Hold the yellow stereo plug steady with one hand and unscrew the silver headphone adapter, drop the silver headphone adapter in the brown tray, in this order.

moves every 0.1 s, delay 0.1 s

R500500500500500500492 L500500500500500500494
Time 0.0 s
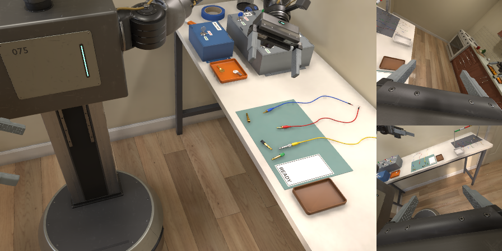C544 R427624361582554521523504403110e318619347 L554623430488537408408462497110e534613551

R505500501504503501500 L501503500502499501500
R512501502511508502483 L504508501505496504491
R522503505522514503500 L507515502509493507500
R532504506531519504492 L511521502513490509494
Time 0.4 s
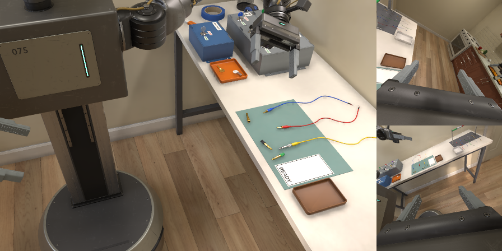C544 R432624362582553521513519403093e322619345 L555626431490543410410458490097e534611550

R538505507536522505500 L512523502515488510500
R539504507537523506492 L512525502516486510494
R538505508538523506500 L512525503515486510500
R538504508539523505491 L512524504515485509493
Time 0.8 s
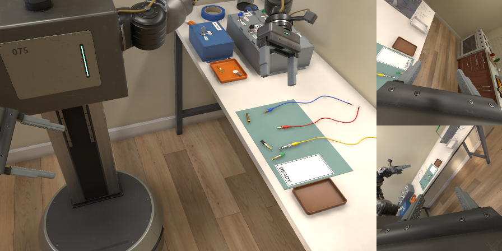C544 R447626365584549521482563425077e336623342 L560635431498559420421450465085e537603546

R538504508539523505500 L513524504514484509500
R538504507539522506492 L512525504514484508494
R539505507539522506500 L512525504514483507500
R540505507540521505491 L512524504514482507494
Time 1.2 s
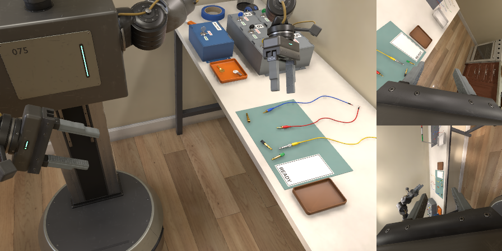C544 R463628368587546521459588477060e352627341 L565645433507574433438451439072e541597540

R538504508540521505500 L512523504513482506500
R538504507540520505492 L512523504512482506494
R538503508540520505500 L512523505512481505500
R538504508540519505492 L512524505512481504493
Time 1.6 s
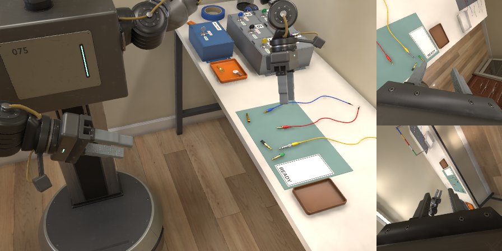C544 R478629371589541520454581537043e367633342 L570655435515585449460458418060e548594531

R538504508541519505500 L512524505512480503500e520503470
R539505507541519505491 L512523505511480502494e519503469
R539505507541518505500 L512522504511480502500e516496468
R538504507541517504496 L512522505511480501497e512486465
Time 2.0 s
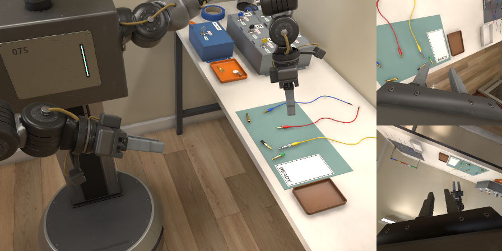C544 R494631375591537519465542584026e381639347 L575664437522592469486471405047e555593519

R537504507542517504500 L512523505510479500500e509480462
R537504507542517504500 L511522505510479499500e508480460
R538504508542516505500 L511523505510479498500e507482457
R538504508542515505500 L511527506510480498500e507487454
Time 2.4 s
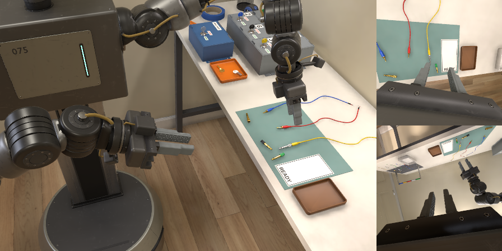C544 R509633378593533519485485598022e395646355 L579673439529595489514485402044e559586503

R539504508542515504500 L512530505509483497500e507493454
R539504508543515504500 L510534505509489497500
R536505507540513504500e525505520 L508532504508495497500
R532503507536512503500e519496513 L506529505506498498500
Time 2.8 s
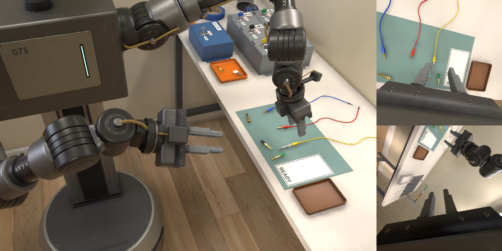C544 R524635381594529519506433574022e408650365 L584686441533594507530496405044e562586486

R525502504528509502500e511492506 L504521503504499499500
R517501504521507502500e508493504 L502515502502499499500
R510500501513504501500e503495501 L501508501
R504500501506502500500 L500504501501500500500
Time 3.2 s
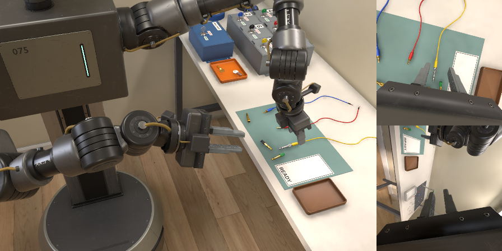C544 R532636383595526518515414549022e412647367 L585693442534593511532499405044e564589481

hold
hold
R499499500
hold
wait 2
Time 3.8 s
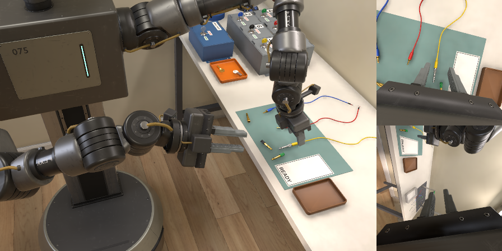C544 R532636383595526517515413547022e412647367 L585693442534593511531500405044e564589481

R499499500
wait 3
L502505503500498500478
L505510506500496500500
L506512508500496500500
L505509506500497499500
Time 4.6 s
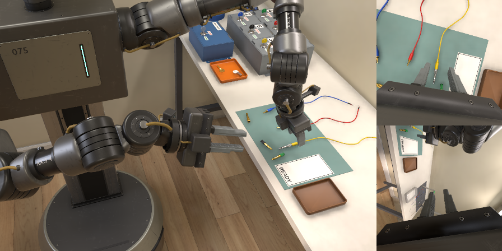C544 R532636383595526517515413547022e412647367 L586695443533593513535500406044e564592481

hold
L500501501500499500500
hold
hold
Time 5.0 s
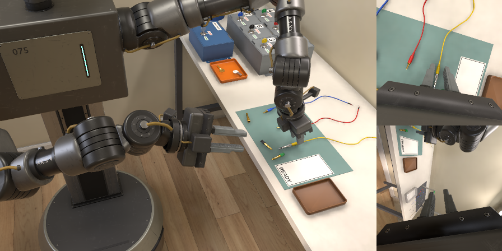C544 R532636383595526517515413547022e412647367 L587697445533593513537500407022e565593481

hold
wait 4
L500501500
L500503500
L499505500
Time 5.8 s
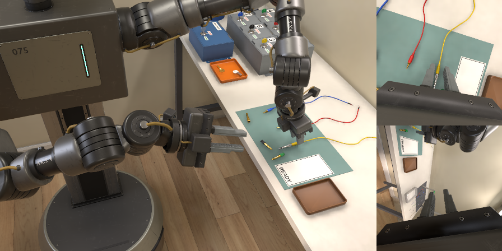C544 R532636383595526517515413547022e412647367 L587697445533593513537500407022e565593481

L499505500
L500505500
L500504500
L500503500
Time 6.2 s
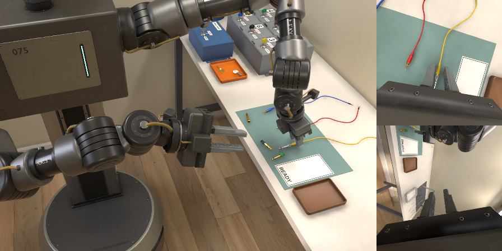C544 R532636383595526517515413547022e412647367 L587700445533593513537500407022e565594480

L500503500
L500503500
L499504500
L499504500
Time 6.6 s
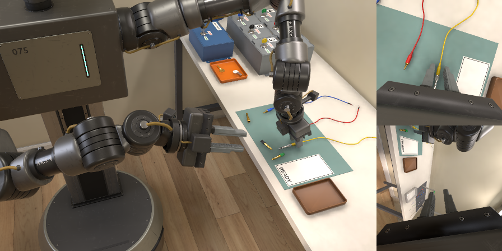C544 R532636383595526517515413547022e412647367 L587701445533593513537500407022e565595480

L500503500
L500503500
L500503500
L500504500
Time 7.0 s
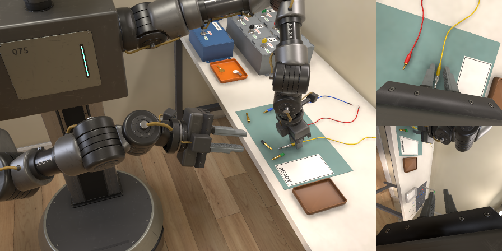C544 R532636383595526517515413547022e412647367 L587702445533593513537500407022e566596479

L500500500
hold
hold
hold
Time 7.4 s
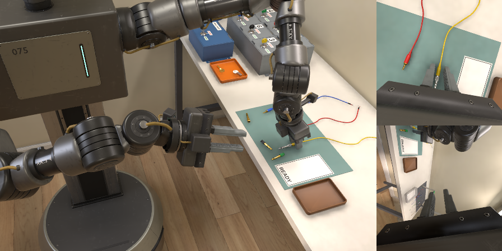C544 R532636383595526517515413547022e412647367 L587702444533593513537500407022e566596479

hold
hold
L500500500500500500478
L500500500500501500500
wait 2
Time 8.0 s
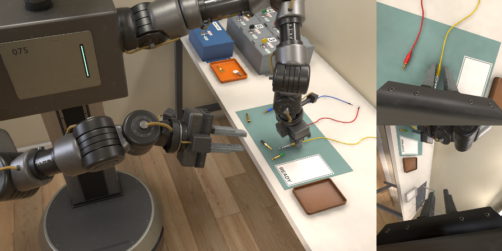C544 R532636383595526517515413547022e412647367 L587702444533593513536500407008e566596480

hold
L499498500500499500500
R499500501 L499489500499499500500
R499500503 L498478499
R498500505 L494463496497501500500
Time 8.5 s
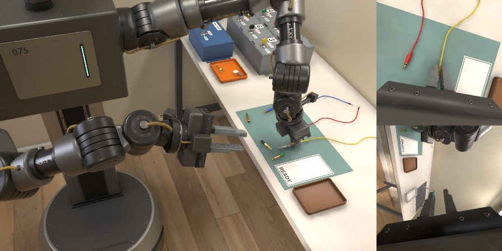C544 R532636383595526517515413547022e412648367 L587700444533593513537499407008e565594482

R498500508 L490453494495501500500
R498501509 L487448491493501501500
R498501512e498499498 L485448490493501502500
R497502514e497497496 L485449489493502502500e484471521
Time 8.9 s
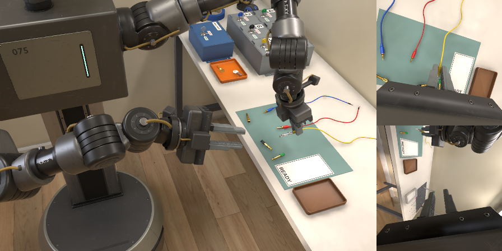C544 R532636386595526517515413548022e412649367 L583682442533594505535492407008e560584491

R496502517e498500498 L483449488492502502500e478463518
R496503520e500505502 L478452484490502502500e477465517
R495503523 L471457481489502503500e480474517
R495503525 L464466476487503503500
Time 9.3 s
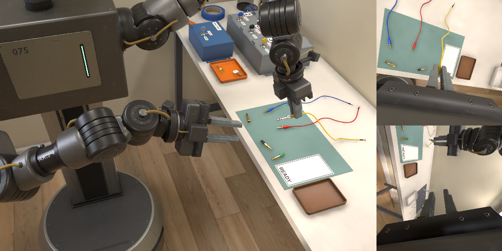C544 R530637393595526517515413547022e411650367 L575662436531595492533482407008e552571498

R496504525 L459474472486504503500
R497504525 L457478469485504503500
R496503524 L457480469485503503500
R496503522 L459481471486503503500
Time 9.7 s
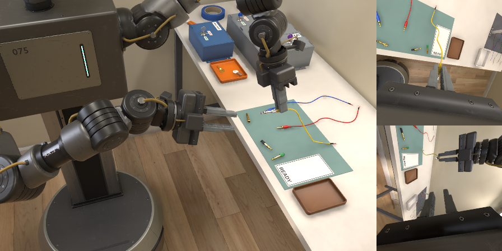C544 R529638403595526517515413548022e413653370 L560652425527593473530466411008e549568501

R496503519 L463484475488503503500
R497502515 L472487481490502503500
R498501511 L480491486493502502500
L490495492496501501500
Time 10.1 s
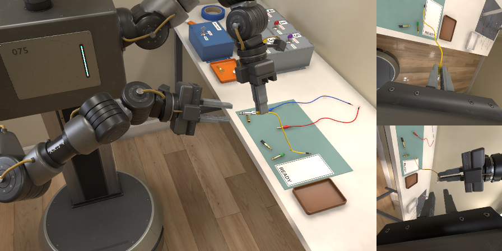C544 R527639410595526517515413547022e414655372 L547645416523588459529453416008e547566501

R500500502
hold
hold
hold
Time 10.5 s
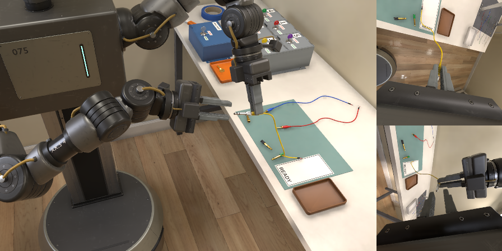C544 R527640411595526517515413547022e414655372 L545645415522587457528452417008e547566501

R500500500492497498500
R501501500483495496500e496491492
R503502500472492493500
R504502501464489491500
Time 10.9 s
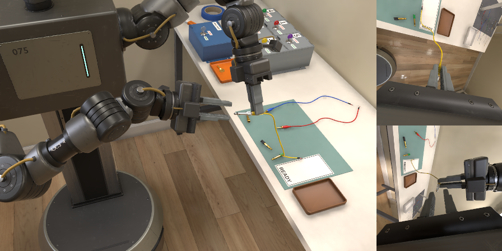C544 R528640411595525518509421561022e413652370 L545645415522587457528451417008e547566501

R504502500459488490500e495479487
R504502500457488490500e495477487
R504502500458489489500e496477489
R504502500459490489500
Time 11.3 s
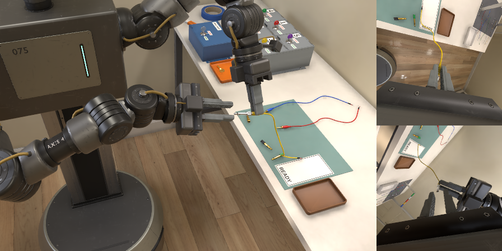C544 R530641411595522520488465593022e411644365 L545645415522587457528452417008e547566501

R505502501458490489500
R505502501458490489500
R506502502457490489500e501477496
R507502502457491489500e505473499
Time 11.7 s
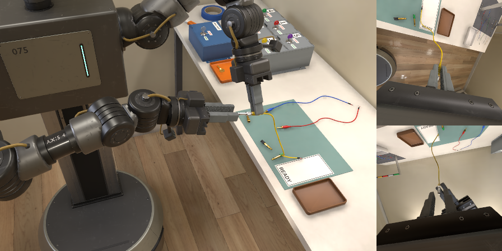C544 R532642412596519522474523594022e411636363 L545645415522587457528452417008e547566501

R507502502457491489500e505471500
R507502502458492490500
R507501501457492490500
R507501501458493491500 L499500500
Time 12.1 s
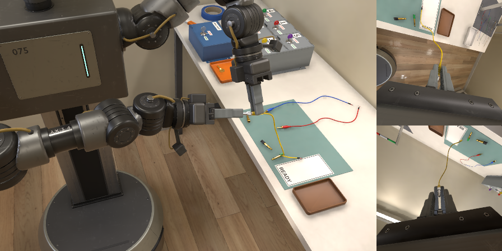C544 R535643412596517523472575561022e414625364 L545645415522587457528452417008e547566501

R506501501463493492500e508474507
R506501502469495493500e508477508
R504500501477496495500
R502500501484497497478
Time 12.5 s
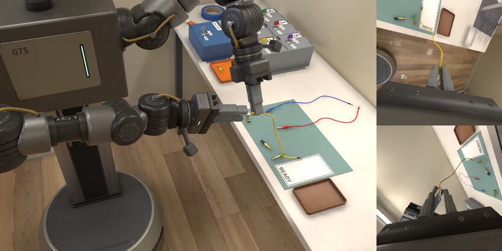C544 R537643413596517523479596516022e417616367 L545645415522587457528451417008e547566501

R501500500
R500500500498500499500
hold
L499500500500500500514
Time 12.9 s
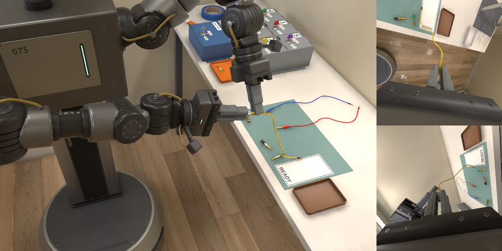C544 R538643413596518523481598506008e417615367 L545645415522587457528451417008e547566501

R500499500500500500500 L500500500500500500508
hold
hold
L500500500500501501500
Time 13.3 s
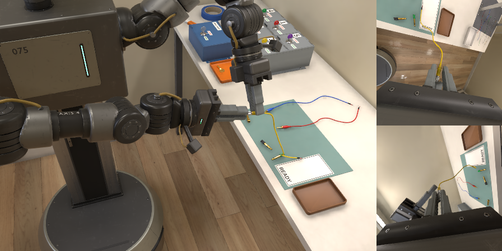C544 R538643413596518523481598506008e417615367 L545645415522587456528451417016e547566501

L502502500499503504500
L505504500497505509500
L508506500496507513500
L510506499495508514500
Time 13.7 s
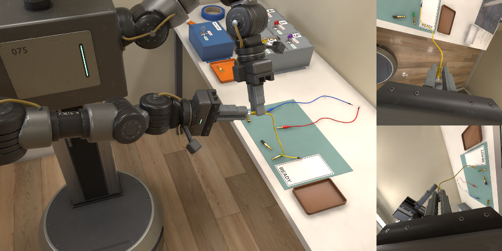C544 R538643413596518523481598506008e417615367 L546646415514587453528452417016e553577507

L508505499496507512500
L504504499497505509484
L501502499498503505500
hold
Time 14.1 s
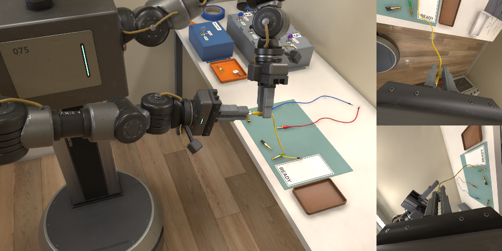C544 R538643413596518523481598506008e417615367 L549648414496585448528451417012e557590512

hold
hold
hold
R499500500500500500515
R499499500500500500508
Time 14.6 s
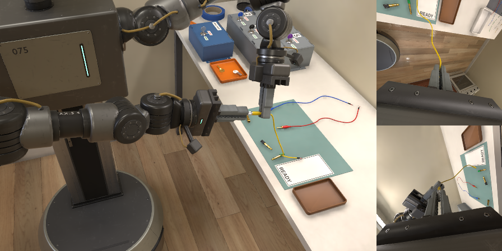C544 R538643413596518523481598506008e417615367 L549648414495585448528451417004e557590513

hold
hold
R499500499
R498500499500500500484
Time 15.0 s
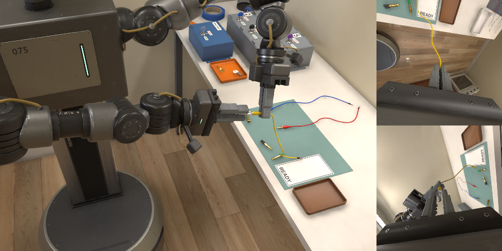C544 R538643413596518523481598506016e417615367 L549648414495585448528451417004e557590513

R498500499
hold
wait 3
R501500500 L497499499
R503500501 L494499499
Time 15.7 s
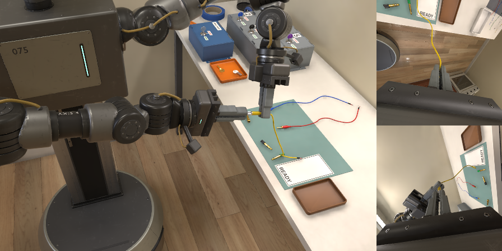C544 R537643413596518523480598506005e417615367 L549648414495585448528451418004e557590512

R504500501 L491498498
R506501502 L489498498
R508501502
hold
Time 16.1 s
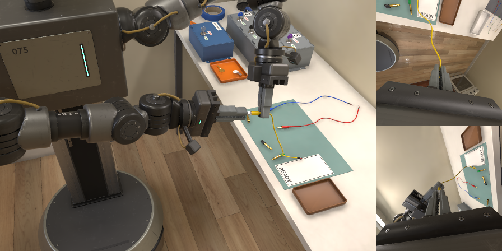C544 R537643412596518523480598506006e416615367 L549648414497586448529451418004e556589512

hold
hold
R508501503500500499500 L488498497499502503500
R509502504500499499500 L487498497499502504500
R510503505 L486498497
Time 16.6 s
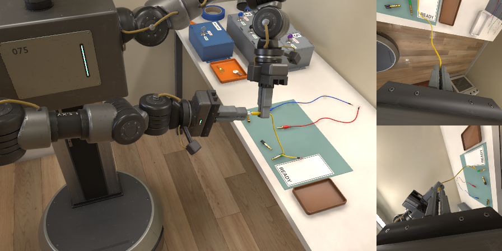C544 R537643412596518523481598506005e416615367 L549648414497586448530451418004e556589512

R510503506500499500500 L487498497499503504500
R510503506500499500500
L487497496
hold
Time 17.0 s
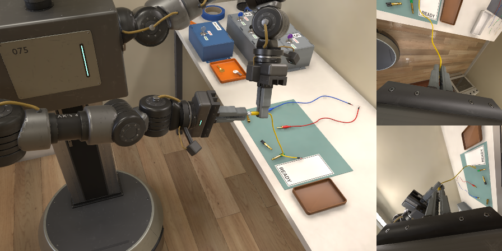C544 R537643413595517524481598505005e416616366 L548648414496586449530452418004e556588511

hold
hold
R513503507500499500500 L485497496
R514502507497498499500 L483497496
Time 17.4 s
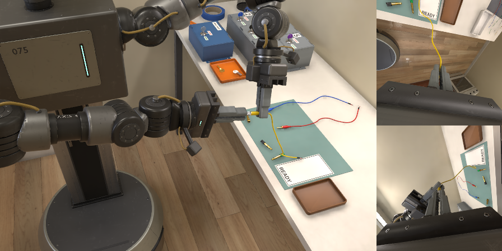C544 R537643413595517525481598505005e416616366 L548648414497586449531452418004e556588511

R514502507478495494500 L482497495
R515502507457492489500e517486518
R515503508445490486500e515492516 L483497495498504504500
R516503508445490486500e514500514
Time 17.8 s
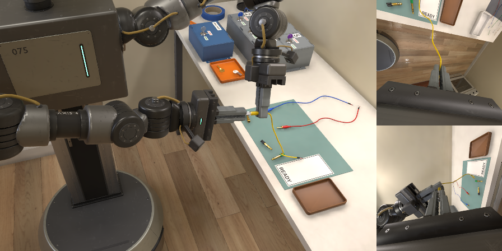C544 R537643412595517526495591459005e417611368 L548648414498586449531452418004e556588511

R515503507464493491500e513504512
R515503507483497496500e513505512
hold
hold
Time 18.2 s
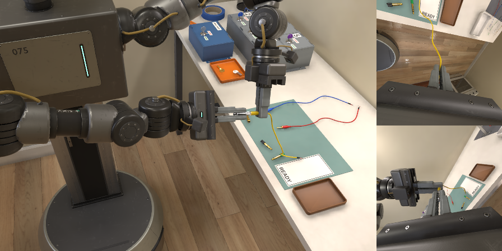C544 R537643412595517526505574432005e417611368 L548648414498586449531452418004e556588511

hold
R515504507500499501500 L483497495497504506500
R515504507496498500500 L483497495497505507500
R515504507478495495500e513504512
R515504507461492490500e513504512
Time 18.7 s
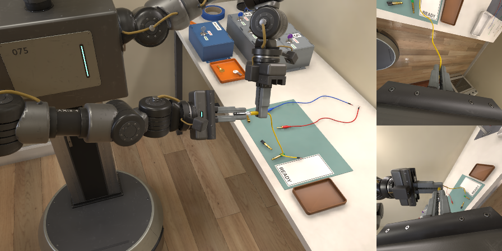C544 R537643412595518527507571430005e417610368 L548648414497586449532452418004e556589512

R514504507467494492500e512505511
R514504507484497496500e512506511
hold
hold
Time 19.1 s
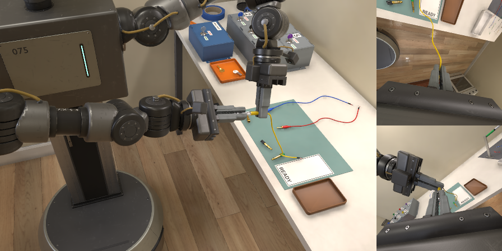C544 R537643413595518527518541411005e417610368 L548648414496586449532452418004e557589512

hold
R512503505500501500500 L489497496498504503500
R508502504499502500500 L494498497498504502500
R505501502499503500500 L499500498499504501500
R502501501 L503501499499503500500
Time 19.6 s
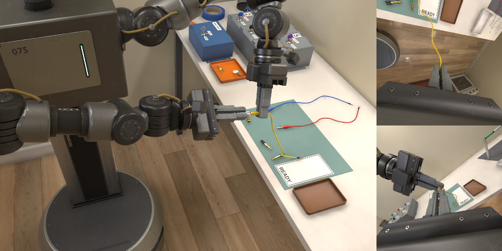C544 R537643413595518524515540410005e417610368 L548648414495585448529452417004e557590512

R501500501500501500500 L504501500
hold
hold
hold
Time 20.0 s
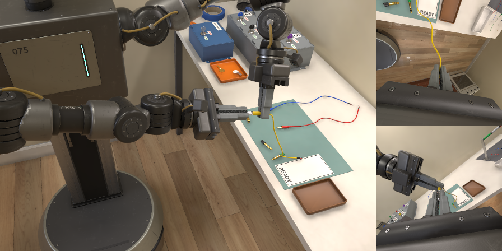C544 R538643413596518523514540410005e418610369 L549648414493585448528451417004e557591512

R498500500479496495500e499497500
R498500500458492490500e499497500
R497500500446490487500e498497499
R497499500444490487500e498496499
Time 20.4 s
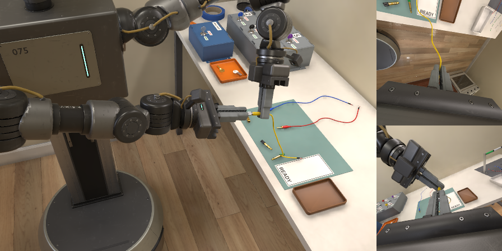C544 R538643413596518523524496403005e418609369 L549648414493585448528451417004e557591512

R497499499444490487500e498496499
R497499499444490488500e499498499
R497499499444490488500e497498498
R497499499444490487500
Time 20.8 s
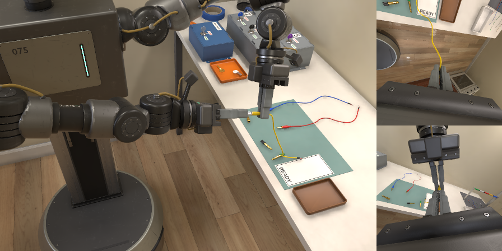C544 R538643413596518523529427438005e418608369 L549648414493585448528451417004e557591512

R497499499445490487500
R497499499448490488500e503478509
R497498499465494492500
hold
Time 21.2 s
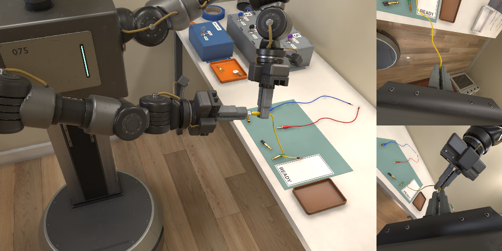C544 R537643413596518523519402499005e420601373 L549648414493585448528451417004e557591512

R497499498496500499500
hold
hold
R500500500500500500500
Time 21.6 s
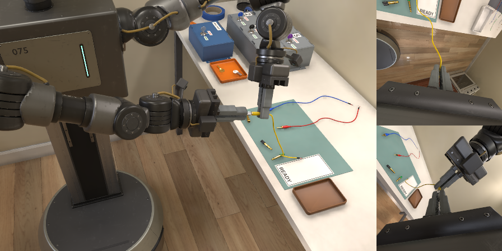C544 R537643413596518523518402502005e420601373 L549648414493585448528451417004e557591512

hold
hold
hold
R499500500
hold
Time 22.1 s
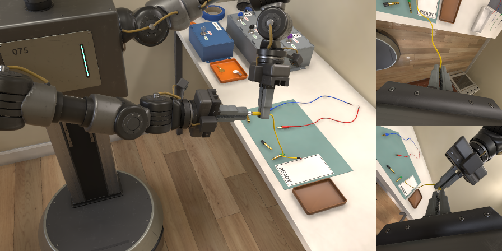C544 R538643413596518523518402502005e420601373 L549648414494585448528451417004e557591512

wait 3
R498499499500500500514
R497498498501500500510
Re496503495
R498499499504501501500
R499500501522504505500
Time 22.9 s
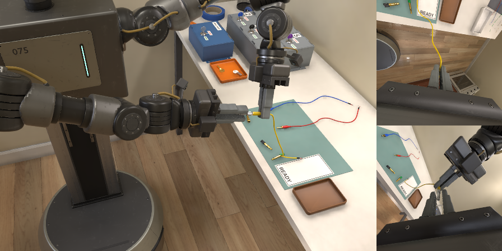C544 R537643413596518523518402501015e419602372 L549648414494585448528451417004e557591512

R500500501543508509500
R500500500555510512500
R499500499559511513500
R499499499558511513500
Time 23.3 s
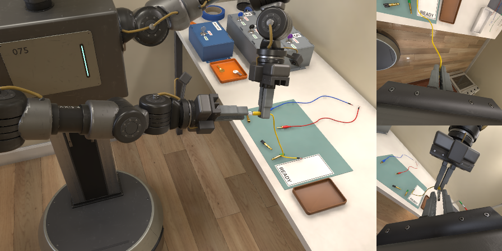C544 R537643413596518523528421445015e417615367 L549648414494585448528451417004e557591512

R499500500557510513500
R500500501557510513500
R500500500558511513500
R499499499557511513500
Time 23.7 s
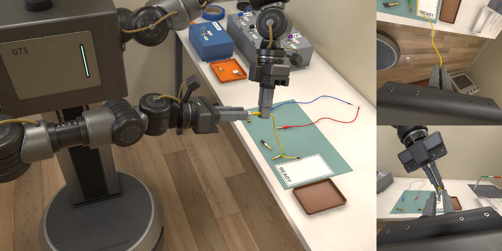C544 R537643413596518523525490404015e415631366 L549648414494585448528451417004e557591512

R499500499558511513500
R499500500558511513500
R500500501557510513500
R500499501558510513500
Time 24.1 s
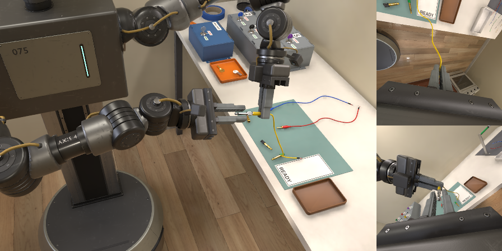C544 R537643413596518523506565424015e415647369 L549648414494585448528451417004e557591512

R500499501558511513500
R500500500557511513500e503522514
R500500500558511513500e501510507
R500499500558511513500e500501501
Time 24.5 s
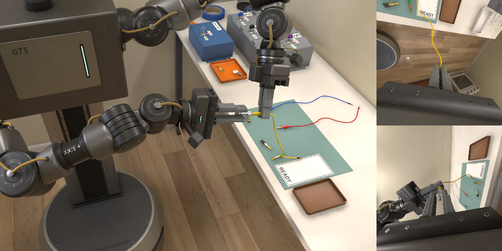C544 R537643413596518523483598495015e416656375 L549648414494585448528451417004e557591512

R499499500558511513500e500499499
R499500500558511513500e500500500
R499500500554510512484e499499499
R500499500536506508500e500496498
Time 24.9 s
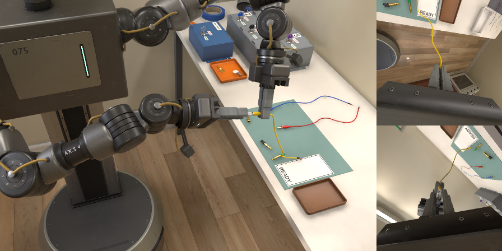C544 R537643413596518523471568568015e416656375 L549648414494585448528451417004e557591512

hold
hold
R500500500496500499500
R499500500479496495500
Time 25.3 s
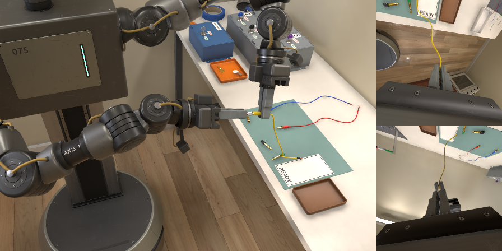C544 R537643413596518523471550582005e416655374 L549648414494585448529451417004e557591512

R499500500459493491500
R499499500447490488500
R499499500445490487500
R499499500446490488500e497464486
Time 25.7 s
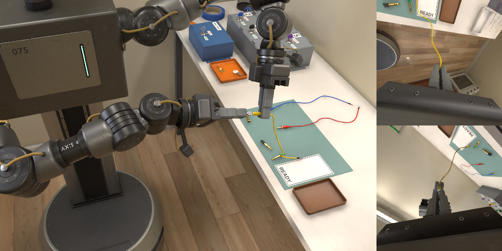C544 R537643413596518523474588539005e415645369 L549648414494585448528451417004e557591512

R499499500446491488500
R499499499446490487500e500461492
R499499499446490487500
R499499499445490487500
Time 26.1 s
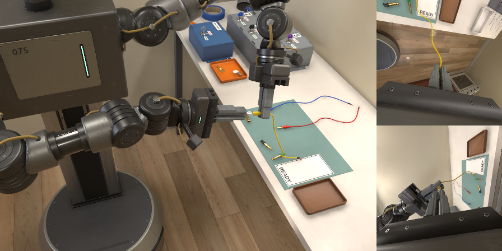C544 R537643413596518523491594466005e415629365 L549648414494585448528451417004e557591512

R499499500445491487500
R499499500445490487500e504461504
R499499500446490488500
R499499500446490488500
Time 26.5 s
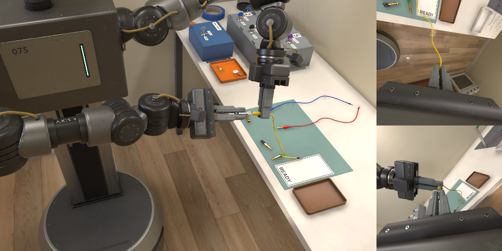C544 R537643413596518523513544411005e416614367 L549648414494585448528451417004e557591512

R499499500446490487500e503476507
R499499500446490487500e502488504
R499499499446490487500e499497500
R498499499446490487500e499500499
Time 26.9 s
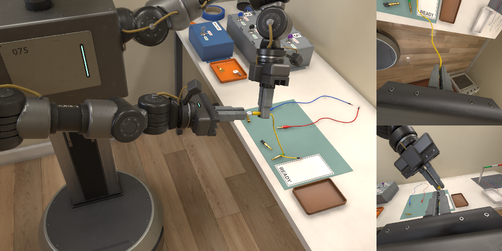C544 R537643413596518523527470409005e418607369 L549648414494585448528451417004e557591512

R498499500445490487500e499500499
R498499500445490487500e499500499
R498499500445489487500
R499499500446490487500
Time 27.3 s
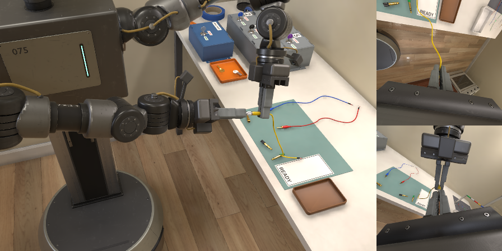C544 R536643413596518523526413459005e418606369 L549648414494585448528451417004e557591512

R499499500449491488500e505477512
R498499500466494492500
R498499500485497497500
hold
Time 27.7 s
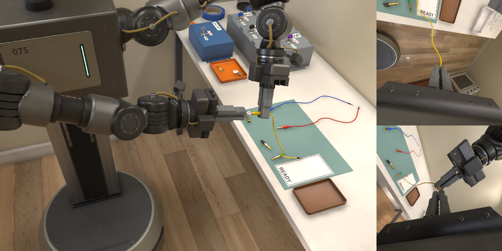C544 R537643413596518523514402516005e419599373 L549648414494585448528451417004e557591512

hold
hold
R500500500500500500500
hold
hold
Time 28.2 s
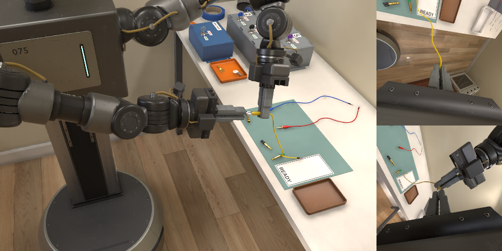C544 R537643413596518523514403518005e420599374 L549648414494585448528451417004e557591512

hold
R499499500501500500514
R499499500502500500511
Re499507496
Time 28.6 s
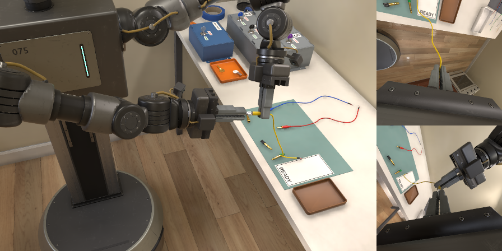C544 R537643413596518523515403517006e420599373 L549648414494585448528451417004e557591512

R499499500505501500500
R500500500522504504500
R500500500541508509500
R500501500552510512500
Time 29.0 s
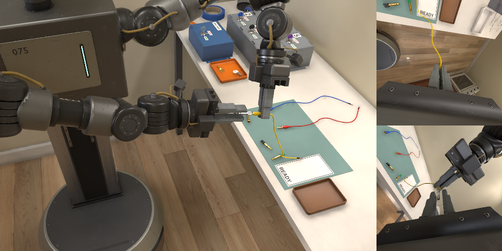C544 R537643413596517523520403489016e418606370 L549648414494585448528451417004e557591512

R499500500554510512500
R499500500554509512500
R500500500555510512500
R500500500555510512500
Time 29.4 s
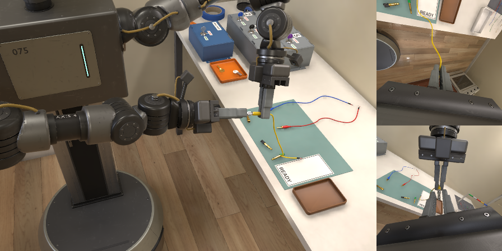C544 R537643413596518523529442424016e415621365 L549648414494585448528451417004e557591512

R500500500554510512500
R500500499554510512500e498532501
R500499500554510512500
R500499500554510512500
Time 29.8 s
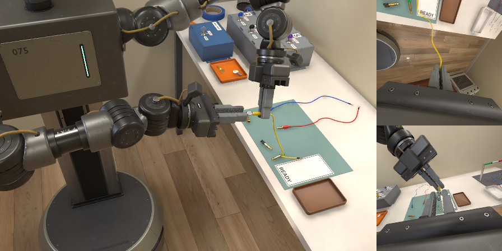C544 R537643412596517523521514403016e415634366 L549648414494585448528451417004e557591512

R500500501555510513500
R500500500555510512500
R500500500554510512500
R500500500555510512500
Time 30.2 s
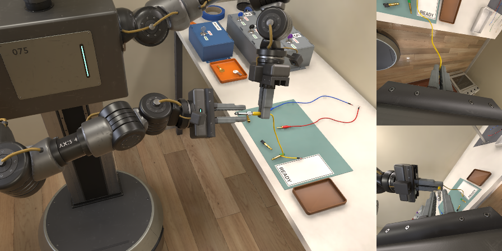C544 R537643412596517523500579439016e415649370 L549648414494585448528451417004e557591512

R500500501554510512500e505526517
R500500500554510512500e503515510
R500499500554510512500e502504504
R500500500555510513500e500501501
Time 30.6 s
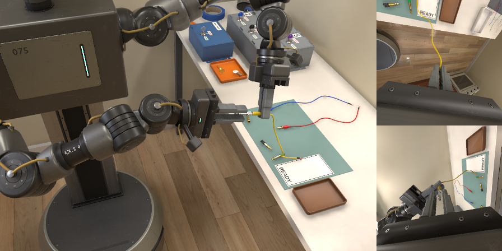C544 R537643413596517523480598509016e416656375 L549648414494585448528451417004e557591512

R500499500555510512500e500501501
R500500500555510512500e500498499
R500499500551509511484e499496497
R499499500533506508500
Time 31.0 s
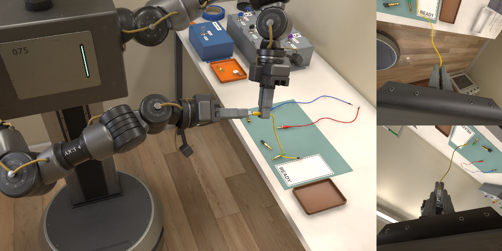C544 R537643413596517523471561574016e416655375 L549648414494585448528451417004e557591512

R499500500
hold
R500500500496499499500e500495497
R500500500479496495500
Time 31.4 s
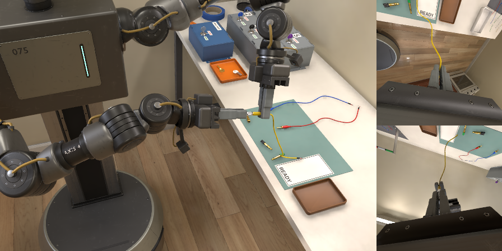C544 R537643413596518523471552580005e416655374 L549648414494585448528451417004e557591512

R500499500460493490500
R499499500448491488500
R499499500445490488500
R499499500445490488500e498460486
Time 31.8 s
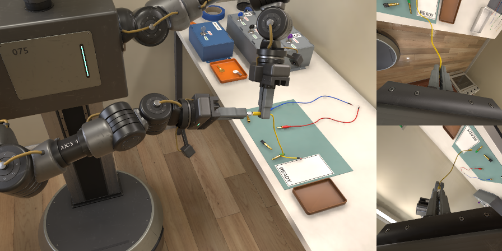C544 R537643413596518523476592530005e415644368 L549648414494585448528451417004e557591512

R500500500446490488500
R500499500446490487500
R499499500446490487500
R499499500446490487500e501461498
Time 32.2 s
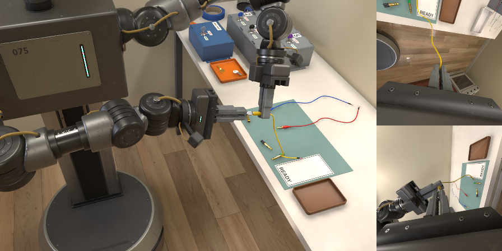C544 R537643413596518523494590457005e415629365 L549648414494585448528451417004e557591512

R499499500445490487500
R499499500446490488500
R499499500446490488500
R499499500446490487500
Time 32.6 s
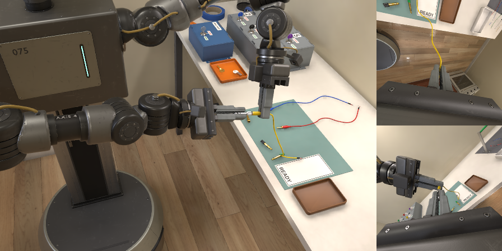C544 R537643413596518523516535408005e416614367 L549648414494585448528451417004e557591512

R499499500446490487500e504479507
R499499500446490487500e500491502
R499499499446490487500e500499500
R499499499446490487500e499500499
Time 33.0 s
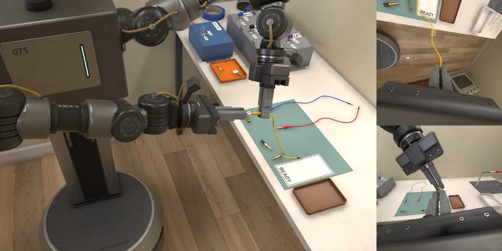C544 R537643413596518523528461413005e417608369 L549648414494585448528451417004e557591512

R499499500445490487500e498499499
R499499500445490487500e500496501
R499499500445490487500
R498499500446490488500
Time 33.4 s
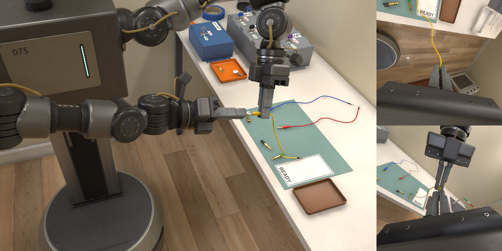C544 R537643412596518523524408469005e418606370 L549648414494585448528451417004e557592512

R498499500449491489500e504479510
R499499500466494492500
hold
hold
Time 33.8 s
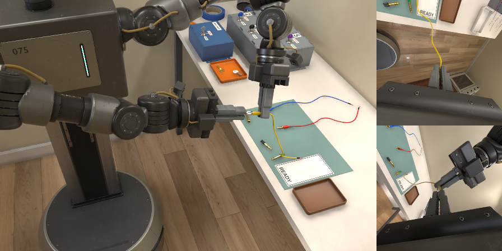C544 R537643413596518523514403518005e419600373 L549648414494585448528451417004e557592512

hold
hold
R499499500501500500514
R499499500501500500511
hold
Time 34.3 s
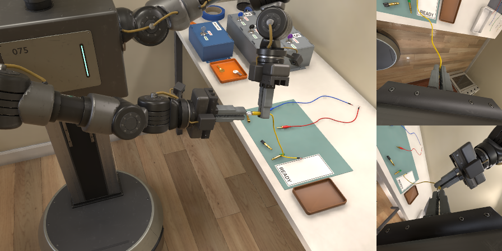C544 R537643413596518523514403517007e419600373 L549648414494585448528451417004e557592512

R500500500505501500500
R500501500522504505500
R500501500541507509500
R500500500552509512500
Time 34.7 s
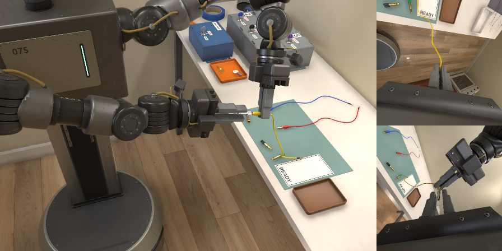C544 R537643413596518523520403490016e418605370 L549648414494585448528451417004e557592512

R500500499555510512500
R500499500555510513500
R499500500555510513500
R499500500554510512500
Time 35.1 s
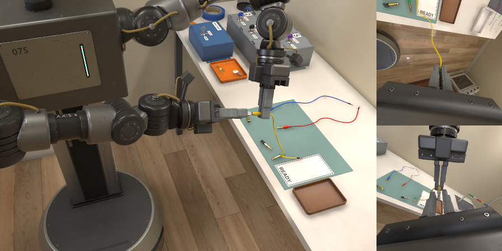C544 R537643413596518523529442424016e416619366 L549648414494585448528451417004e557591512

R499500500554510512500
R500500500555510512500
R500500500555510512500
R500500500555510513500
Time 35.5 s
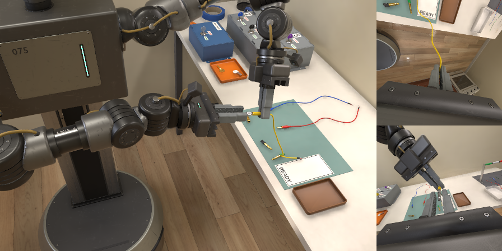C544 R537643413596517523521514403016e414635366 L549648414494585448528451417004e557591512

R500499500555510513500
R500499500555510513500
R500500500554511512500
R500500500554511512500
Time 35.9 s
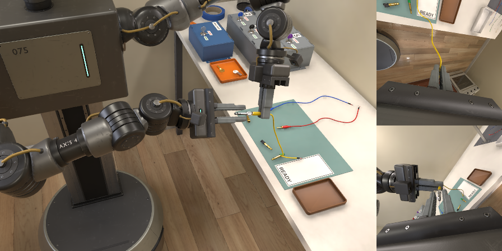C544 R537643412596518523500579439016e415649371 L549648414494585448528451417004e557591512

R500500501555510512500e504526516
R500500500555510512500e502514509
R500500500554510512500e501504503
R500499500554510512500e501500501
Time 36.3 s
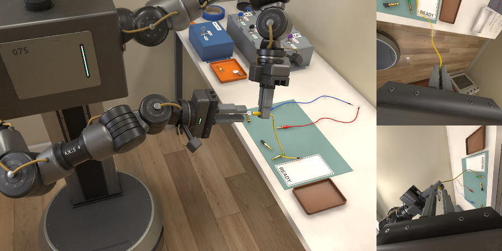C544 R537643413596517523480597510016e416656375 L549648414494585448528451417004e557592512

R500499500554510512500e500498499
R499499500555510513500e500498499
R499500500551509512484e500498499
R500500500534506507500e500498499
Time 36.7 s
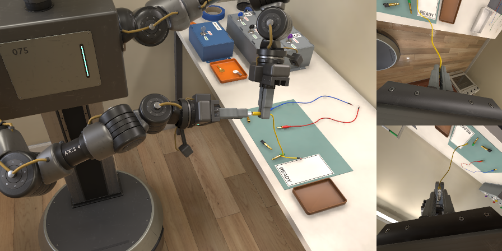C544 R537643413596518523471560574015e416656375 L549648414494585448528451417004e557592512

R500500500
hold
R500499500496499499500
R500499500478496495500
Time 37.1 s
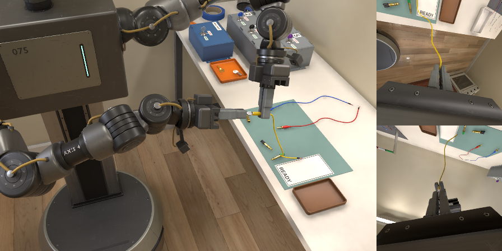C544 R537643413596517523471551581005e416655374 L549648414494585448528451417004e557592512

R499499500459492491500
R499499500447490488500
R499499500445490487500
R499500500446490487500
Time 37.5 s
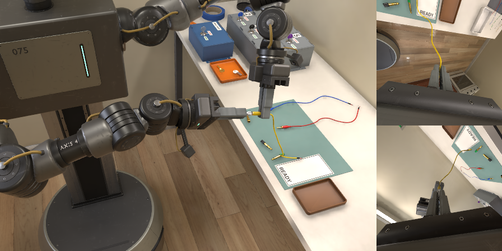C544 R537643413596518523475592531005e415644368 L549648414494585448528451417004e557592512

R499499500446491488500e499461489
R499499500446491488500
R499499500445490487500
R499499499445490487500
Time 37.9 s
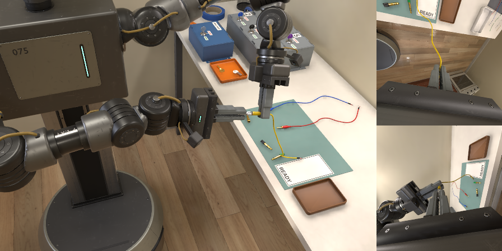C544 R537643413596518523493590457005e415629365 L549648414494585448528451417004e557592512

R499499499445490487500e503461501
R499499500446490487500
R499499500446490487500
R499499500446490488500
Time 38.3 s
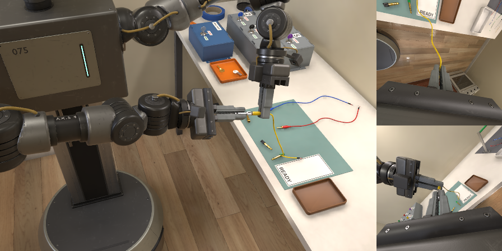C544 R537643413596518523516535408005e416615366 L549648414494585448528451417004e557592512

R499499500446490488500e504473508
R499499500446490487500e502485505
R499499500446490487500e500496501
R499499499446490487500e499501499
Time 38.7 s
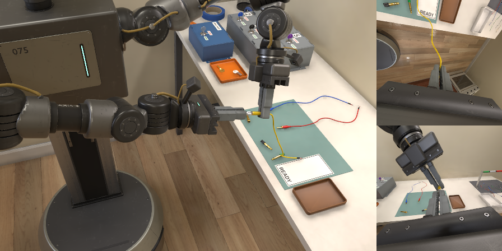C544 R537643413596518523528461412005e417607369 L549648414494585448528451417004e557592512

R498499499446490487500e499500499
R498499500446490487500e498498499
R498499500445490488500e502490504
R499499500445490488500
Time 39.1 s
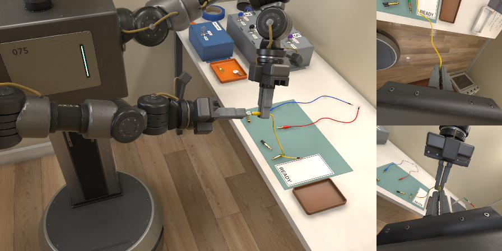C544 R536643412596518523525409468005e418606369 L549648414494585448528451417004e557592512

R499499500449491488500e505477512
R499499500467494492500
R498499500485497496500
R498499499
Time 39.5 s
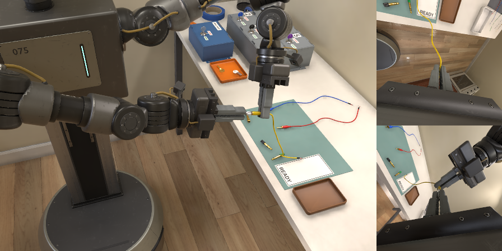C544 R536643413596518523514402517005e419599373 L549648414494585448528451417004e557592512

hold
hold
R500500500500500500500
hold
hold
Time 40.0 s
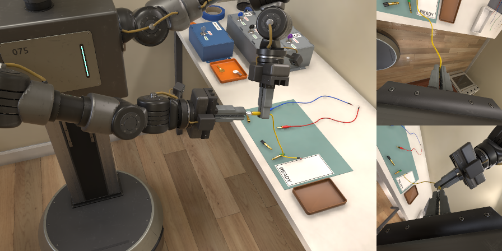C544 R537643413596518523514403518005e420599373 L549648414494585448528451417004e557592512

hold
R499499500501500500515
R499499500502501500511
hold
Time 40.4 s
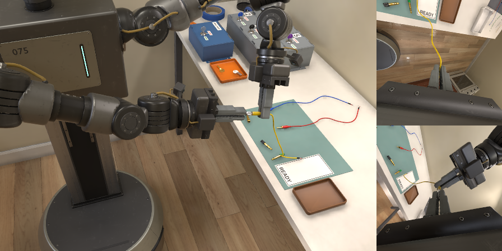C544 R537643413596518523514403517009e419599373 L549648414494585448528451417004e557592512

R499500500505501501500
R500500500522504504500
R500500500541507509500
R499500500552509511500
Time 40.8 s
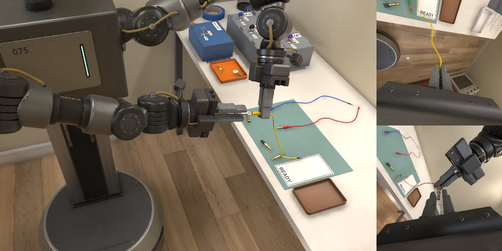C544 R537643413596518523520403489016e418605370 L549648414494585448528451417004e557592512

R499500499554510512500
R499500500555510512500
R499499500554510512500
R499500500555510512500
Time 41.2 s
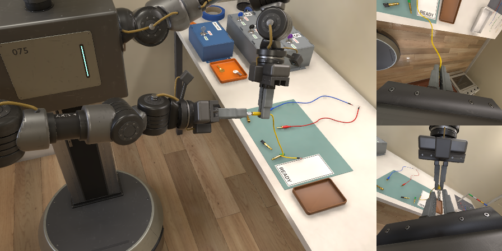C544 R536643413596517523529442424016e415619365 L549648414494585448528451417004e557592512

R499500499554510513500
R499500499555510513500
R499499500555510512500
R499500501555510512500
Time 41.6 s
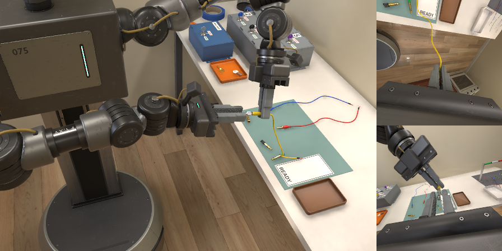C544 R536643412596518523520515403016e414634365 L549648414494585448528451417004e557592512

R499499501554510512500
R500499500554510512500
R500500500555510512500
R499500500555510512500
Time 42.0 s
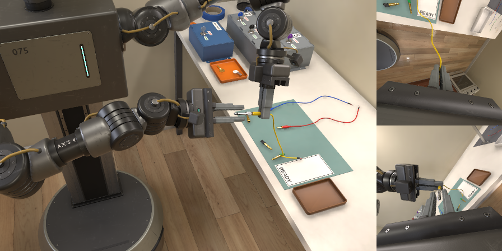C544 R536643412596517523500579439016e414649370 L549648414494585448528451417004e557592512

R499500500554510512500
R499499500554510512500e504520514
R499500500555510513500e502509507
R499499500554510513500e500501501
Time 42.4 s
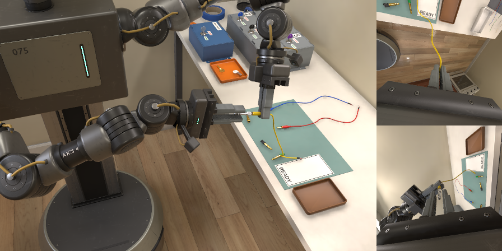C544 R536643412596518523480597510016e416658375 L549648414494585448528451417004e557592512

R499499500554510512500e500500500
R499500500554510512500e500500500
R500500500551509511484e499499499
R500500500534506508500
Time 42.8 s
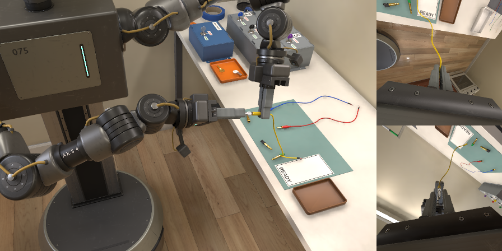C544 R536643412596517523471560574016e415658375 L549648414494585448528451417004e557592512

hold
hold
R499499500496499499500
R499499500478496495500
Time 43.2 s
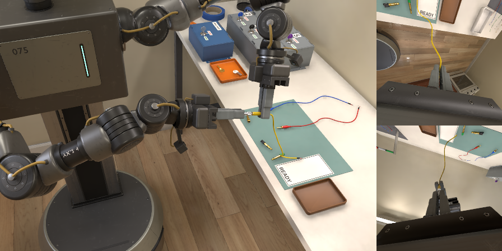C544 R536643412596518523471551581005e416658375 L549648414494585448528451417004e557592512

R499499500459493490500e495474481
R499499500448491488500
R499499499446490488500
R499499500445490488500
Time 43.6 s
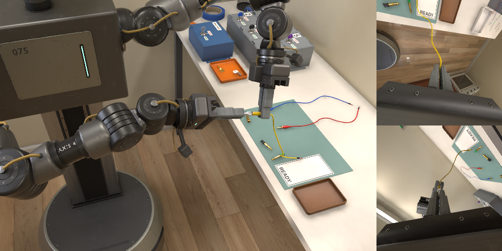C544 R535643412596518523476592531005e414646368 L549648414494585448528451417004e557592512

R499500500445490487500
R499500500446490487500
R499499499446490488500
R499499499446491488500e500460495
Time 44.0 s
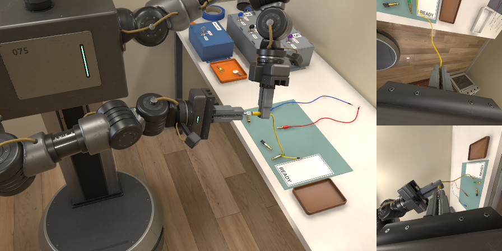C544 R535643412596518523494590457005e414633364 L549648414494585448528451417004e557592512

R499499499446491487500
R499499500445490487500
R499499500446490487500
R499499500445490487500e504461507
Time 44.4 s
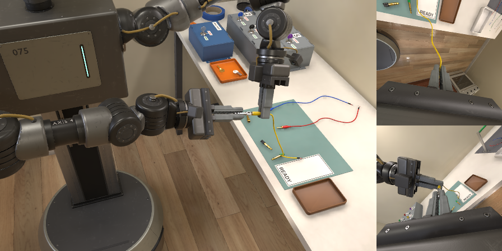C544 R535643412596518523516536408005e415618365 L549648414494585448528451417004e557592512

R498499500445490487500
R498499500446490488500e504473508
R498499500446490488500e501489503
R499499499446490488500e498498499
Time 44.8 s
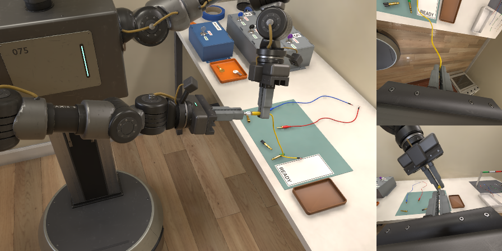C544 R535643412596518523528461412005e416607368 L549648414494585448528451417004e557592512

R498499499445490487500e499500499
R498500499446490487500
R499499500446490487500
R500500501446490488500e507474515
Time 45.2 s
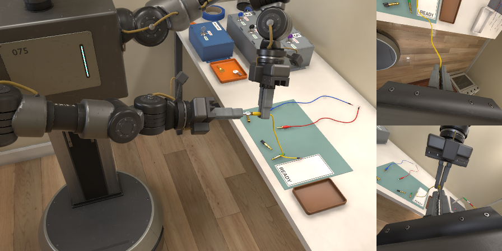C544 R535643412596517523524408468005e417602370 L549648414494585448528451417004e557592512

R500500501449491489500e505482511
R498500500466494493500
R497499499
R497499499
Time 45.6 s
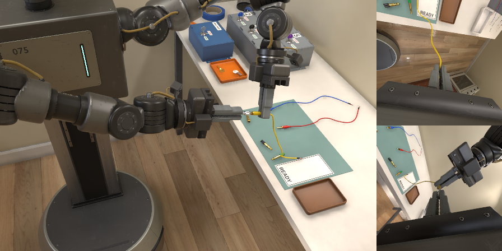C544 R534643412596518523514402517005e418597373 L549648414494585448528451417004e557592512

hold
R500500500500500499500
R500500500
hold
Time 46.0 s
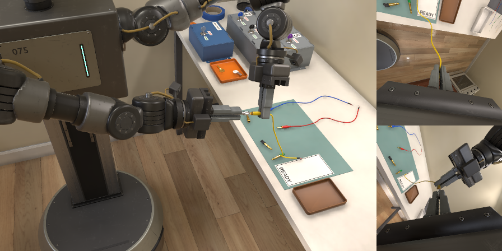C544 R534642412596517523514402517005e418597373 L549648414494585448528451417004e557592512

hold
R496499499
R492498499
R488497498
R486498497501500501500
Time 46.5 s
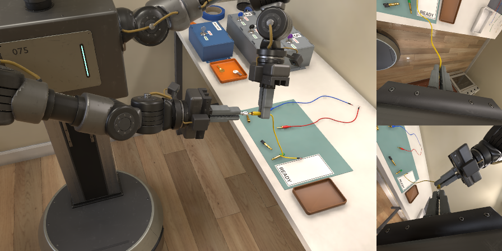C544 R532642412596517523513402517005e416596371 L549648414494585448528451417004e557592512

R487500496505502502500
R490504496509504503500 L501500501
R495509496513506503500 L509500506503499498500
R500513496515507503500 L520501513506498497500
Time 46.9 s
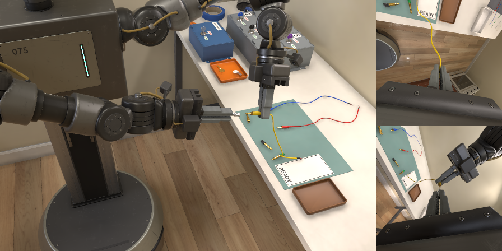C544 R528643410596518521517402508005e414597368 L549648414494585448528452417004e557591512

R503516496515508504500 L535503521510497496500
R504516496515509504500 L545504528512497495500
R504516496515509504500 L551504532514496493500
R503516496515509503500 L551503533514496493500
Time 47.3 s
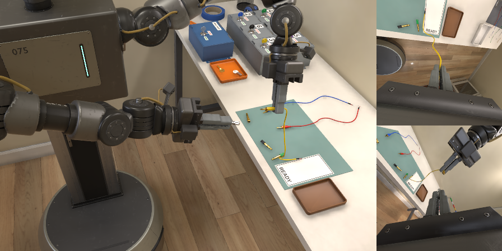C544 R529649408597520514522403486005e415604367 L564649423501592460529462412004e554585512

R503516496515508503500 L551503533514496493500
R503516496516508502500 L551503532514496493500
R504515496516509502500 L552503533515496493500
R504516496515509502500 L550505533515496493500
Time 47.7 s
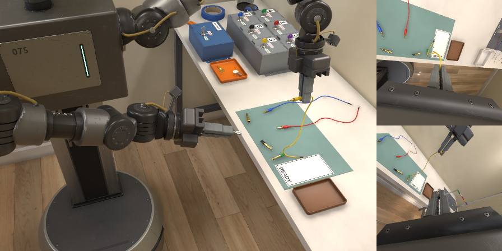C544 R530655407597521507523410463005e416613366 L584650436510597478531476408004e552577507

R503516496515509502500e500530498 L542516529514496493500
R503516496515509501500e499537498 L531529523513496493500e507501479
R503516496515509501500e500536500 L513543513510497494500
R504515496515509500500 L497550503507498496500
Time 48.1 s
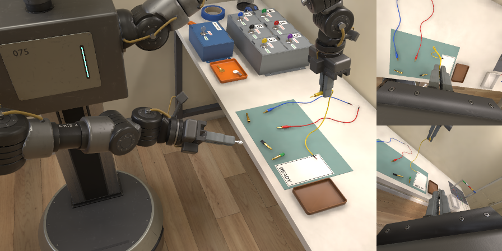C544 R532662405597523500519421442005e416626366 L599658447519598498535491407004e555576499

R503515497514508500500 L486556498505499497500
R502512497512508500500 L485555497505499498500
R501509498509506500500 L485555497505499498500
R501507499506504500500 L486554497504499498500
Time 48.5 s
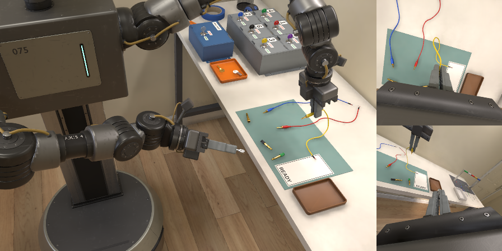C544 R533667404597524493512433427005e416634367 L595680447523597506536497407004e561587493

R501503499503502500500 L490547498
L494538499501499499500
R499499500 L497526500
L498518500
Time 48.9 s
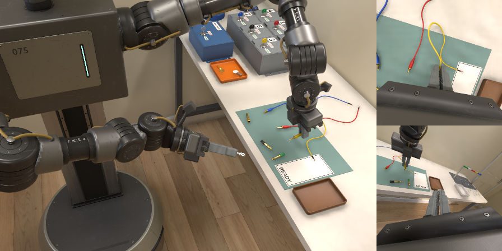C544 R534668404597525492510436424005e417635368 L591698446524597509537500407004e565596488

L499510500
L499506499
hold
hold
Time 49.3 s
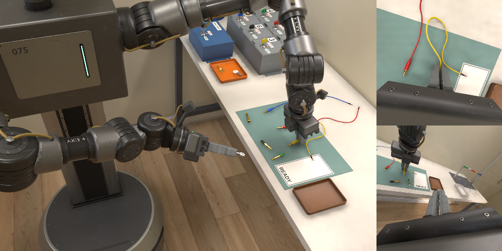C544 R533668404597525492510436424005e417635368 L591702446524597509537500407004e566598488

hold
hold
hold
L500501501501501500515
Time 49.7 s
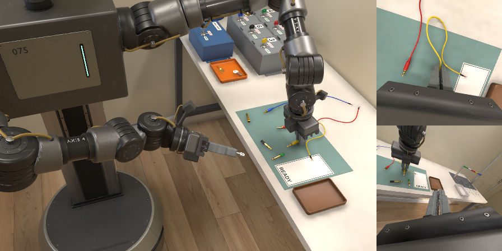C544 R533668404597525492510436424005e417635368 L591702446524597509537500407004e566598488

L500501500501501500512
hold
L499498499
L498493500
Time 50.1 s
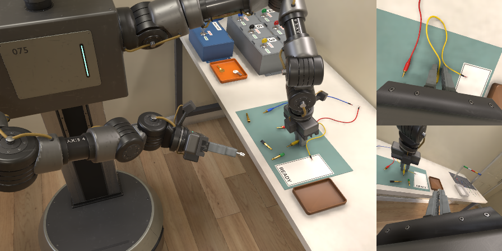C544 R533668404597525492510436424005e417635368 L591702446524596510536501407016e566598487

L497485499
L493474496499501500500
L488466491497503501506
R499500500 L478461483494505501500
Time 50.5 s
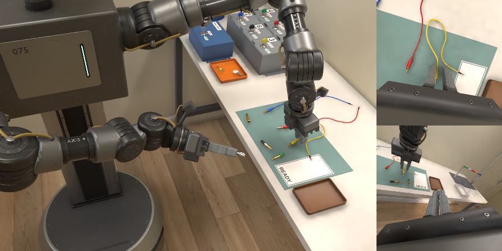C544 R533668404597525492510436424005e417635368 L589695445524597509536499407016e564593489

L470460476491507502500
L465460472489509502500
L463461470489510502500
L461464469489510502500
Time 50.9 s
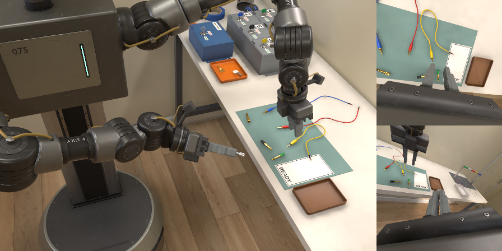C544 R533668404597525492510436424005e417635368 L578680436523597494526488404022e560586495

L457467468489509502500
L454472468489509502500
L452476468489509502500
L450478468489509502500
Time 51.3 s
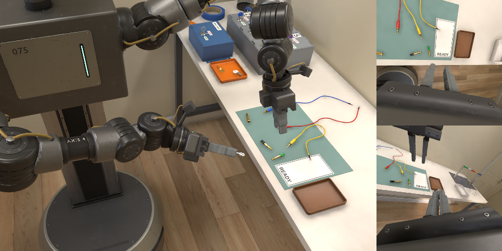C544 R533668404597525492510436424005e417635368 L561667423520595477514474404022e558580495

L450480468490509502500
L454488471492508502500
L461497473493506502500
L472506479495504502500
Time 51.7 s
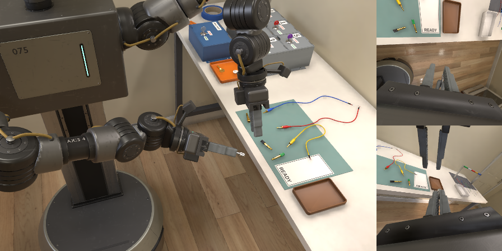C544 R533668404597525492510436424005e417635368 L543660411515592464504463407022e555572487

L483511485
L492510493
hold
hold
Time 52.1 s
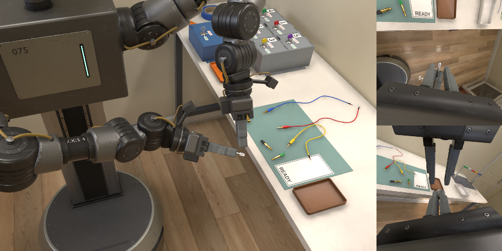C544 R533668404597525492510436424005e417635368 L537664406513591461502460408022e555572481

L499500500
hold
hold
hold
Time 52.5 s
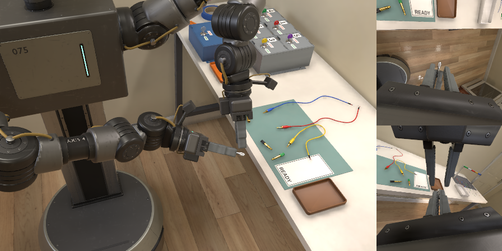C544 R533668404597525492510436424005e417635368 L537664406513591460502460408022e555572481

hold
hold
hold
hold
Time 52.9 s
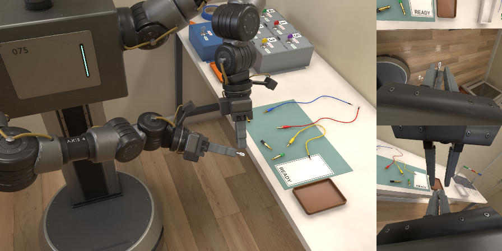C544 R533668404597525492510436424005e417635368 L537664406513591460502460408022e555572481

hold
hold
hold
hold
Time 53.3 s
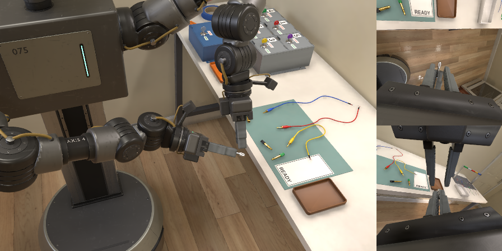C544 R533668404597525492510436424005e417635368 L537664406513591460502460408022e555572481

hold
hold
hold
L500501500
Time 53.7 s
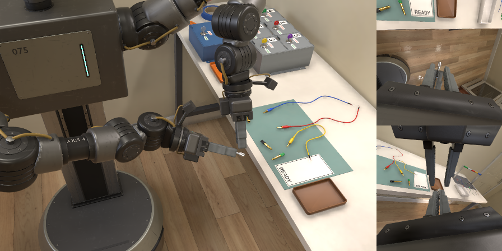C544 R533668404597525492510436424005e417635368 L537664406513591460502460408022e555572481

L501506497499500500500
L502511494
L503513493
L502511494
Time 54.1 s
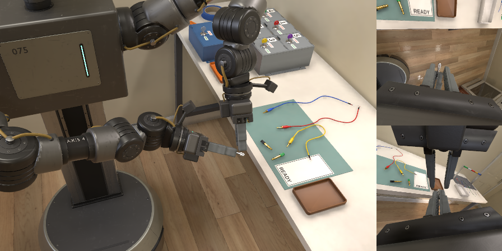C544 R533668404597525492510436424005e417635368 L537667405513591460503459409022e556574478

L501508495
L500505497499500500478
L500503498
hold
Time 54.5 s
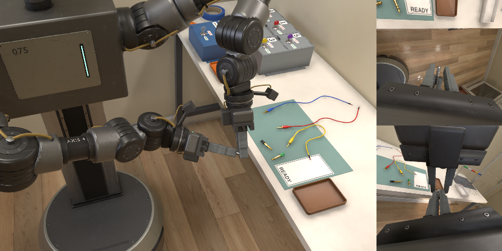C544 R533668404597525492510436424005e417635368 L538670403513590459503459409022e557575476

L500500500
hold
hold
hold
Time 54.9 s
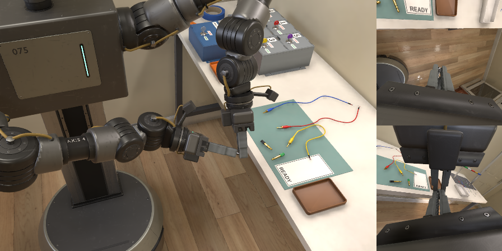C544 R533668404597525492510435424005e417635368 L538670403513590459503458409008e557575476

R500500501501500500517
hold
L500499500500500500500
R498499500 L501500500
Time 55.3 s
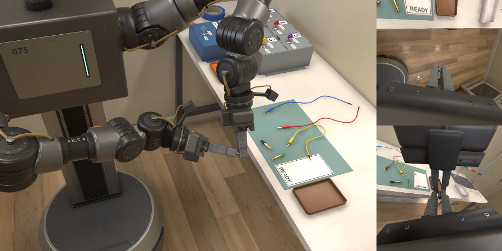C544 R533668404597525492510436424022e417635368 L538670403513590459503458409008e557575476

R491498501 L511503500501501499500
R483495501500500500518 L522508500503503498500
R472493502 L537515501505507495500
R464490504 L547521502507511492500
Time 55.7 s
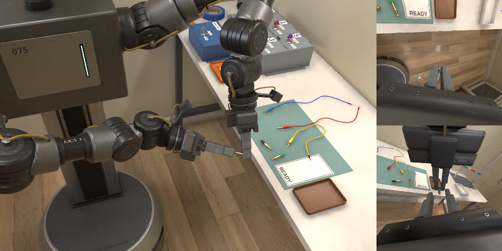C544 R529667404597525492510436424040e413634364 L544672403513591461499461408008e559579478

R460490504 L552524502508514490500
R461489504 L553524502509515489500
R468492503 L553524501509515489500
R477494502 L552522499509515489500
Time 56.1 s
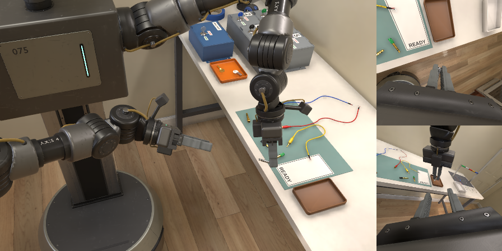C544 R514663405597525492510436424040e405631357 L564682404518593469477473406008e562586477

R488497501 L551517492509516489500
L550511484508516489500
L545507478507514489500
L538505479507512490500
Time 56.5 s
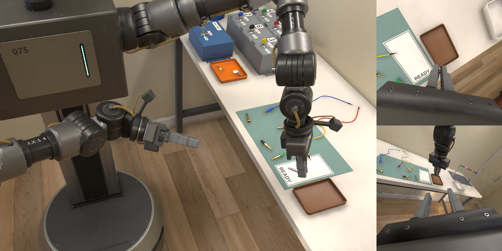C544 R509662406597525492510436424040e403631356 L585688400525594476455489411008e562587466

L528502483505510493500
L520500488504507495500
L511500493501504497500
hold
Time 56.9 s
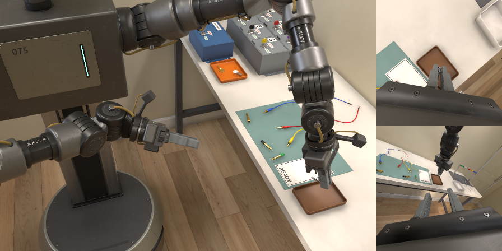C544 R509662406597525492510436424040e403631356 L595689395530593479444500417008e560587457

hold
hold
hold
hold
L500508500
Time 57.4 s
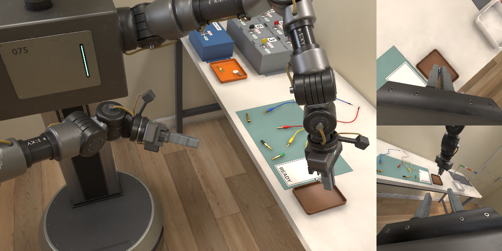C544 R509662406597525492510436424040e403631356 L596689394531593479443500417008e561587457

L500518500
L500524500501500500500
L501522499
L500517499
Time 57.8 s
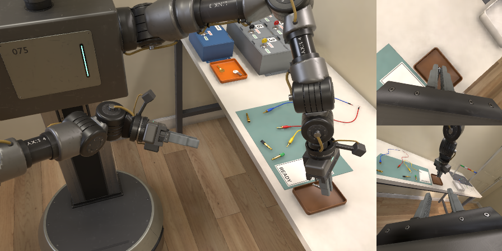C544 R509662406597525492510436424040e403631356 L596697394531593480444501417008e561592454

L499511500500500500518
L499506500
L500502500
hold
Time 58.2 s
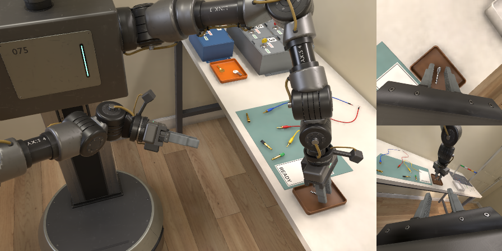C544 R509662406597525492510436424040e403631356 L596701394531593480444501417026e562594452

hold
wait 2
L499493501
L498486502499500499514
L496476504
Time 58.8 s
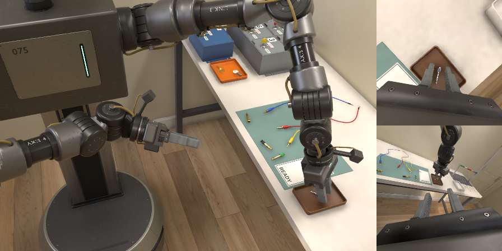C544 R509662406597525492510436424040e403631356 L596699394531593479444501417026e562592454

L495468507
L493459511
L494455515
L495461515
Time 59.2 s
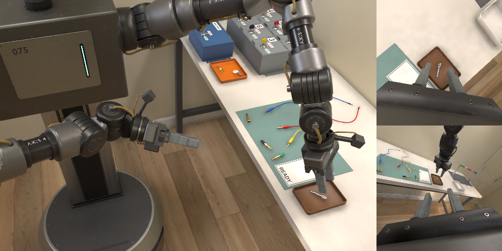C544 R509662406597525492510436424040e403631356 L594686397532592478443500417040e560583463

L496470512
L498484507
hold
L500500500
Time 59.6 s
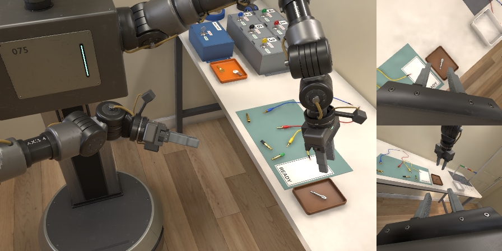C544 R509662406597525492510436424040e403631356 L592675402532592478444500417040e559579468

hold
hold
hold
hold
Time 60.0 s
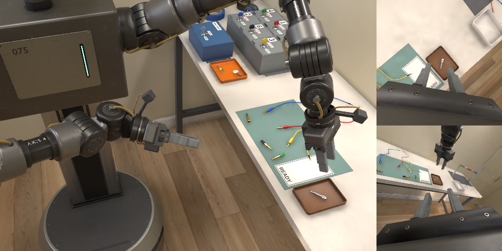C544 R509662406597525492510436424040e403631356 L593676401532592479444500417040e559579468

hold
hold
hold
hold
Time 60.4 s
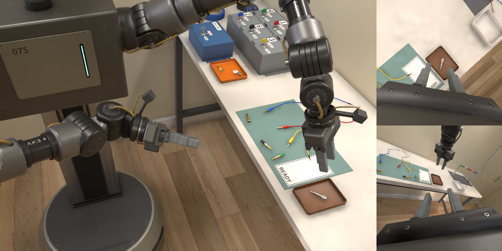C544 R509662406597525492510436424040e403631356 L593676401532593479444500417040e559579468

hold
hold
hold
hold
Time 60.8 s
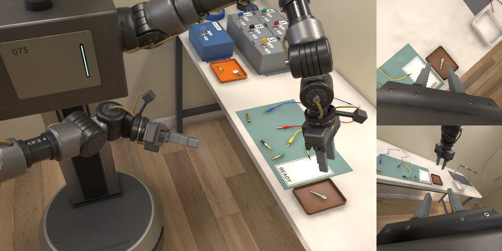C544 R509662406597525492510436424040e403631356 L593676401532593479444500417040e559579468

done
